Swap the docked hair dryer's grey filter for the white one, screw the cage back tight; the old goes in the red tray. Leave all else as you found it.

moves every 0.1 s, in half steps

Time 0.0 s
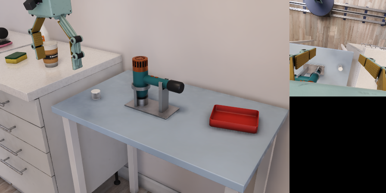C526 R425582482500600500419500558176e422415397

hold
R510496505500506500500
R528490513500512500488
R547482522500522500500
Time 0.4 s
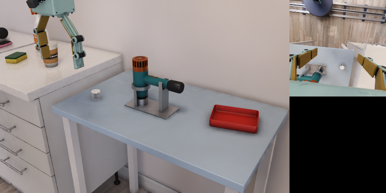C526 R429580484500600500423500563164e423415397

R562476530500530500478
R572472535500534500500
R576474536500534500472
R575474537500534500500
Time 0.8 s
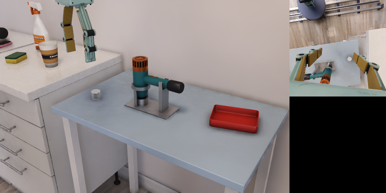C526 R445574491499600499441500581130e431417399

R573474536501534499473
R575474535500534497500
R575476535502534496473
R576478539503534497500
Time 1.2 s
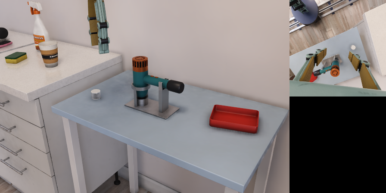C526 R461569499499600499464500593094e439420401

R575476537501534499479
R575478537501534499500
R576482536500536497500
R576484536502536496500
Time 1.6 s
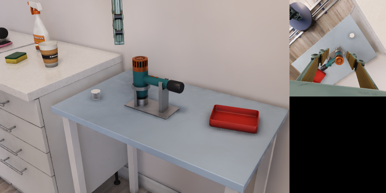C526 R477564507499600499490501600080e447426405

R578486538503534497500
R573492536501532499500
R568498533501530499500
R551512526501524499500
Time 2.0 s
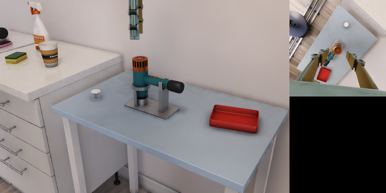C526 R491562513499600499511501599080e456433411

R535520517502518496500
R519518509502512496500
hold
hold
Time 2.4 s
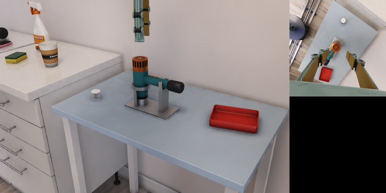C526 R496565516500600499521501598080e459437413

R497500500
hold
hold
R496520496500506500500
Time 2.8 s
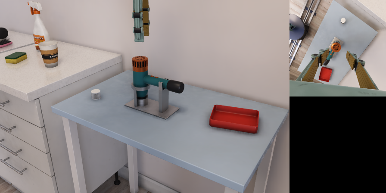C526 R496565516500600500521500598080e458436413

R490544492500514500500
R488568490500522500500
R488578490500526500500
R492576491500526500500
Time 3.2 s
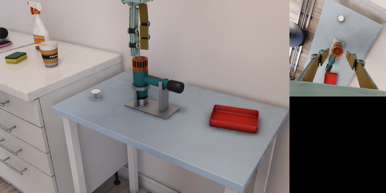C526 R493580514500600499537501593080e459439415

R496566496500522500500
R499548499503516500500
R500534500503512500500
R501516499
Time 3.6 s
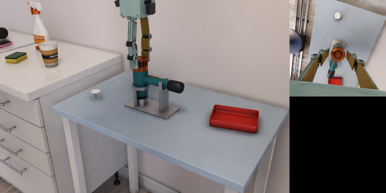C526 R493590513500600500548500588080e460443418

R501504501500502500500
hold
R499498501500500500467
hold
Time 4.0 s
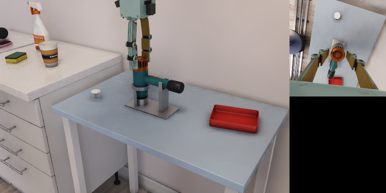C526 R493590513500600500548500588080e460443419

R500500500
hold
hold
hold
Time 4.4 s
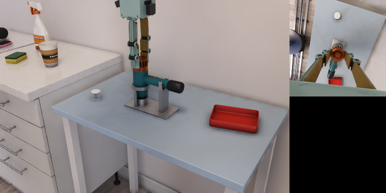C526 R493590513500600500548500588058e460443419

hold
hold
R500500500500488500500
R500500500500474500500
R500500500500456500500
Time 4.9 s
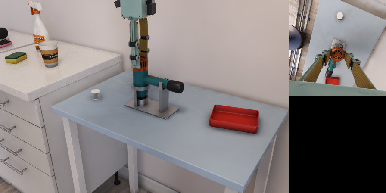C526 R493590513500600500537500593057e460443419

R500500500500440500500
R500500500500426500500
R500500500500420500500
R500500500500420500500
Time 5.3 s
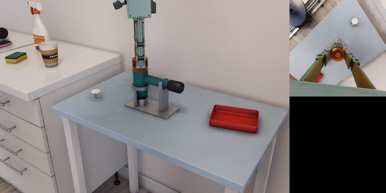C526 R493590513500600500483500599057e460443419

R499500501500420500500
R499500501500420500500
R500500500500420500500
R500500500500422500500
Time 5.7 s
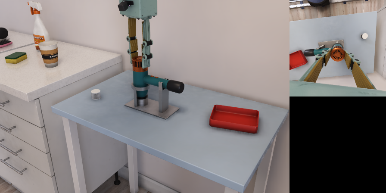C526 R493590513500600500430500572057e460443419

R500500500500420500500
R499500501500420500500
R499500501500420500500
R499500501500420500500
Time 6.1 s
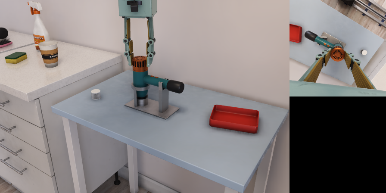C526 R493590513500600500402500519057e460443419

R500500500500420500500
R499500501500420500500
R499500501500422500500
R499500501500420500500
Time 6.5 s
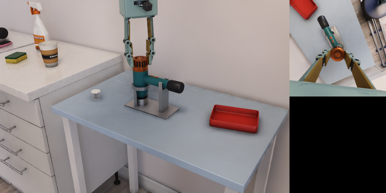C526 R493590513500600500408500461057e460443419

R499500501500420500500
R499500501500420500500
R499500501500420500500
R499500501500420500500
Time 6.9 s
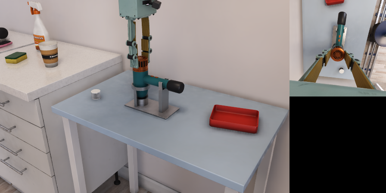C526 R493590513500600500440500420057e460443419

R497500500500420500500
R497500500500420500500
R497500500500422500500
R497500500500420500500
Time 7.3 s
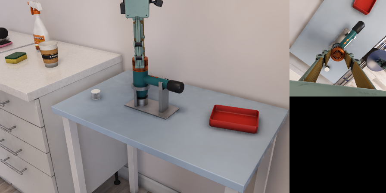C526 R493590513500600500504500400057e460443418

R497500500500418500500
R497500500500418500500
R497500500500418500500
R497500500500418500500
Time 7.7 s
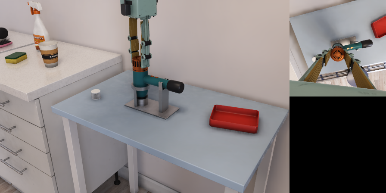C526 R493589513500600500555500416057e460443418

R497500500500428500500
R497500500500442500511
R497500500500464500500
hold
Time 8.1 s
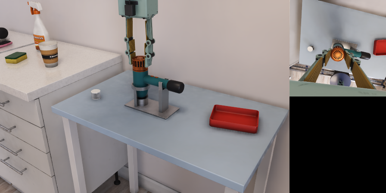C526 R493589513500600500586500448060e460443418

hold
hold
R501500499500520500500
R501500499500546500500
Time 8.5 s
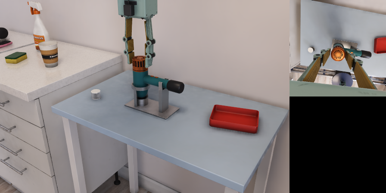C526 R493590513500600500580500440069e459443418

R500500500500568500500
R500500500500578500500
R500500500500580500500
R500500500500580500500
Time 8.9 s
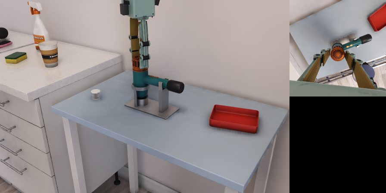C526 R493589513500600500534500406068e459443418

R500500500500582500500
R500500500500582500500
R501498501500582500500
R501498501500582500500
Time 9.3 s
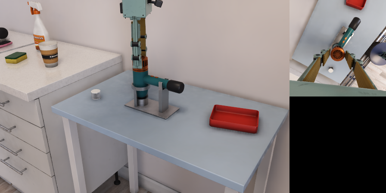C526 R493589513500600500473500404068e459443418

R500500500500582500500
R500500500500582500500
R500500500500580500500
R500500500500580500500
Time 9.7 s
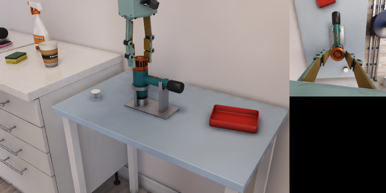C526 R493589513500600500422500437068e459443418

R500500500500582500500
R500500500500582500500
R500500500500582500500
R500500500500582500500
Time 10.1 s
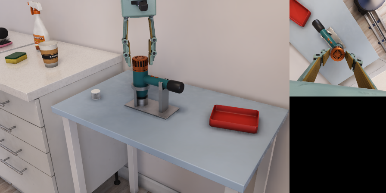C526 R493589513500600500400500494068e459443419

R500500500500582500500
R500500500500582500500
R500500500500580500500
R500498500500582500500
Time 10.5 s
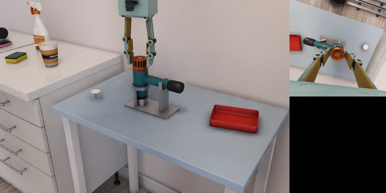C526 R493589513500600500411500546068e460443419

R500498500500582500500
R500500500500582500500
R500500500500580500500
R500500500500582500500
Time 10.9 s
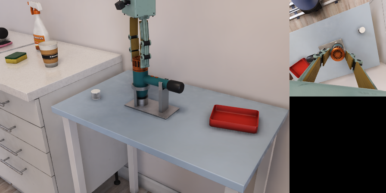C526 R493589513500600500461500592068e460443419

R500500500500582500500
R500500500500582500500
R500500500500582500500
R499498499500582500500
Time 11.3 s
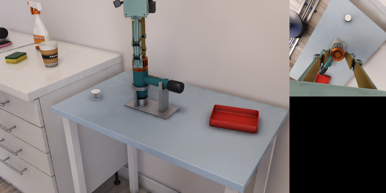C526 R493589513500600500523500597068e460443419

R500500500500580500500
R500500500500568500500
R500500500500552500500
R500500500500528500500
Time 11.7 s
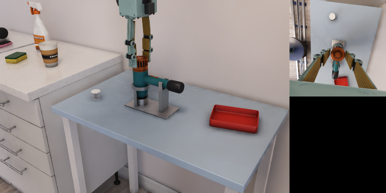C526 R493589513500600500564500577069e460443418

R500500500501510499500
hold
R499498501500498500478
hold
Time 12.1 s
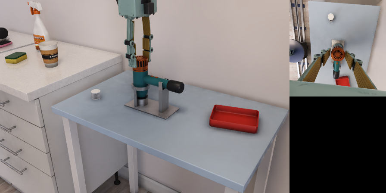C526 R493589513500600500565500576062e459442418

R500500500
hold
hold
hold
R499500499500474500500
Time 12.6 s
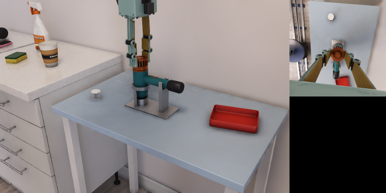C526 R493589513500600500565500576058e459443418

R499500499500444500500
R500500500500428500500
R500500500500422500500
R500500500500418500500
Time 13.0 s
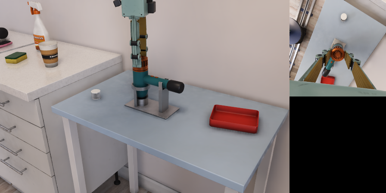C526 R493589513500600500521500598058e459443418

R500500500500418500500
R500500500500418500500
R500500500500418500500
R500500500500418500500
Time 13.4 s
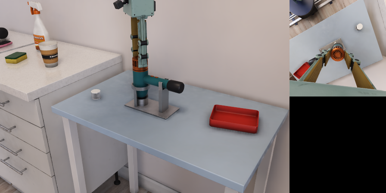C526 R493589513500600500460500592058e459442418

R499500501500418500500
R499500501500418500500
R499500501500418500500
R500500503500418500500
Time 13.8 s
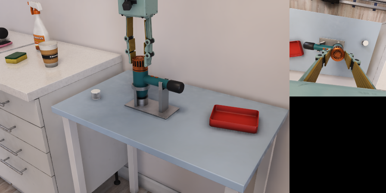C526 R493589513500600500414500552058e459442418

R500500503500418500500
R499500501500418500500
R499500501500418500500
R499500501500418500500
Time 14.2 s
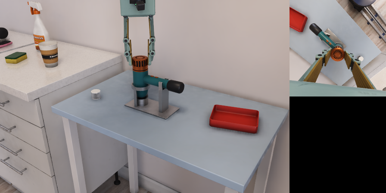C526 R493589513500600500400500493058e459443418

R497500503500418500500
R497500503500418500500
R497500503500418500500
R497500503501418501500
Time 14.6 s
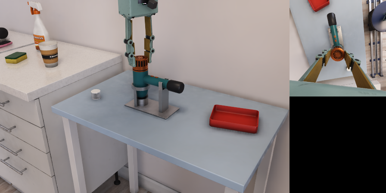C526 R493589513500600500423500436058e459443418

R497500503501418501500
R496500501500418500500
R496500501500418500500
R496500501501418501500
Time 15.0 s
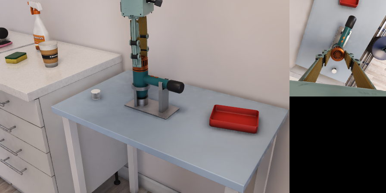C526 R493589513501600500474500403058e459442418

R496500501500418503500
R496500501499420501500
R496500501500418500500
R497500500500418500500
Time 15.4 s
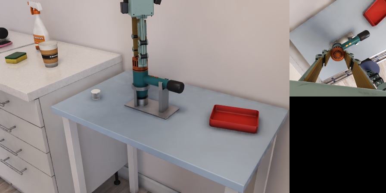C526 R493588513500600500535500406058e459442418

R497500500499418501500
R497500500499422501500
R496500498500436500500
R496500498500454500511
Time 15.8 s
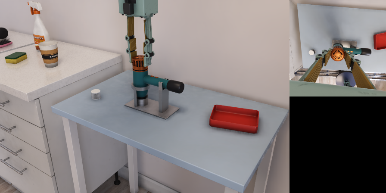C526 R493588513500600500580500440058e459442418

R496500498499478501500
R497500500499494501500
hold
hold
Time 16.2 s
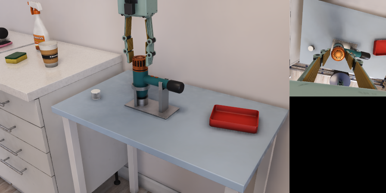C526 R493588513500600500586500448069e459442418

hold
R500500500500508500500
R500500500500532500500
R500500500500558500500
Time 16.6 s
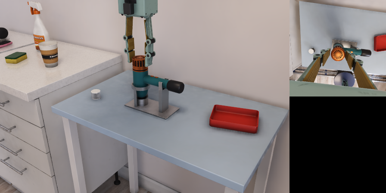C526 R493588513500600500576500435069e459442418

R500500500500574500500
R500500500500580500500
R500500500500580500500
R500500500500582500500
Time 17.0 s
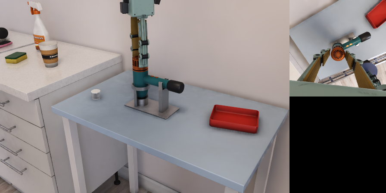C526 R493588513500600500526500403069e459442418

R500500500500582500500
R500500500500582500500
R500500500500582500500
R500500500500582500500
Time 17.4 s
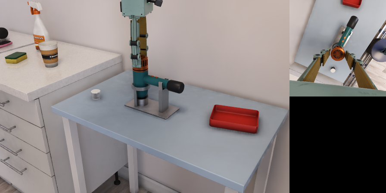C526 R493588513500600500465500406069e459442418

R500500500500582500500
R500500500500582500500
R500500500500582500500
R500500500500582500500
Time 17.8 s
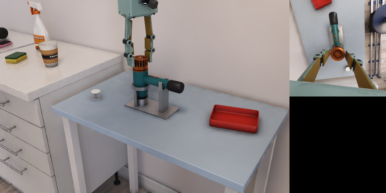C526 R493588513500600500417500444069e459442418

R500500500500582500500
R500500500500582500500
R500500500500582500500
R500500500500582500500
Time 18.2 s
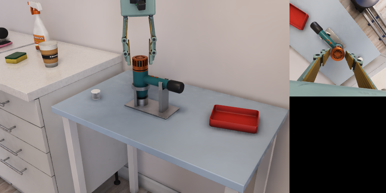C526 R493588513500600500400500503069e459442418

R500500500500582500500
R500500500500582500500
R500500500500582500500
R500500500500582500500
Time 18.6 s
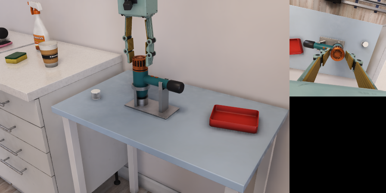C526 R493588513500600500420500561069e459442418

R500500500500584500500
R500500500500582500500
R500500500500582500500
R500500500500582500500
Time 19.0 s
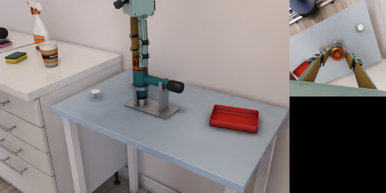C526 R493588513500600500471500596069e459443418

R500500500500582500500
R500500500500582500500
R499500499500582500500
R499500499500582500500
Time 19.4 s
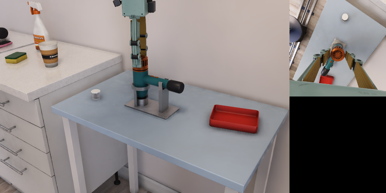C526 R493588513500600500525500597069e459443418

R500500500500574500500
R500500500500562500500
R500500500500542500500
hold
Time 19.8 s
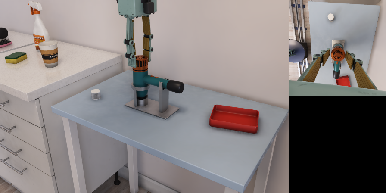C526 R493588513500600500567500575069e459443418

R500500500500504500500
R500500500500500500478
hold
hold
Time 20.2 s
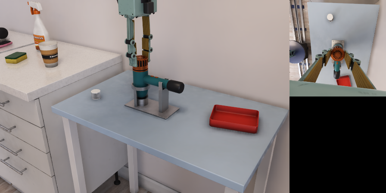C526 R493588513500600500567500574058e459443418

hold
hold
hold
R499500499500472500500
R500500500500444500500
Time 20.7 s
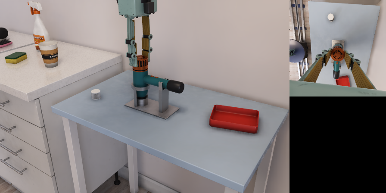C526 R493588513500600500561500579057e459443418

R500500500500428500500
R500500500500420500500
R500500500500418500500
R500500500500418500500
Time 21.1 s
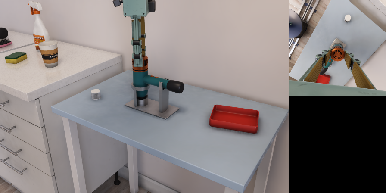C526 R493588513500600500508500600057e459443418

R500500500500418500500
R500500500500418500500
R500500500500418500500
R501500501500418500500
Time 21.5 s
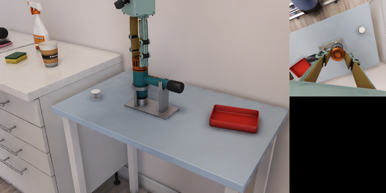C526 R493588513500600500448500586057e459442418

R500500503500418500500
R500500503500416500500
R500500503500418500500
R500500503500418500500
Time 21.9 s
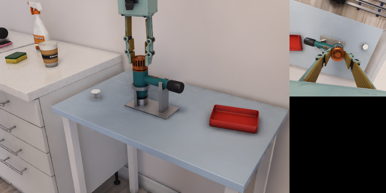C526 R493588513500600500408500540057e459442418

R500500503500418500500
R500500503500418500500
R500500503500416500500
R497500503500416500500
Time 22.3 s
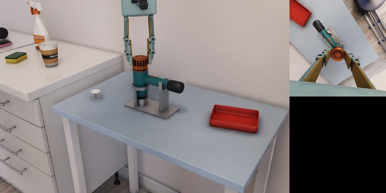C526 R493588513500600500402500478057e459442418

R497500503500418500500
R497500503500418500500
R497500503500418500500
R497500503500418500500
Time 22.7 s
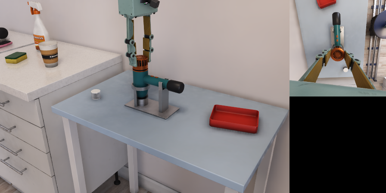C526 R493588513500600500433500426057e459442418

R497500503500418500500
R497500503499418501500
R496500501499418501500
R496500501500418500500
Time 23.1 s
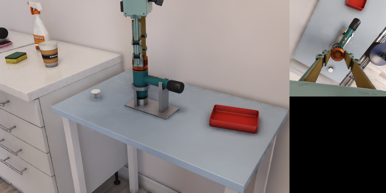C526 R493588513500600500489500401057e459442418

R496500501500418500500
R496500501499416501500
R496500501499416501500
R497500500500418500500
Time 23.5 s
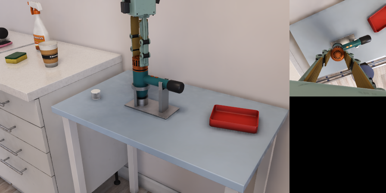C526 R493588513500600500549500413057e460442418

R497500500500422500500
R497500500500436500500
R497500500500454500511
R497500500500476500500
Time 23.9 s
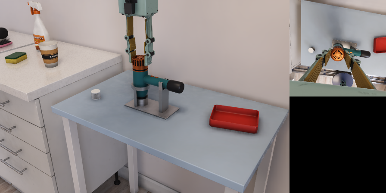C526 R493588513500600501584500446057e460442418

hold
hold
R500500500500510500500
R500500500500534500500
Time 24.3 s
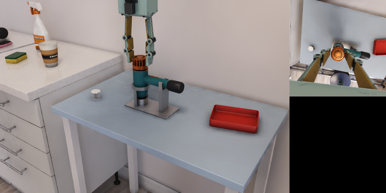C526 R493588513500600500585500448069e459442418

R500500500500558500500
R500500500500572500500
R500500500500580500500
R500500500500582500500
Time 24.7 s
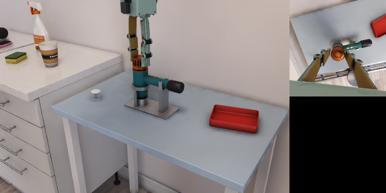C526 R493588513500600500547500412069e459442418

R500500500499582501500
R500500500499582501500
R500500500500582500500
R499500499500582500500
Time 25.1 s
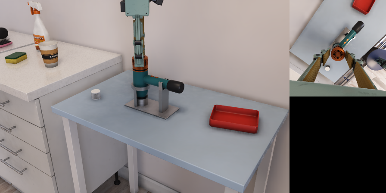C526 R493588513500600500488500401069e460442418

R500500500500582500500
R500500500500582500500
R500500500500582500500
R500500500500582500500
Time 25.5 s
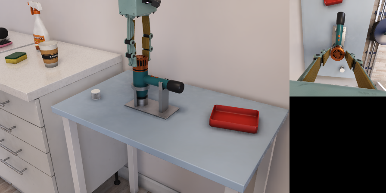C526 R493588513500600500438500422069e459442418

R500500500500584500500
R500500500500584500500
R500500500500582500500
R500500500500580500500
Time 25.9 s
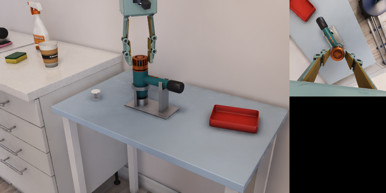C526 R493588513500600500402500481069e459442418

R500500500500582500500
R499500501500582500500
R499502501500582500500
R500500500500582500500
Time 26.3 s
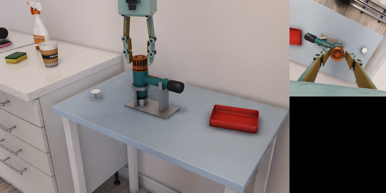C526 R493588513500600500409500541069e459442418

R501498499500582500500
R501500501500582500500
R500500500500582500500
R500500500500582500500
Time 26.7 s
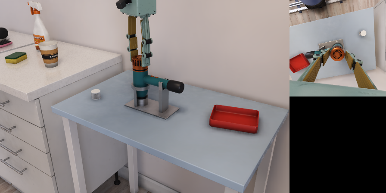C526 R493588513500600500450500587069e459442418

R500500500500582500500
R500500500500582500500
R500500500500582500500
R500500500501582501500
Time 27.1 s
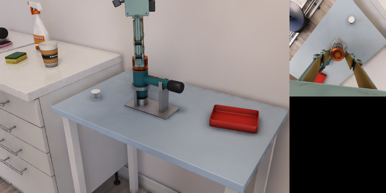C526 R493588513500600500510500599069e459442418

R500500500501582501500
R500500500500574500500
R500500500500560500500
R500500500500540500500
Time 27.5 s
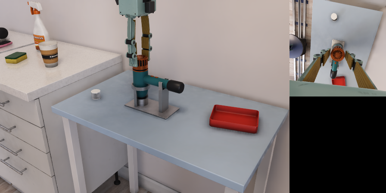C526 R493588513500600500560500580069e459442418

R500500500500520500500
hold
hold
R501500499500498500478
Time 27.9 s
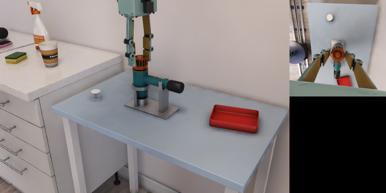C526 R493588514500600500567500574069e459442418

hold
R500500500
hold
hold
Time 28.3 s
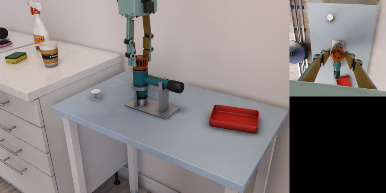C526 R493588513500600500567500574069e459442418

hold
hold
hold
hold
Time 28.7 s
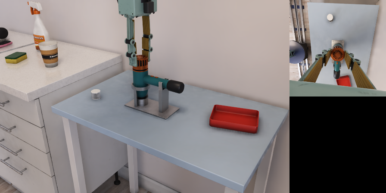C526 R493588513500600500567500574058e459442418

hold
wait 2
R500500500500474500500
R500500500500444500500
R500500500500428500500
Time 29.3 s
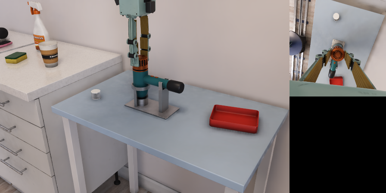C526 R493588513500600500545500589058e459442418

R500500500500422500500
R500500500500418500500
R500500500500416500500
R500500500500418500500
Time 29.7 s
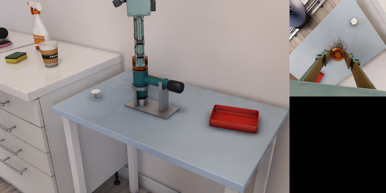C526 R493588513500600500492500600058e459442418

R500500500500418500500
R500500500500418500500
R500500503500418500500
R500500503500416500500
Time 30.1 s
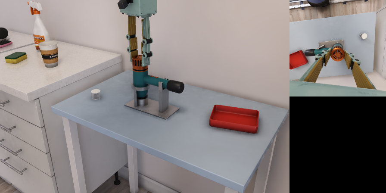C526 R493588513500600500430500572058e459442418

R500500503500418500500
R500500503500418500500
R500500503500418500500
R500500503500418500500
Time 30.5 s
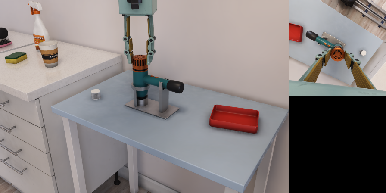C526 R493588513500600499402500517058e460443418

R499500501503418500500
R499500501503418500500
R497500503500418500500
R497500503500416500500
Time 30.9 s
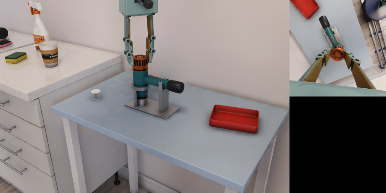C526 R493588513500600500410500457058e459442418

R497500503500416500500
R497500503501418501500
R497500503500418500500
R497500503500418500500
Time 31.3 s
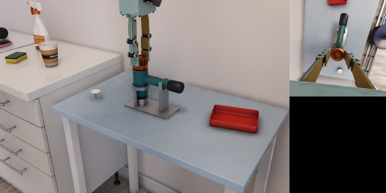C526 R493588513501600500452500412058e459442418

R496500501501418501500
R496498501501418501500
R496498501499418501500
R496498501500418500500
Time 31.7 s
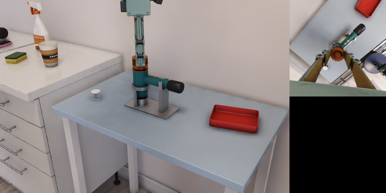C526 R493588513501600500504500400058e459442418

R496496501500418500500
R496496501499416501500
R497496500499416501500
R497494500499422501500
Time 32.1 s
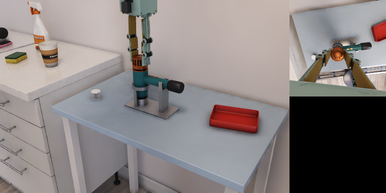C526 R493588513500600500562500422058e459442418

R497494500500436500500
R497498500500454500500
R497500500501478501500
R497500500500494503500
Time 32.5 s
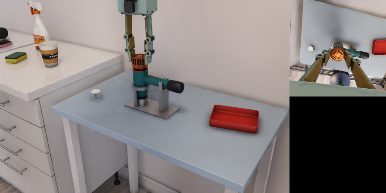C526 R493587513501600500585499448058e459442418

hold
hold
R499480499
R499460499
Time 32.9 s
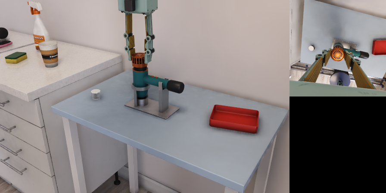C526 R493584513500600500586500448058e459441417

R499448499
R500458500
R500476500
hold
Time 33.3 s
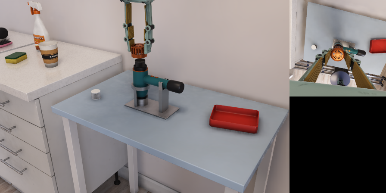C526 R493576513500600500585500448058e458438414

hold
R500500500
R499496499
R495486486
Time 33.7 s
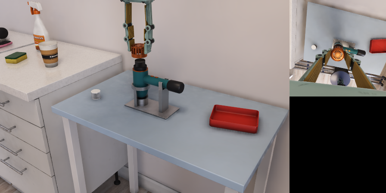C526 R493576513500600500585500448058e458438414

R489476470
R480482448
R475504434
R472536428
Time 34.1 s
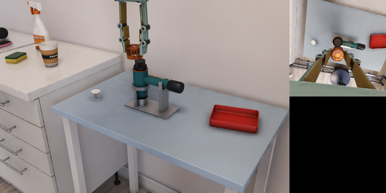C526 R488575501500600501585500448058e455429407

R475560434
R481580447
R485588457
R487594468
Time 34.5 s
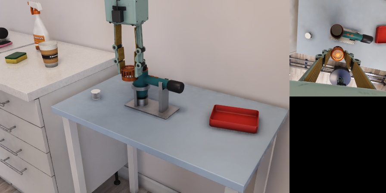C526 R484593490500600500585500448058e455429406

R490598477
R494598484
R498596489
R498588491
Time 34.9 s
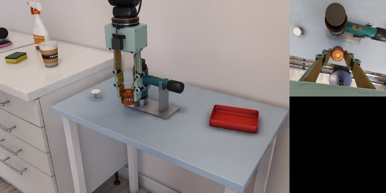C526 R483614487499600499585500448058e458438415

R497578494
R499558499
R500544500
R499532499
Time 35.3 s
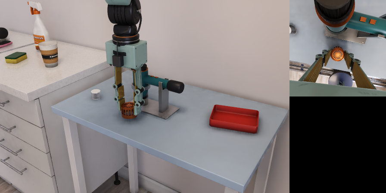C526 R483626486500600499585500448058e460446421

R500524500501500499518
R500512500
hold
hold
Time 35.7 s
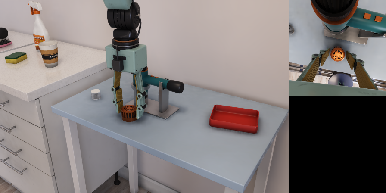C526 R483628487500600500585500448076e460448422

hold
hold
R500476500
R501450501
R503420506500500500497
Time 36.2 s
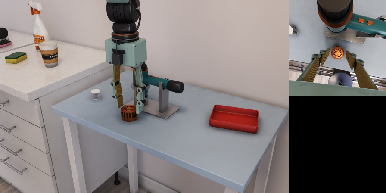C526 R483621487500600500585500448076e459444420

R506410513499500501492
R509402524
R514404536499500501486
R516410545
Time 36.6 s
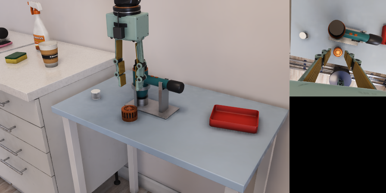C526 R485601493500600500585500448062e457435412

R519412550500500500496
R521416559
R524424562
R524440562
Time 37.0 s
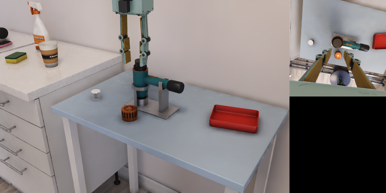C526 R489585503500600500585500448058e457434411

R521456556
R516486545
R511514533
R506532519
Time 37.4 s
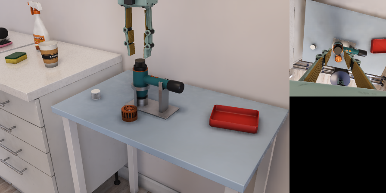C526 R493581513499600499585500448058e459439415

R503536506501500499500
R500534500
R500530500
R500518500
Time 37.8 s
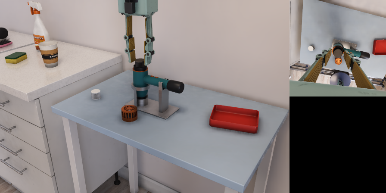C526 R493588513500600500585500448058e459442418

hold
hold
R500500500500500500478
R500500500
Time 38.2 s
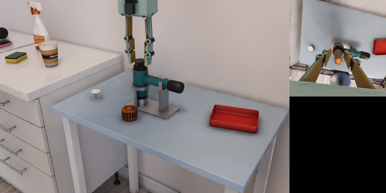C526 R493588513500600500585500448058e459442418

hold
hold
hold
R499500501500500500494
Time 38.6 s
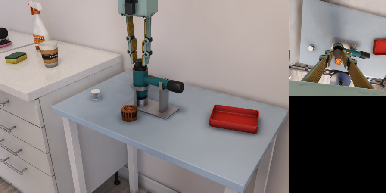C526 R493588513500600500585500448039e459442418

hold
hold
R500490500
R500480500
R501464501
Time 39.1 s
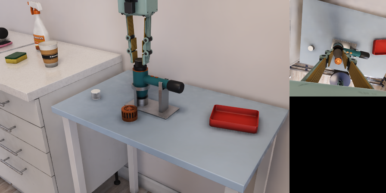C526 R493587513500600500585500448038e459442418

R509458498
R532468484500504500500
R561488472500508500500
R582500463500510503500
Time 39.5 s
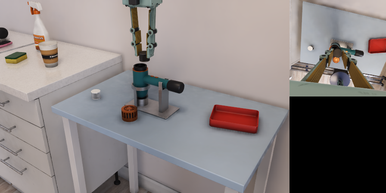C526 R497580511501600500584499446038e462439414

R594506458499512501500
R598512456500512500500
R597516455499512499500
R597518455500512497500
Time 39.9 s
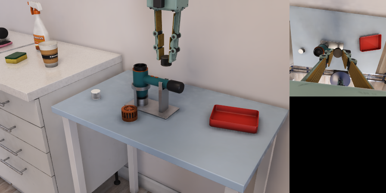C526 R520582501499600500579501438038e474440409

R595522456500510497500
R595524456499510496500
R595528459497512497500
R594530458499512499500
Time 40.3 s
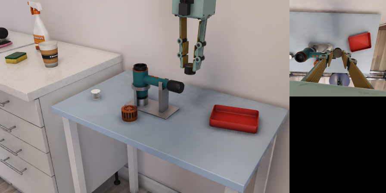C526 R541587492499600500573500432038e486444406

R594534458500512497500
R590540459500512497500
R588546460500512497500
R585554463500510497500
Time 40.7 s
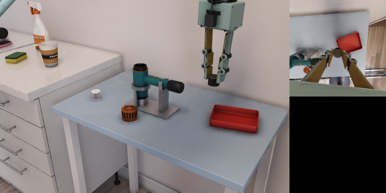C526 R560596483498600499567501426038e499451404

R579562465502510496500
R564568472502510496500
R548568478500510497500
R529560487500508497500
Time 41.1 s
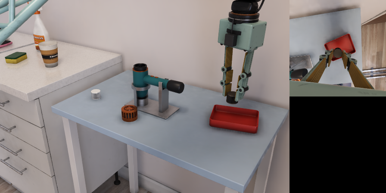C526 R573608477498600500562501421038e510461403

R512548495500506497500
R501528499
hold
hold
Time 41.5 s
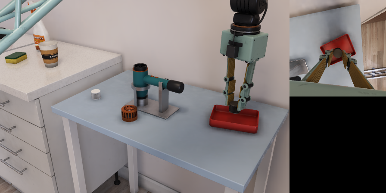C526 R576617476500600500559500419038e512464404

R500498500
R500502500
R500516500
R501532501
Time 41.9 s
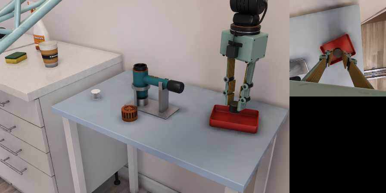C526 R576618475500600500559500419038e512465404

R501542501
R500538500
R500528500
R499520499501500499519
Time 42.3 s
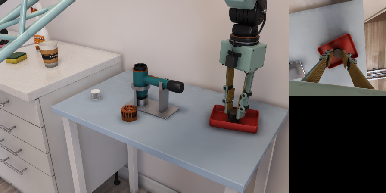C526 R576626476499600500559500419038e514469406

hold
R500504500
hold
hold
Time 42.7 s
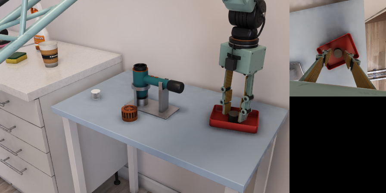C526 R576627476500600500559500419058e514470406

hold
hold
hold
R500478500
R497456497
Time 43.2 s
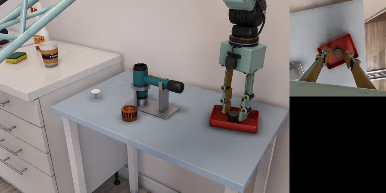C526 R576624476500600500559500419058e514469406

R481450485500498500500
R462462473500496500500
R434474457500494500500
R416476449499494501500
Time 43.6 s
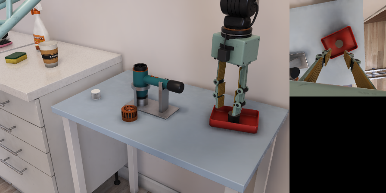C526 R566617469501600501562501421058e508457401

R403480453499494501500
R397484461497492503500
R392486471497492503500
R392488482497492503500
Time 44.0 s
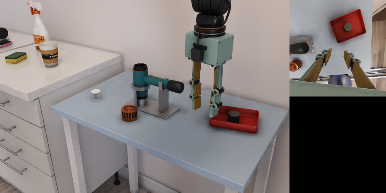C526 R544613461502600502566500425058e496442398

R390490495496492504500
R389492509496492504500
R391494523496492504500
R392494533497492503500
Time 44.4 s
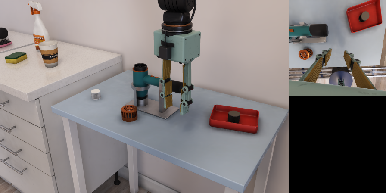C526 R520611463502600500570499429058e482435400

R397496545498492504500
R403496554498492504500
R407500561500492503500
R409500567500492503500
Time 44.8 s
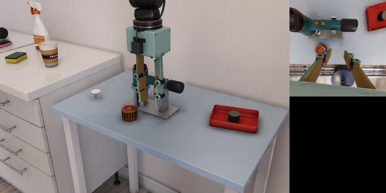C526 R499611475501600500574499433058e469434407

R415500572500494503500
R419502577501494504500
R421502580503492503500
R424504580503492503500
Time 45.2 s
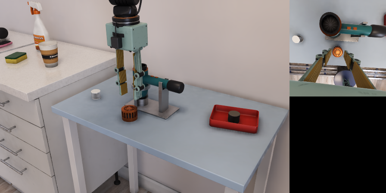C526 R482611491501600499578499437058e458438415

R424506583503492503500
R425506584503492503500
R428508584501492501500
R428508584503492500500
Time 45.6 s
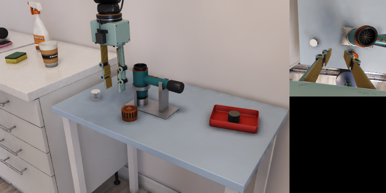C526 R466612509501600498581498441058e448446425

R427514586504492502500
R425514581504492502500
R430518575504494502500
R436522564504494502500
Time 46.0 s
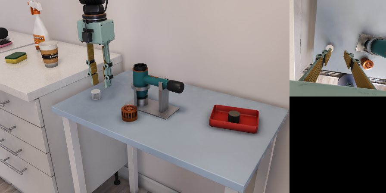C526 R450615526501600498584498446058e438457434

R451526544504494502500
R466528528504496502500
R481518512
hold
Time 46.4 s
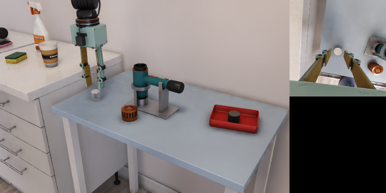C526 R444620531501600499585499448058e433463439

hold
R503500500
hold
hold
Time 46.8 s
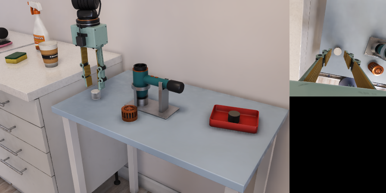C526 R444620531500600500585500448058e434463439

R500518500
R500536503
R500542503
R500530500
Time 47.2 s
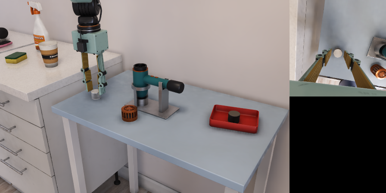C526 R444626531500600500585500448058e434466441

R500516500
R500506500
hold
R500500500500500500478
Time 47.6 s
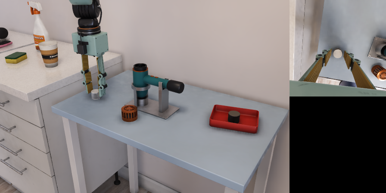C526 R444628531500600500585500448058e434467441

hold
R500500500
hold
hold
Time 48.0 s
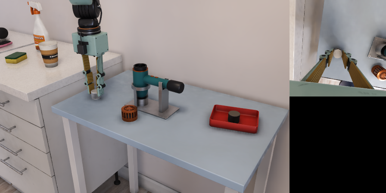C526 R444628531500600500585500448039e434468441

R500500500500500500494
hold
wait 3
R501474499
R504446499
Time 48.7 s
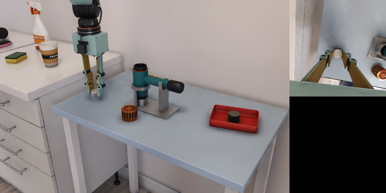C526 R444626531500600500585500448038e434466441

R516416494
R529408490
R545404484
R556408481
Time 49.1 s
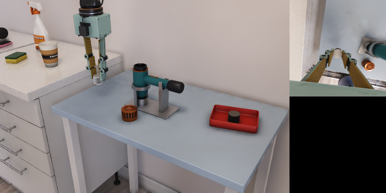C526 R450607529500600501585500448038e437454433

R568418476
R575424472
R581432470
R585438469
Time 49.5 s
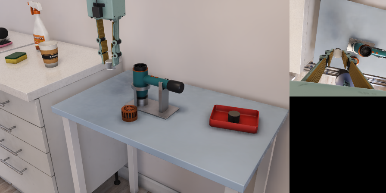C526 R466590523499600501585501448038e445444424

R589446467
R591454469
R585470471
R575486472
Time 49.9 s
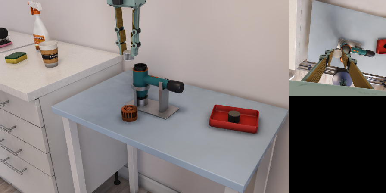C526 R485580516499600501585501448038e454439417

R555508480
R533518489
R513518496
hold
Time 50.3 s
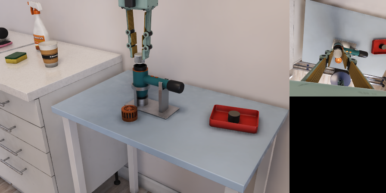C526 R493583513499600500585501448038e459440416

R499500499
R500500500
R500502500
R500508500
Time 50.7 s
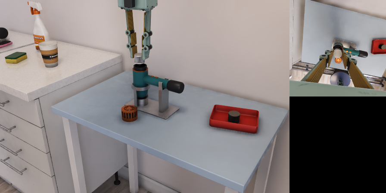C526 R493583513500600500585500448038e459440416

R501516501
R501518501
R500516500
R500512500
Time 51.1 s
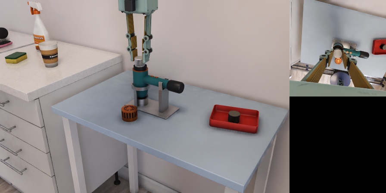C526 R493586513500600500585500448038e459442418

R500512500
R499516501
R499514501
hold
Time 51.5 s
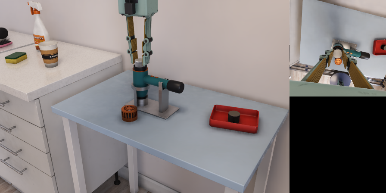C526 R493588514500600500585500448038e459443419

R500506500
hold
hold
R500500500500500500500
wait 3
R500500500500500500519
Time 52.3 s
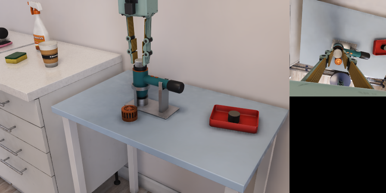C526 R493588514500600500585500448038e459443418

hold
hold
hold
R500492500
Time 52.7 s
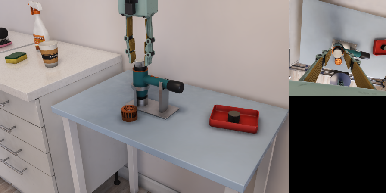C526 R493588513500600500585500448058e459443418

R500472500
R497456494
R491456478
R484476458500500500508
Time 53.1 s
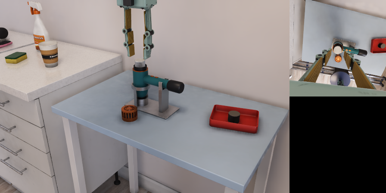C526 R492581512500600500585500448058e458438415

R475504434
R468532418499500501515
R468558421
R475578434499500501507
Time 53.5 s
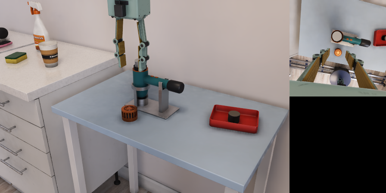C526 R486589494500600501585500448076e455430407

R480594448
R486598461
R491594476
R495584486
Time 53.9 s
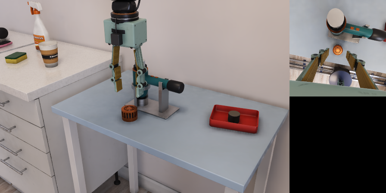C526 R483609487500600501585500448080e457435412

R497566494
R499544499
R500520500
hold
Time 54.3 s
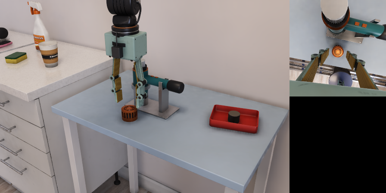C526 R483618487500600500585500448080e459441417

hold
hold
R500516500
R500530500
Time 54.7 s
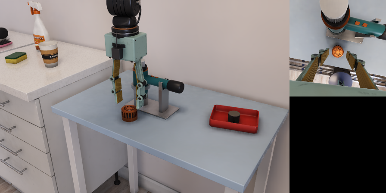C526 R483620487500600500585500448080e459441417

R499540501
R499538499
R500532500
R500526500
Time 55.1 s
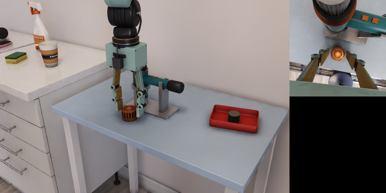C526 R483627487500600500585500448080e460446421

R500512500
hold
hold
R500498500500500500467
hold
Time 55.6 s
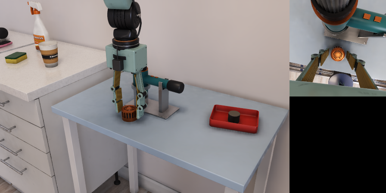C526 R483628487500600500585500448080e460447422

R500500500
hold
hold
hold
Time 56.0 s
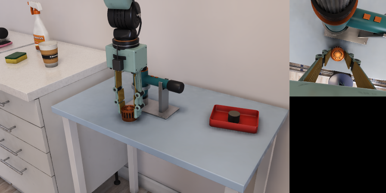C526 R483628487500600500585500448058e460447422

hold
hold
R500478500
R500452500
R500422500
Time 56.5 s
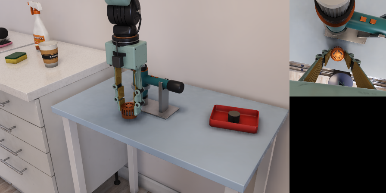C526 R483623487500600501585500448058e459444420

R501410504
R502402509
R504400513
R508402517
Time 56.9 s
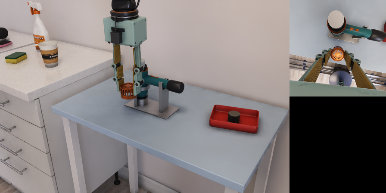C526 R483603488500600501585500448058e456433410

R510402523
R514408533
R515412543
R521424556
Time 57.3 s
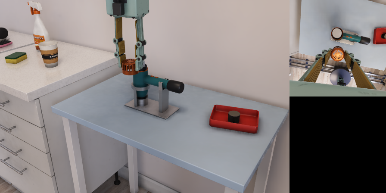C526 R486583495500600500585500448058e455427405

R527440568
R529470574
R526496571
R520516555
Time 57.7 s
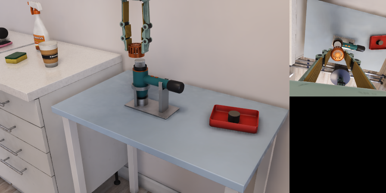C526 R491574509499600499585500448058e457434411

R513524535
R506518516
hold
R500500500
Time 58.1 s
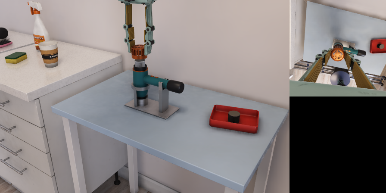C526 R493578513500600500585500448058e458438415

hold
hold
hold
R500514500
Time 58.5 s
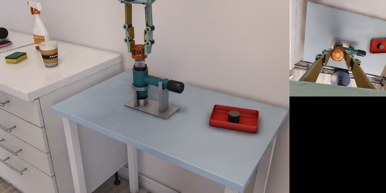C526 R493578513500600500585500448058e458438415

R500530500
R500538503
R500532500
R499524499
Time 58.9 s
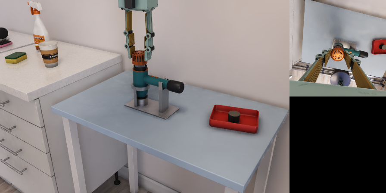C526 R493584514500600500585500448058e459441417

R500518500
R500514500
R500514500
hold
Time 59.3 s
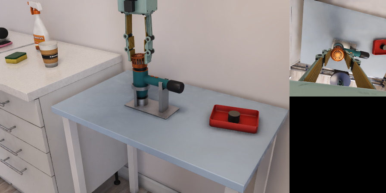C526 R493586514500600500585500448058e459442418

R500514500
hold
hold
R501504499
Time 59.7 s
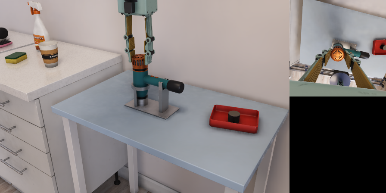C526 R493588513500600500585500448058e459442418

R500490500
R500488500
hold
R499490499
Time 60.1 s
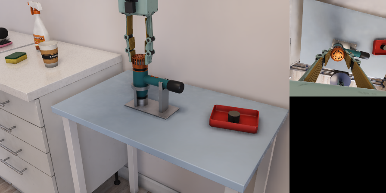C526 R493587514500600500585500448058e459442418

R499502499
R500508500
R500508500
R500508500
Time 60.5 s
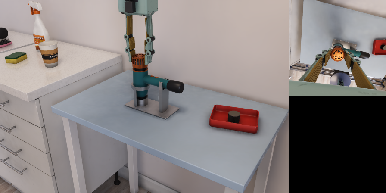C526 R493587513500600500585500448058e459442418

R500506500
hold
hold
R497502500500514500500
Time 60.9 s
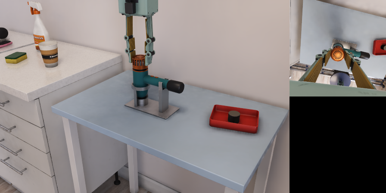C526 R493588513500600500585500448058e460442418

R497502500500528500500
R497502500500546500500
R497502500500560500500
R497502500500572500500
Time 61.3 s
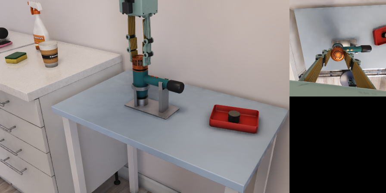C526 R493588513500600500564500424058e459442418

R497502500500578500500
R497502500500580500500
R497502500499582501500
R497502500499582501500
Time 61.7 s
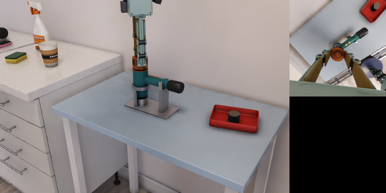C526 R493588513500600500511500401058e459442418

R497502500500582500500
R497502500500582500500
R496502501501582501500
R497502503501580501500
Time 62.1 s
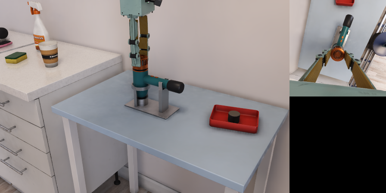C526 R493588513501600500452500412058e459442418

R497502503501580501500
R499502501501582501500
R497502503501582501500
R497502503500582500500
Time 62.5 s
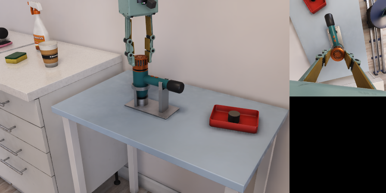C526 R493588513500600500411500455058e459442418

R497502503500582500500
R497502503501582501500
R499502501503582500500
R499502501500582500500
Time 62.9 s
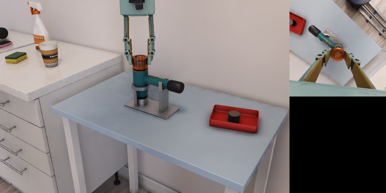C526 R493588513500600500401500515058e459442418

R499502501500582500500
R499502501500582500500
R499502501501580499500
R499502501500580500500
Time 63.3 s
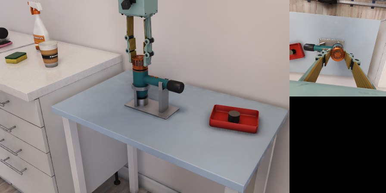C526 R493588513500600500427500568058e459442418

R500502503500582500500
R500502503500582500500
R499502501500582500500
R499502501500582500500
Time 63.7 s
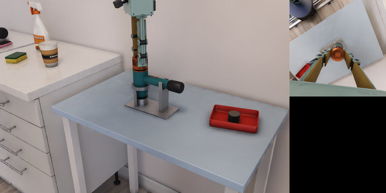C526 R493588513500600500472500596058e459442418

R499502501500582500500
R500502500500580500500
R500502500500580500500
R500502500500580500500
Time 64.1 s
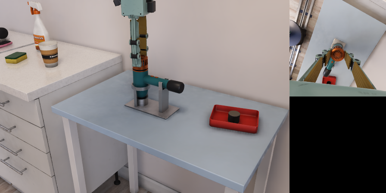C526 R493588513500600500539500592058e459442418

R500502500500580500500
R500502500500580500500
R500502500500580500500
R500502500500582500500
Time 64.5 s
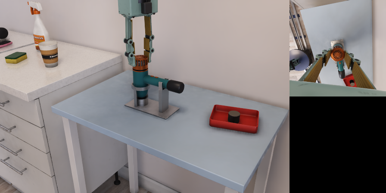C526 R493588513500600500580500559058e459443418

R500502500500580500500
R499502499500578500500
R499502499500566500500
R499502499500550500511
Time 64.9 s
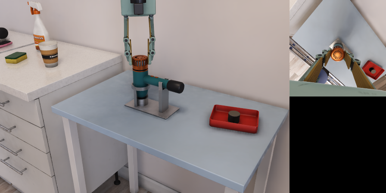C526 R493588513500600500600500499058e460443418

R499502499500528500500
hold
hold
R501500501500494500500
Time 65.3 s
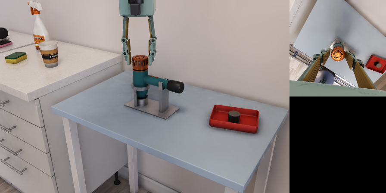C526 R493589513500600500599500487069e459443418

R501500501500472500500
R500500500500448500500
R500498500500430500500
R500500500500422500500
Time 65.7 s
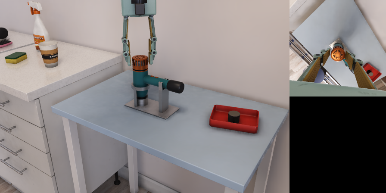C526 R493589513500600500598500521069e460443418

R500500500500420500500
R500500500500418500500
R500498500500418500500
R500500500500418500500
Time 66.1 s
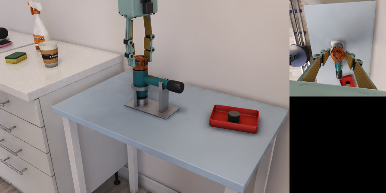C526 R493588513500600500568500573069e459443418

R500500500500420500500
R500500500500420500500
R500500500500420500500
R500500500500420500500
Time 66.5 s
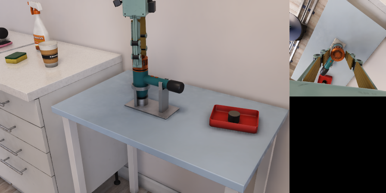C526 R493588513500600500514500599069e459442418

R500500500500418500500
R500500500500418500500
R500498500500420500500
R500500500500420500500
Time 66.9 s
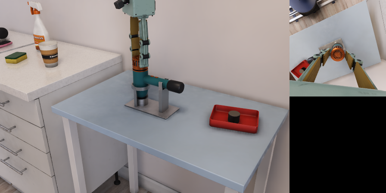C526 R493588513500600500454500589069e459442418

R500500500500420500500
R500500500500420500500
R500498500500420500500
R500498500500420500500
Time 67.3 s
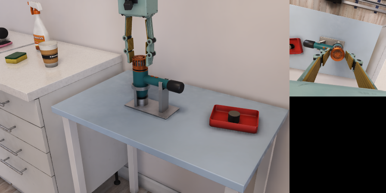C526 R493588513500600500412500547069e459442418

R500500500500418500500
R500502500500418500500
R500500500500420500500
R500500500500420500500
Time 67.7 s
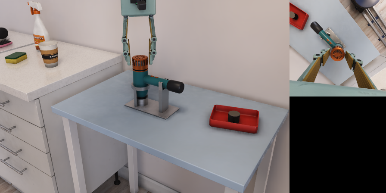C526 R493588513500600500401500487069e460442418

R500498500500420500500
R500500500500420500500
R500500500500420500500
R500500500500418500500
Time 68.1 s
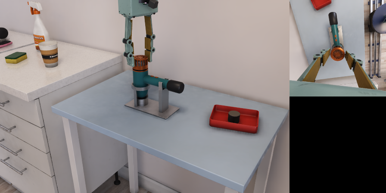C526 R493588513500600500426500433069e460442418

R500500500500428500500
R500500500500444500500
R500500500500464500500
R500500500500484500500
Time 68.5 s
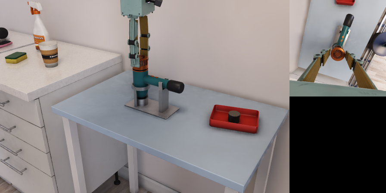C526 R493588513500600500461500408069e460443418

hold
R500500500500502500478
hold
hold
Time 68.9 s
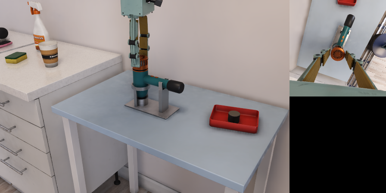C526 R493588513500600500462500407068e460443418

hold
hold
hold
hold
hold
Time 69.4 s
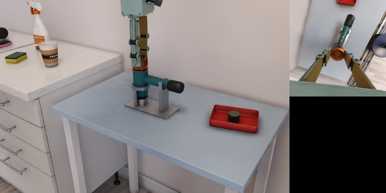C526 R493588513500600500462500407057e460443418

R500500500500526500500
R500500500500556500500
R500500500500572500500
R500500500500578500500
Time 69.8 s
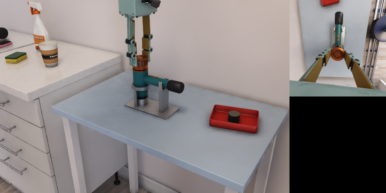C526 R493588513500600500428500431057e460442418

R500500500500580500500
R500500500500580500500
R500500500500580500500
R499500499500582500500
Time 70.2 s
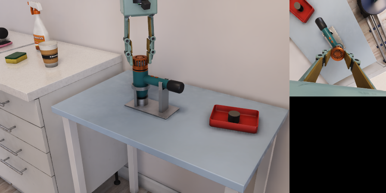C526 R493588513500600500401500484057e460442418

R499500499500582500500
R499500499500580500500
R497500500500580500500
R497500500500580500500
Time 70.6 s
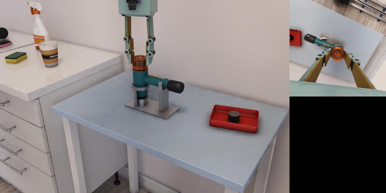C526 R493588513500600500410500544057e460442418

R497500500500582500500
R497500500500582500500
R497500500500582500500
R497500500499580501500
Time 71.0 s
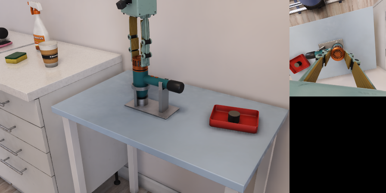C526 R493588513500600500452500588057e459442418

R497500500499580501500
R497500500500580500500
R497500500500582500500
R497500500499582501500
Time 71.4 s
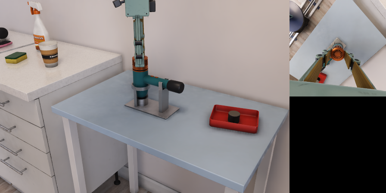C526 R493588513501600500503500600057e459442418

R499500501499582501500
R499500501500580500500
R497500503501580501500
R497500503501582501500
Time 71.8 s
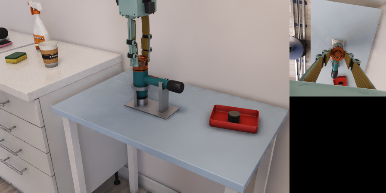C526 R493588513500600500566500575057e459442418

R499500501500582500500
R499500501501580501500
R499500501501580501500
R497500503500580500500
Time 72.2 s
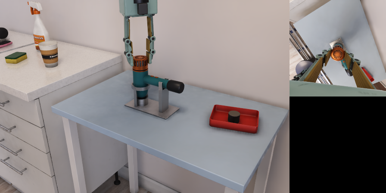C526 R493588513500600500597500524057e459442418

R497500503500572500500
R499500501501558501511
R499500501501538501500
hold
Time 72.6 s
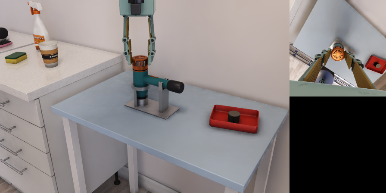C526 R493588513500600500599500487068e459443418

R499500501500502500500
hold
R500500500500482500500
R501500499500456500500
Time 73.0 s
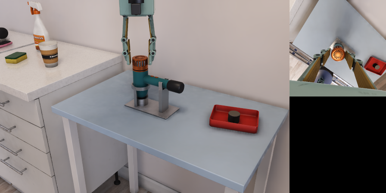C526 R493588513500600500600500496069e459443418

R501500499500436500500
R500500500500424500500
R500500500500420500500
R500500500500418500500
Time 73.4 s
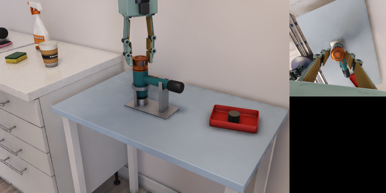C526 R493588513500600500586500551068e459443418

R500500500500418500500
R500500500500418500500
R500500500500418500500
R501500501500420500500
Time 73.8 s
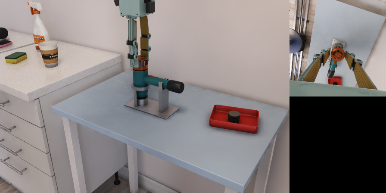C526 R493589513500600500540500591068e459442418

R501500501500420500500
R500500500500420500500
R500500500500418500500
R500500500500418500500
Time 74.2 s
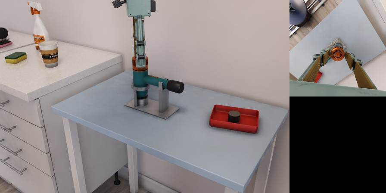C526 R493588513500600500480500598068e459442418

R500500500500420500500
R500500500500420500500
R500500500500418500500
R500500500500418500500
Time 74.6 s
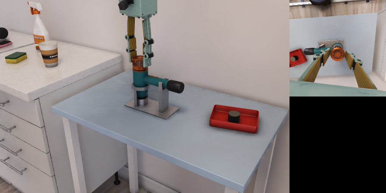C526 R493589513500600500427500569068e459442418

R500500500500420500500
R500500500500418500500
R500500500500418500500
R500500500500420500500
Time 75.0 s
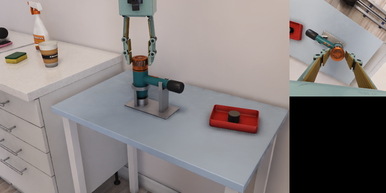C526 R493589513500600500401500514068e460442418

R500500500500420500500
R500500500499418499500
R500498500499418499500
R499500501500420500500
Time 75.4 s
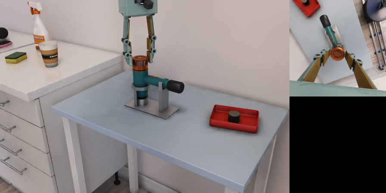C526 R493588513500600500411500455068e459442418

R500502500500420500500
R500500500500418500500
R500498500500422500500
R500500500500436500500
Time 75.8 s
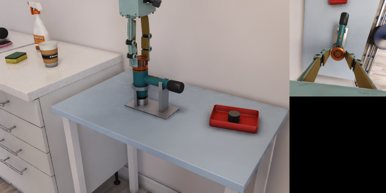C526 R493588513500600500451500413068e459442418

R500500500500456500500
R500500500500478500500
hold
hold
R500500500500500500478
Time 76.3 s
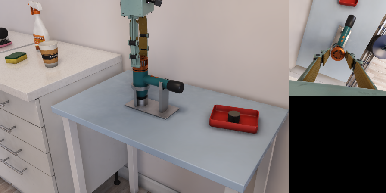C526 R493588513500600500465500406069e459442418

hold
hold
hold
hold
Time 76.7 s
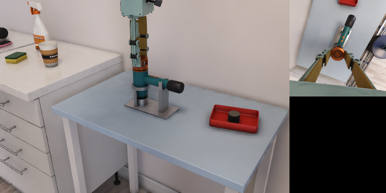C526 R493588513500600500465500406058e459443418

hold
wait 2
R500500500500528500500
R500500500500556500500
R500500500500572500500
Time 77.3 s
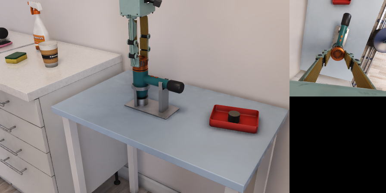C526 R493588513500600500447500415058e459443418

R500500500500578500500
R500500500500580500500
R500500500500582500500
R500500500500582500500
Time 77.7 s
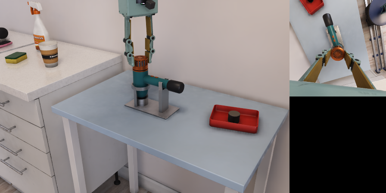C526 R493588513500600500408500460058e459443418

R499500499500582500500
R499500499500582500500
R499500499500582500500
R499500499500580500500
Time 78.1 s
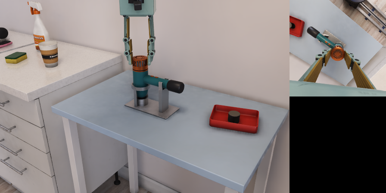C526 R493588513500600500402500521058e460443418

R499500499500580500500
R499500499500582500500
R497500500500582500500
R497500500500580500500
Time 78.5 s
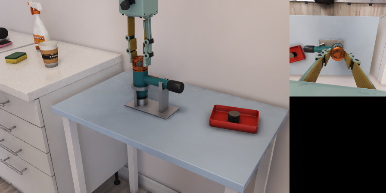C526 R493589513500600500432500573058e460443418

R497500500500582500500
R497500500500582500500
R497500500500580500500
R497500500500582500500
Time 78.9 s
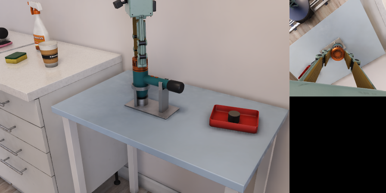C526 R493589513500600500487500599058e459442418

R497500500500582500500
R497500500500580500500
R496500501501582501500
R497500503501582501500
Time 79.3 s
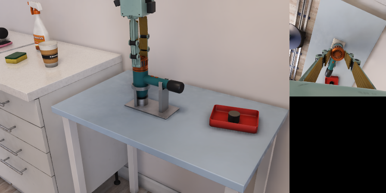C526 R493589513501600500547500589058e459442418

R497500503501582501500
R497500503501580501500
R497502503501580501500
R497502503501582501500
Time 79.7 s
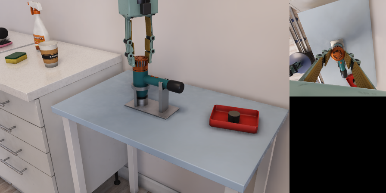C526 R493589513500600500589500546058e459443418

R497502503501582501500
R497500503501572501500
R497500503501558501511
R499500501500536500500
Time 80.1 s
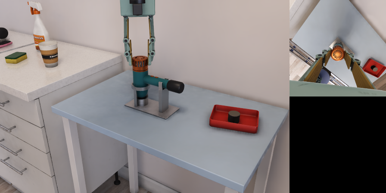C526 R493589513500600499600500494058e460443418

R499500501500516500500
hold
R500500500
R500500500501482501500
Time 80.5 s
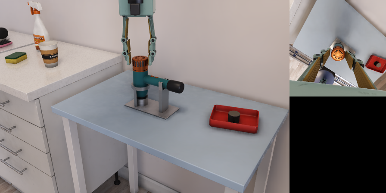C526 R493589513500600499599500487069e459443419

R500500500501456501500
R500500500500434500500
R500500500500424500500
R500500500500418500500
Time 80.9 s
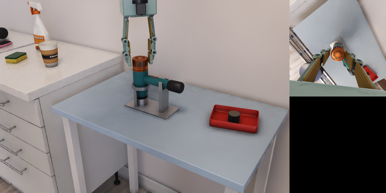C526 R493589513500600500596500530069e459443418

R501500501500418500500
R499500501500418500500
R500500500500418500500
R500500500500418500500
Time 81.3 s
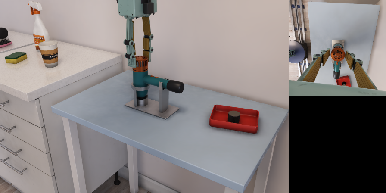C526 R493589513500600500566500575069e459443418

R500500500500418500500
R500502500500420500500
R500500500500420500500
R500500500500420500500
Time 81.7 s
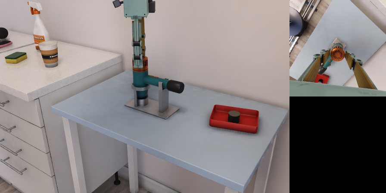C526 R493589513500600500504500600069e459443418

R500500500500418500500
R500498500500418500500
R501500501500418500500
R500500500500418500500
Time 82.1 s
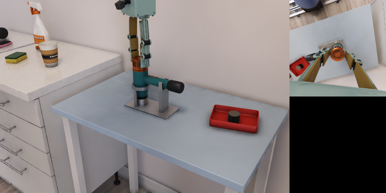C526 R493589513500600500445500583069e459443418

R500500500500420500500
R500500500500420500500
R500500500500418500500
R500500500500418500500
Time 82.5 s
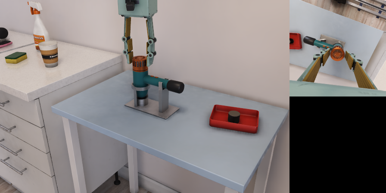C526 R493589513500600500407500536069e459443418

R500500500500420500500
R500500500500420500500
R500500500500418500500
R500500500500418500500
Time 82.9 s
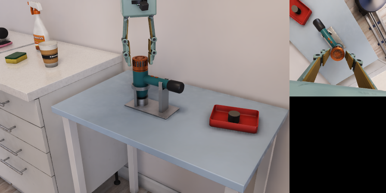C526 R493589513500600500403500475069e459443418

R500500500500420500500
R500500500500418500500
R500500500500418500500
R500500500500424500500
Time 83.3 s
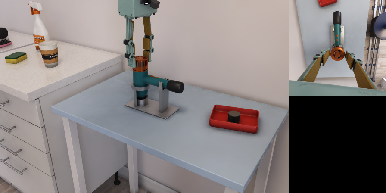C526 R493589513500600500435500424069e460443418

R500500500500438500500
R500500500500454500500
R500500500500476500500
hold
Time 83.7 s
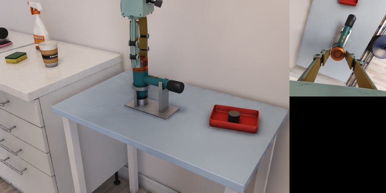C526 R493589513500600500466500406069e460443418

hold
R500500500500502500478
hold
hold
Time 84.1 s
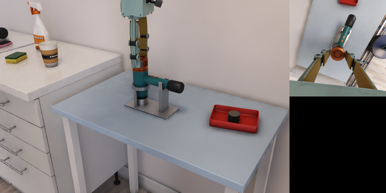C526 R493589513500600500465500406067e460443418

hold
hold
hold
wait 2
R500500500500526500500
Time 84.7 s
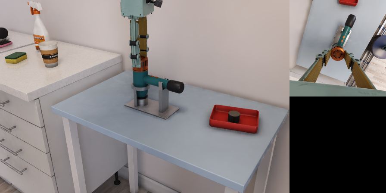C526 R493589513500600500465500406058e460443418

R500500500500556500500
R500500500500572500500
R500500500500576500500
R500500500500580500500
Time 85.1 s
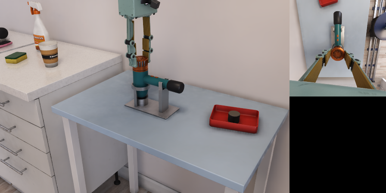C526 R493589513500600500425500433058e460443418

R500500500500582500500
R500500500500580500500
R499500499500580500500
R499500499500580500500
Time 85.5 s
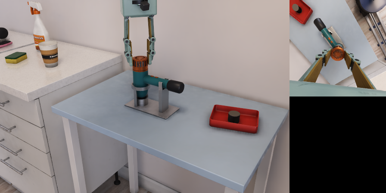C526 R493589514500600500401500489058e460443418

R499500499500580500500
R499500499500580500500
R499500499500580500500
R499500499499580501500
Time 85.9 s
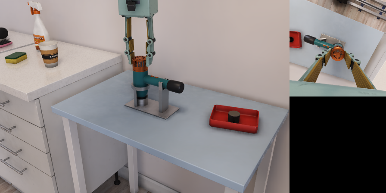C526 R493589513500600501412500547058e460442418

R497500500499580501500
R497500500500580500500
R497500500500582500500
R497500500499582501500
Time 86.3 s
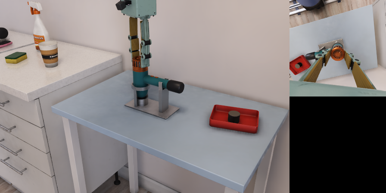C526 R493589513501600500455500589058e459443418

R497500500499580501500
R497500500500580500500
R497500500500580500500
R497500500500582500500
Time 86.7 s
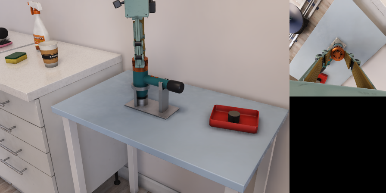C526 R493589513501600500514500599058e459443418

R496500501501582501500
R496500501501578501500
R497500503501570501500
R497500503501564501500
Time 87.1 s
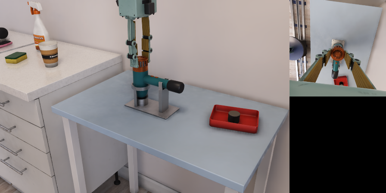C526 R493589513501600500566500575058e459443419

R497500503501554501500
R497500503501546501500
R497500503501538501500
R497500503501534501500
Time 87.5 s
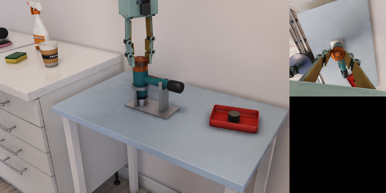C526 R493589513500600499588500547058e459443419

R497500503501532501500
R497500503501532501500
R497500503501532501500
R497500503501532501500
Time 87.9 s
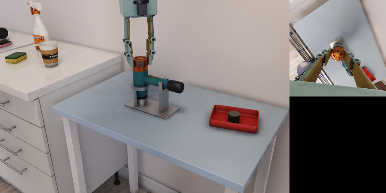C526 R493589513500600499597500526058e460443419

R497500503501534501500
R497500503501534501500
R499500501500534500500
R499500499500530500500
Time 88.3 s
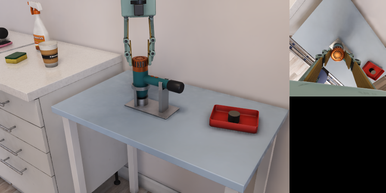C526 R493589514500600500600500506059e460443419

hold
hold
R499500499500508500500
R499500499500514500500
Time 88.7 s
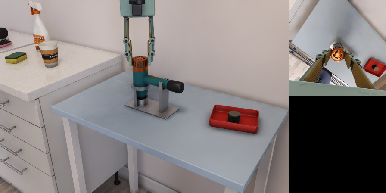C526 R493589514500600500600500494057e459443419

R497500497500518500500
R499500499499518501500
R500500500500498500500
hold
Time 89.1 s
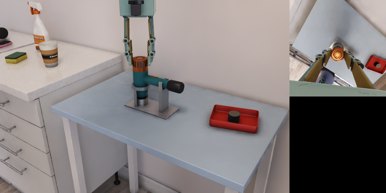C526 R493589513500600500599500487058e460443419

hold
hold
hold
R500500500500498500522
R500496500499498501500
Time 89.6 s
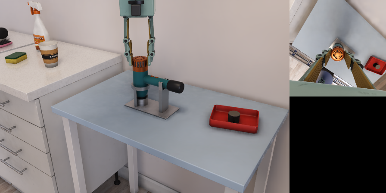C526 R493589513500600501599500490057e459443418

R500480500
R500460500500498500523
R497436494500492500500
R495422488500486500512
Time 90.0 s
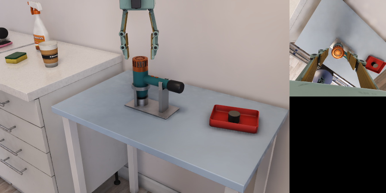C526 R493581513500600500600500493085e459439415

R491418476500480500500
R487420465499478501507
R486430464497478500500
R487440465497482500500
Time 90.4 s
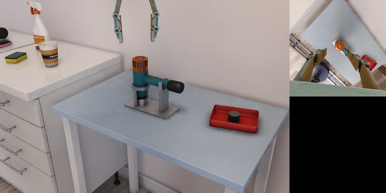C526 R491564507500600501600499508100e455428406

R487456468497486500500
R491468476499490501500
R495484488497494503500
hold
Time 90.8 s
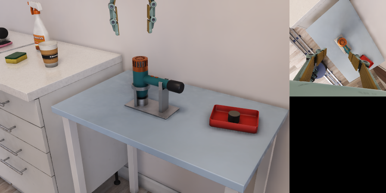C526 R489557502500600501599500516100e453422400

hold
hold
hold
hold
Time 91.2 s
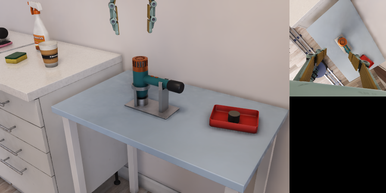C526 R489557502500600500599500516100e453423401

hold
hold
hold
hold
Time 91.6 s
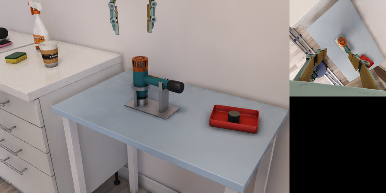C526 R489557502500600500599500516100e453423401

hold
hold
hold
hold
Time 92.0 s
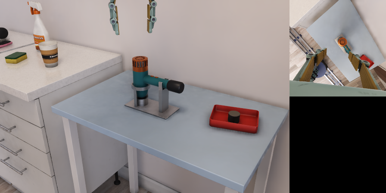C526 R489557502500600500599500516100e453423401

done
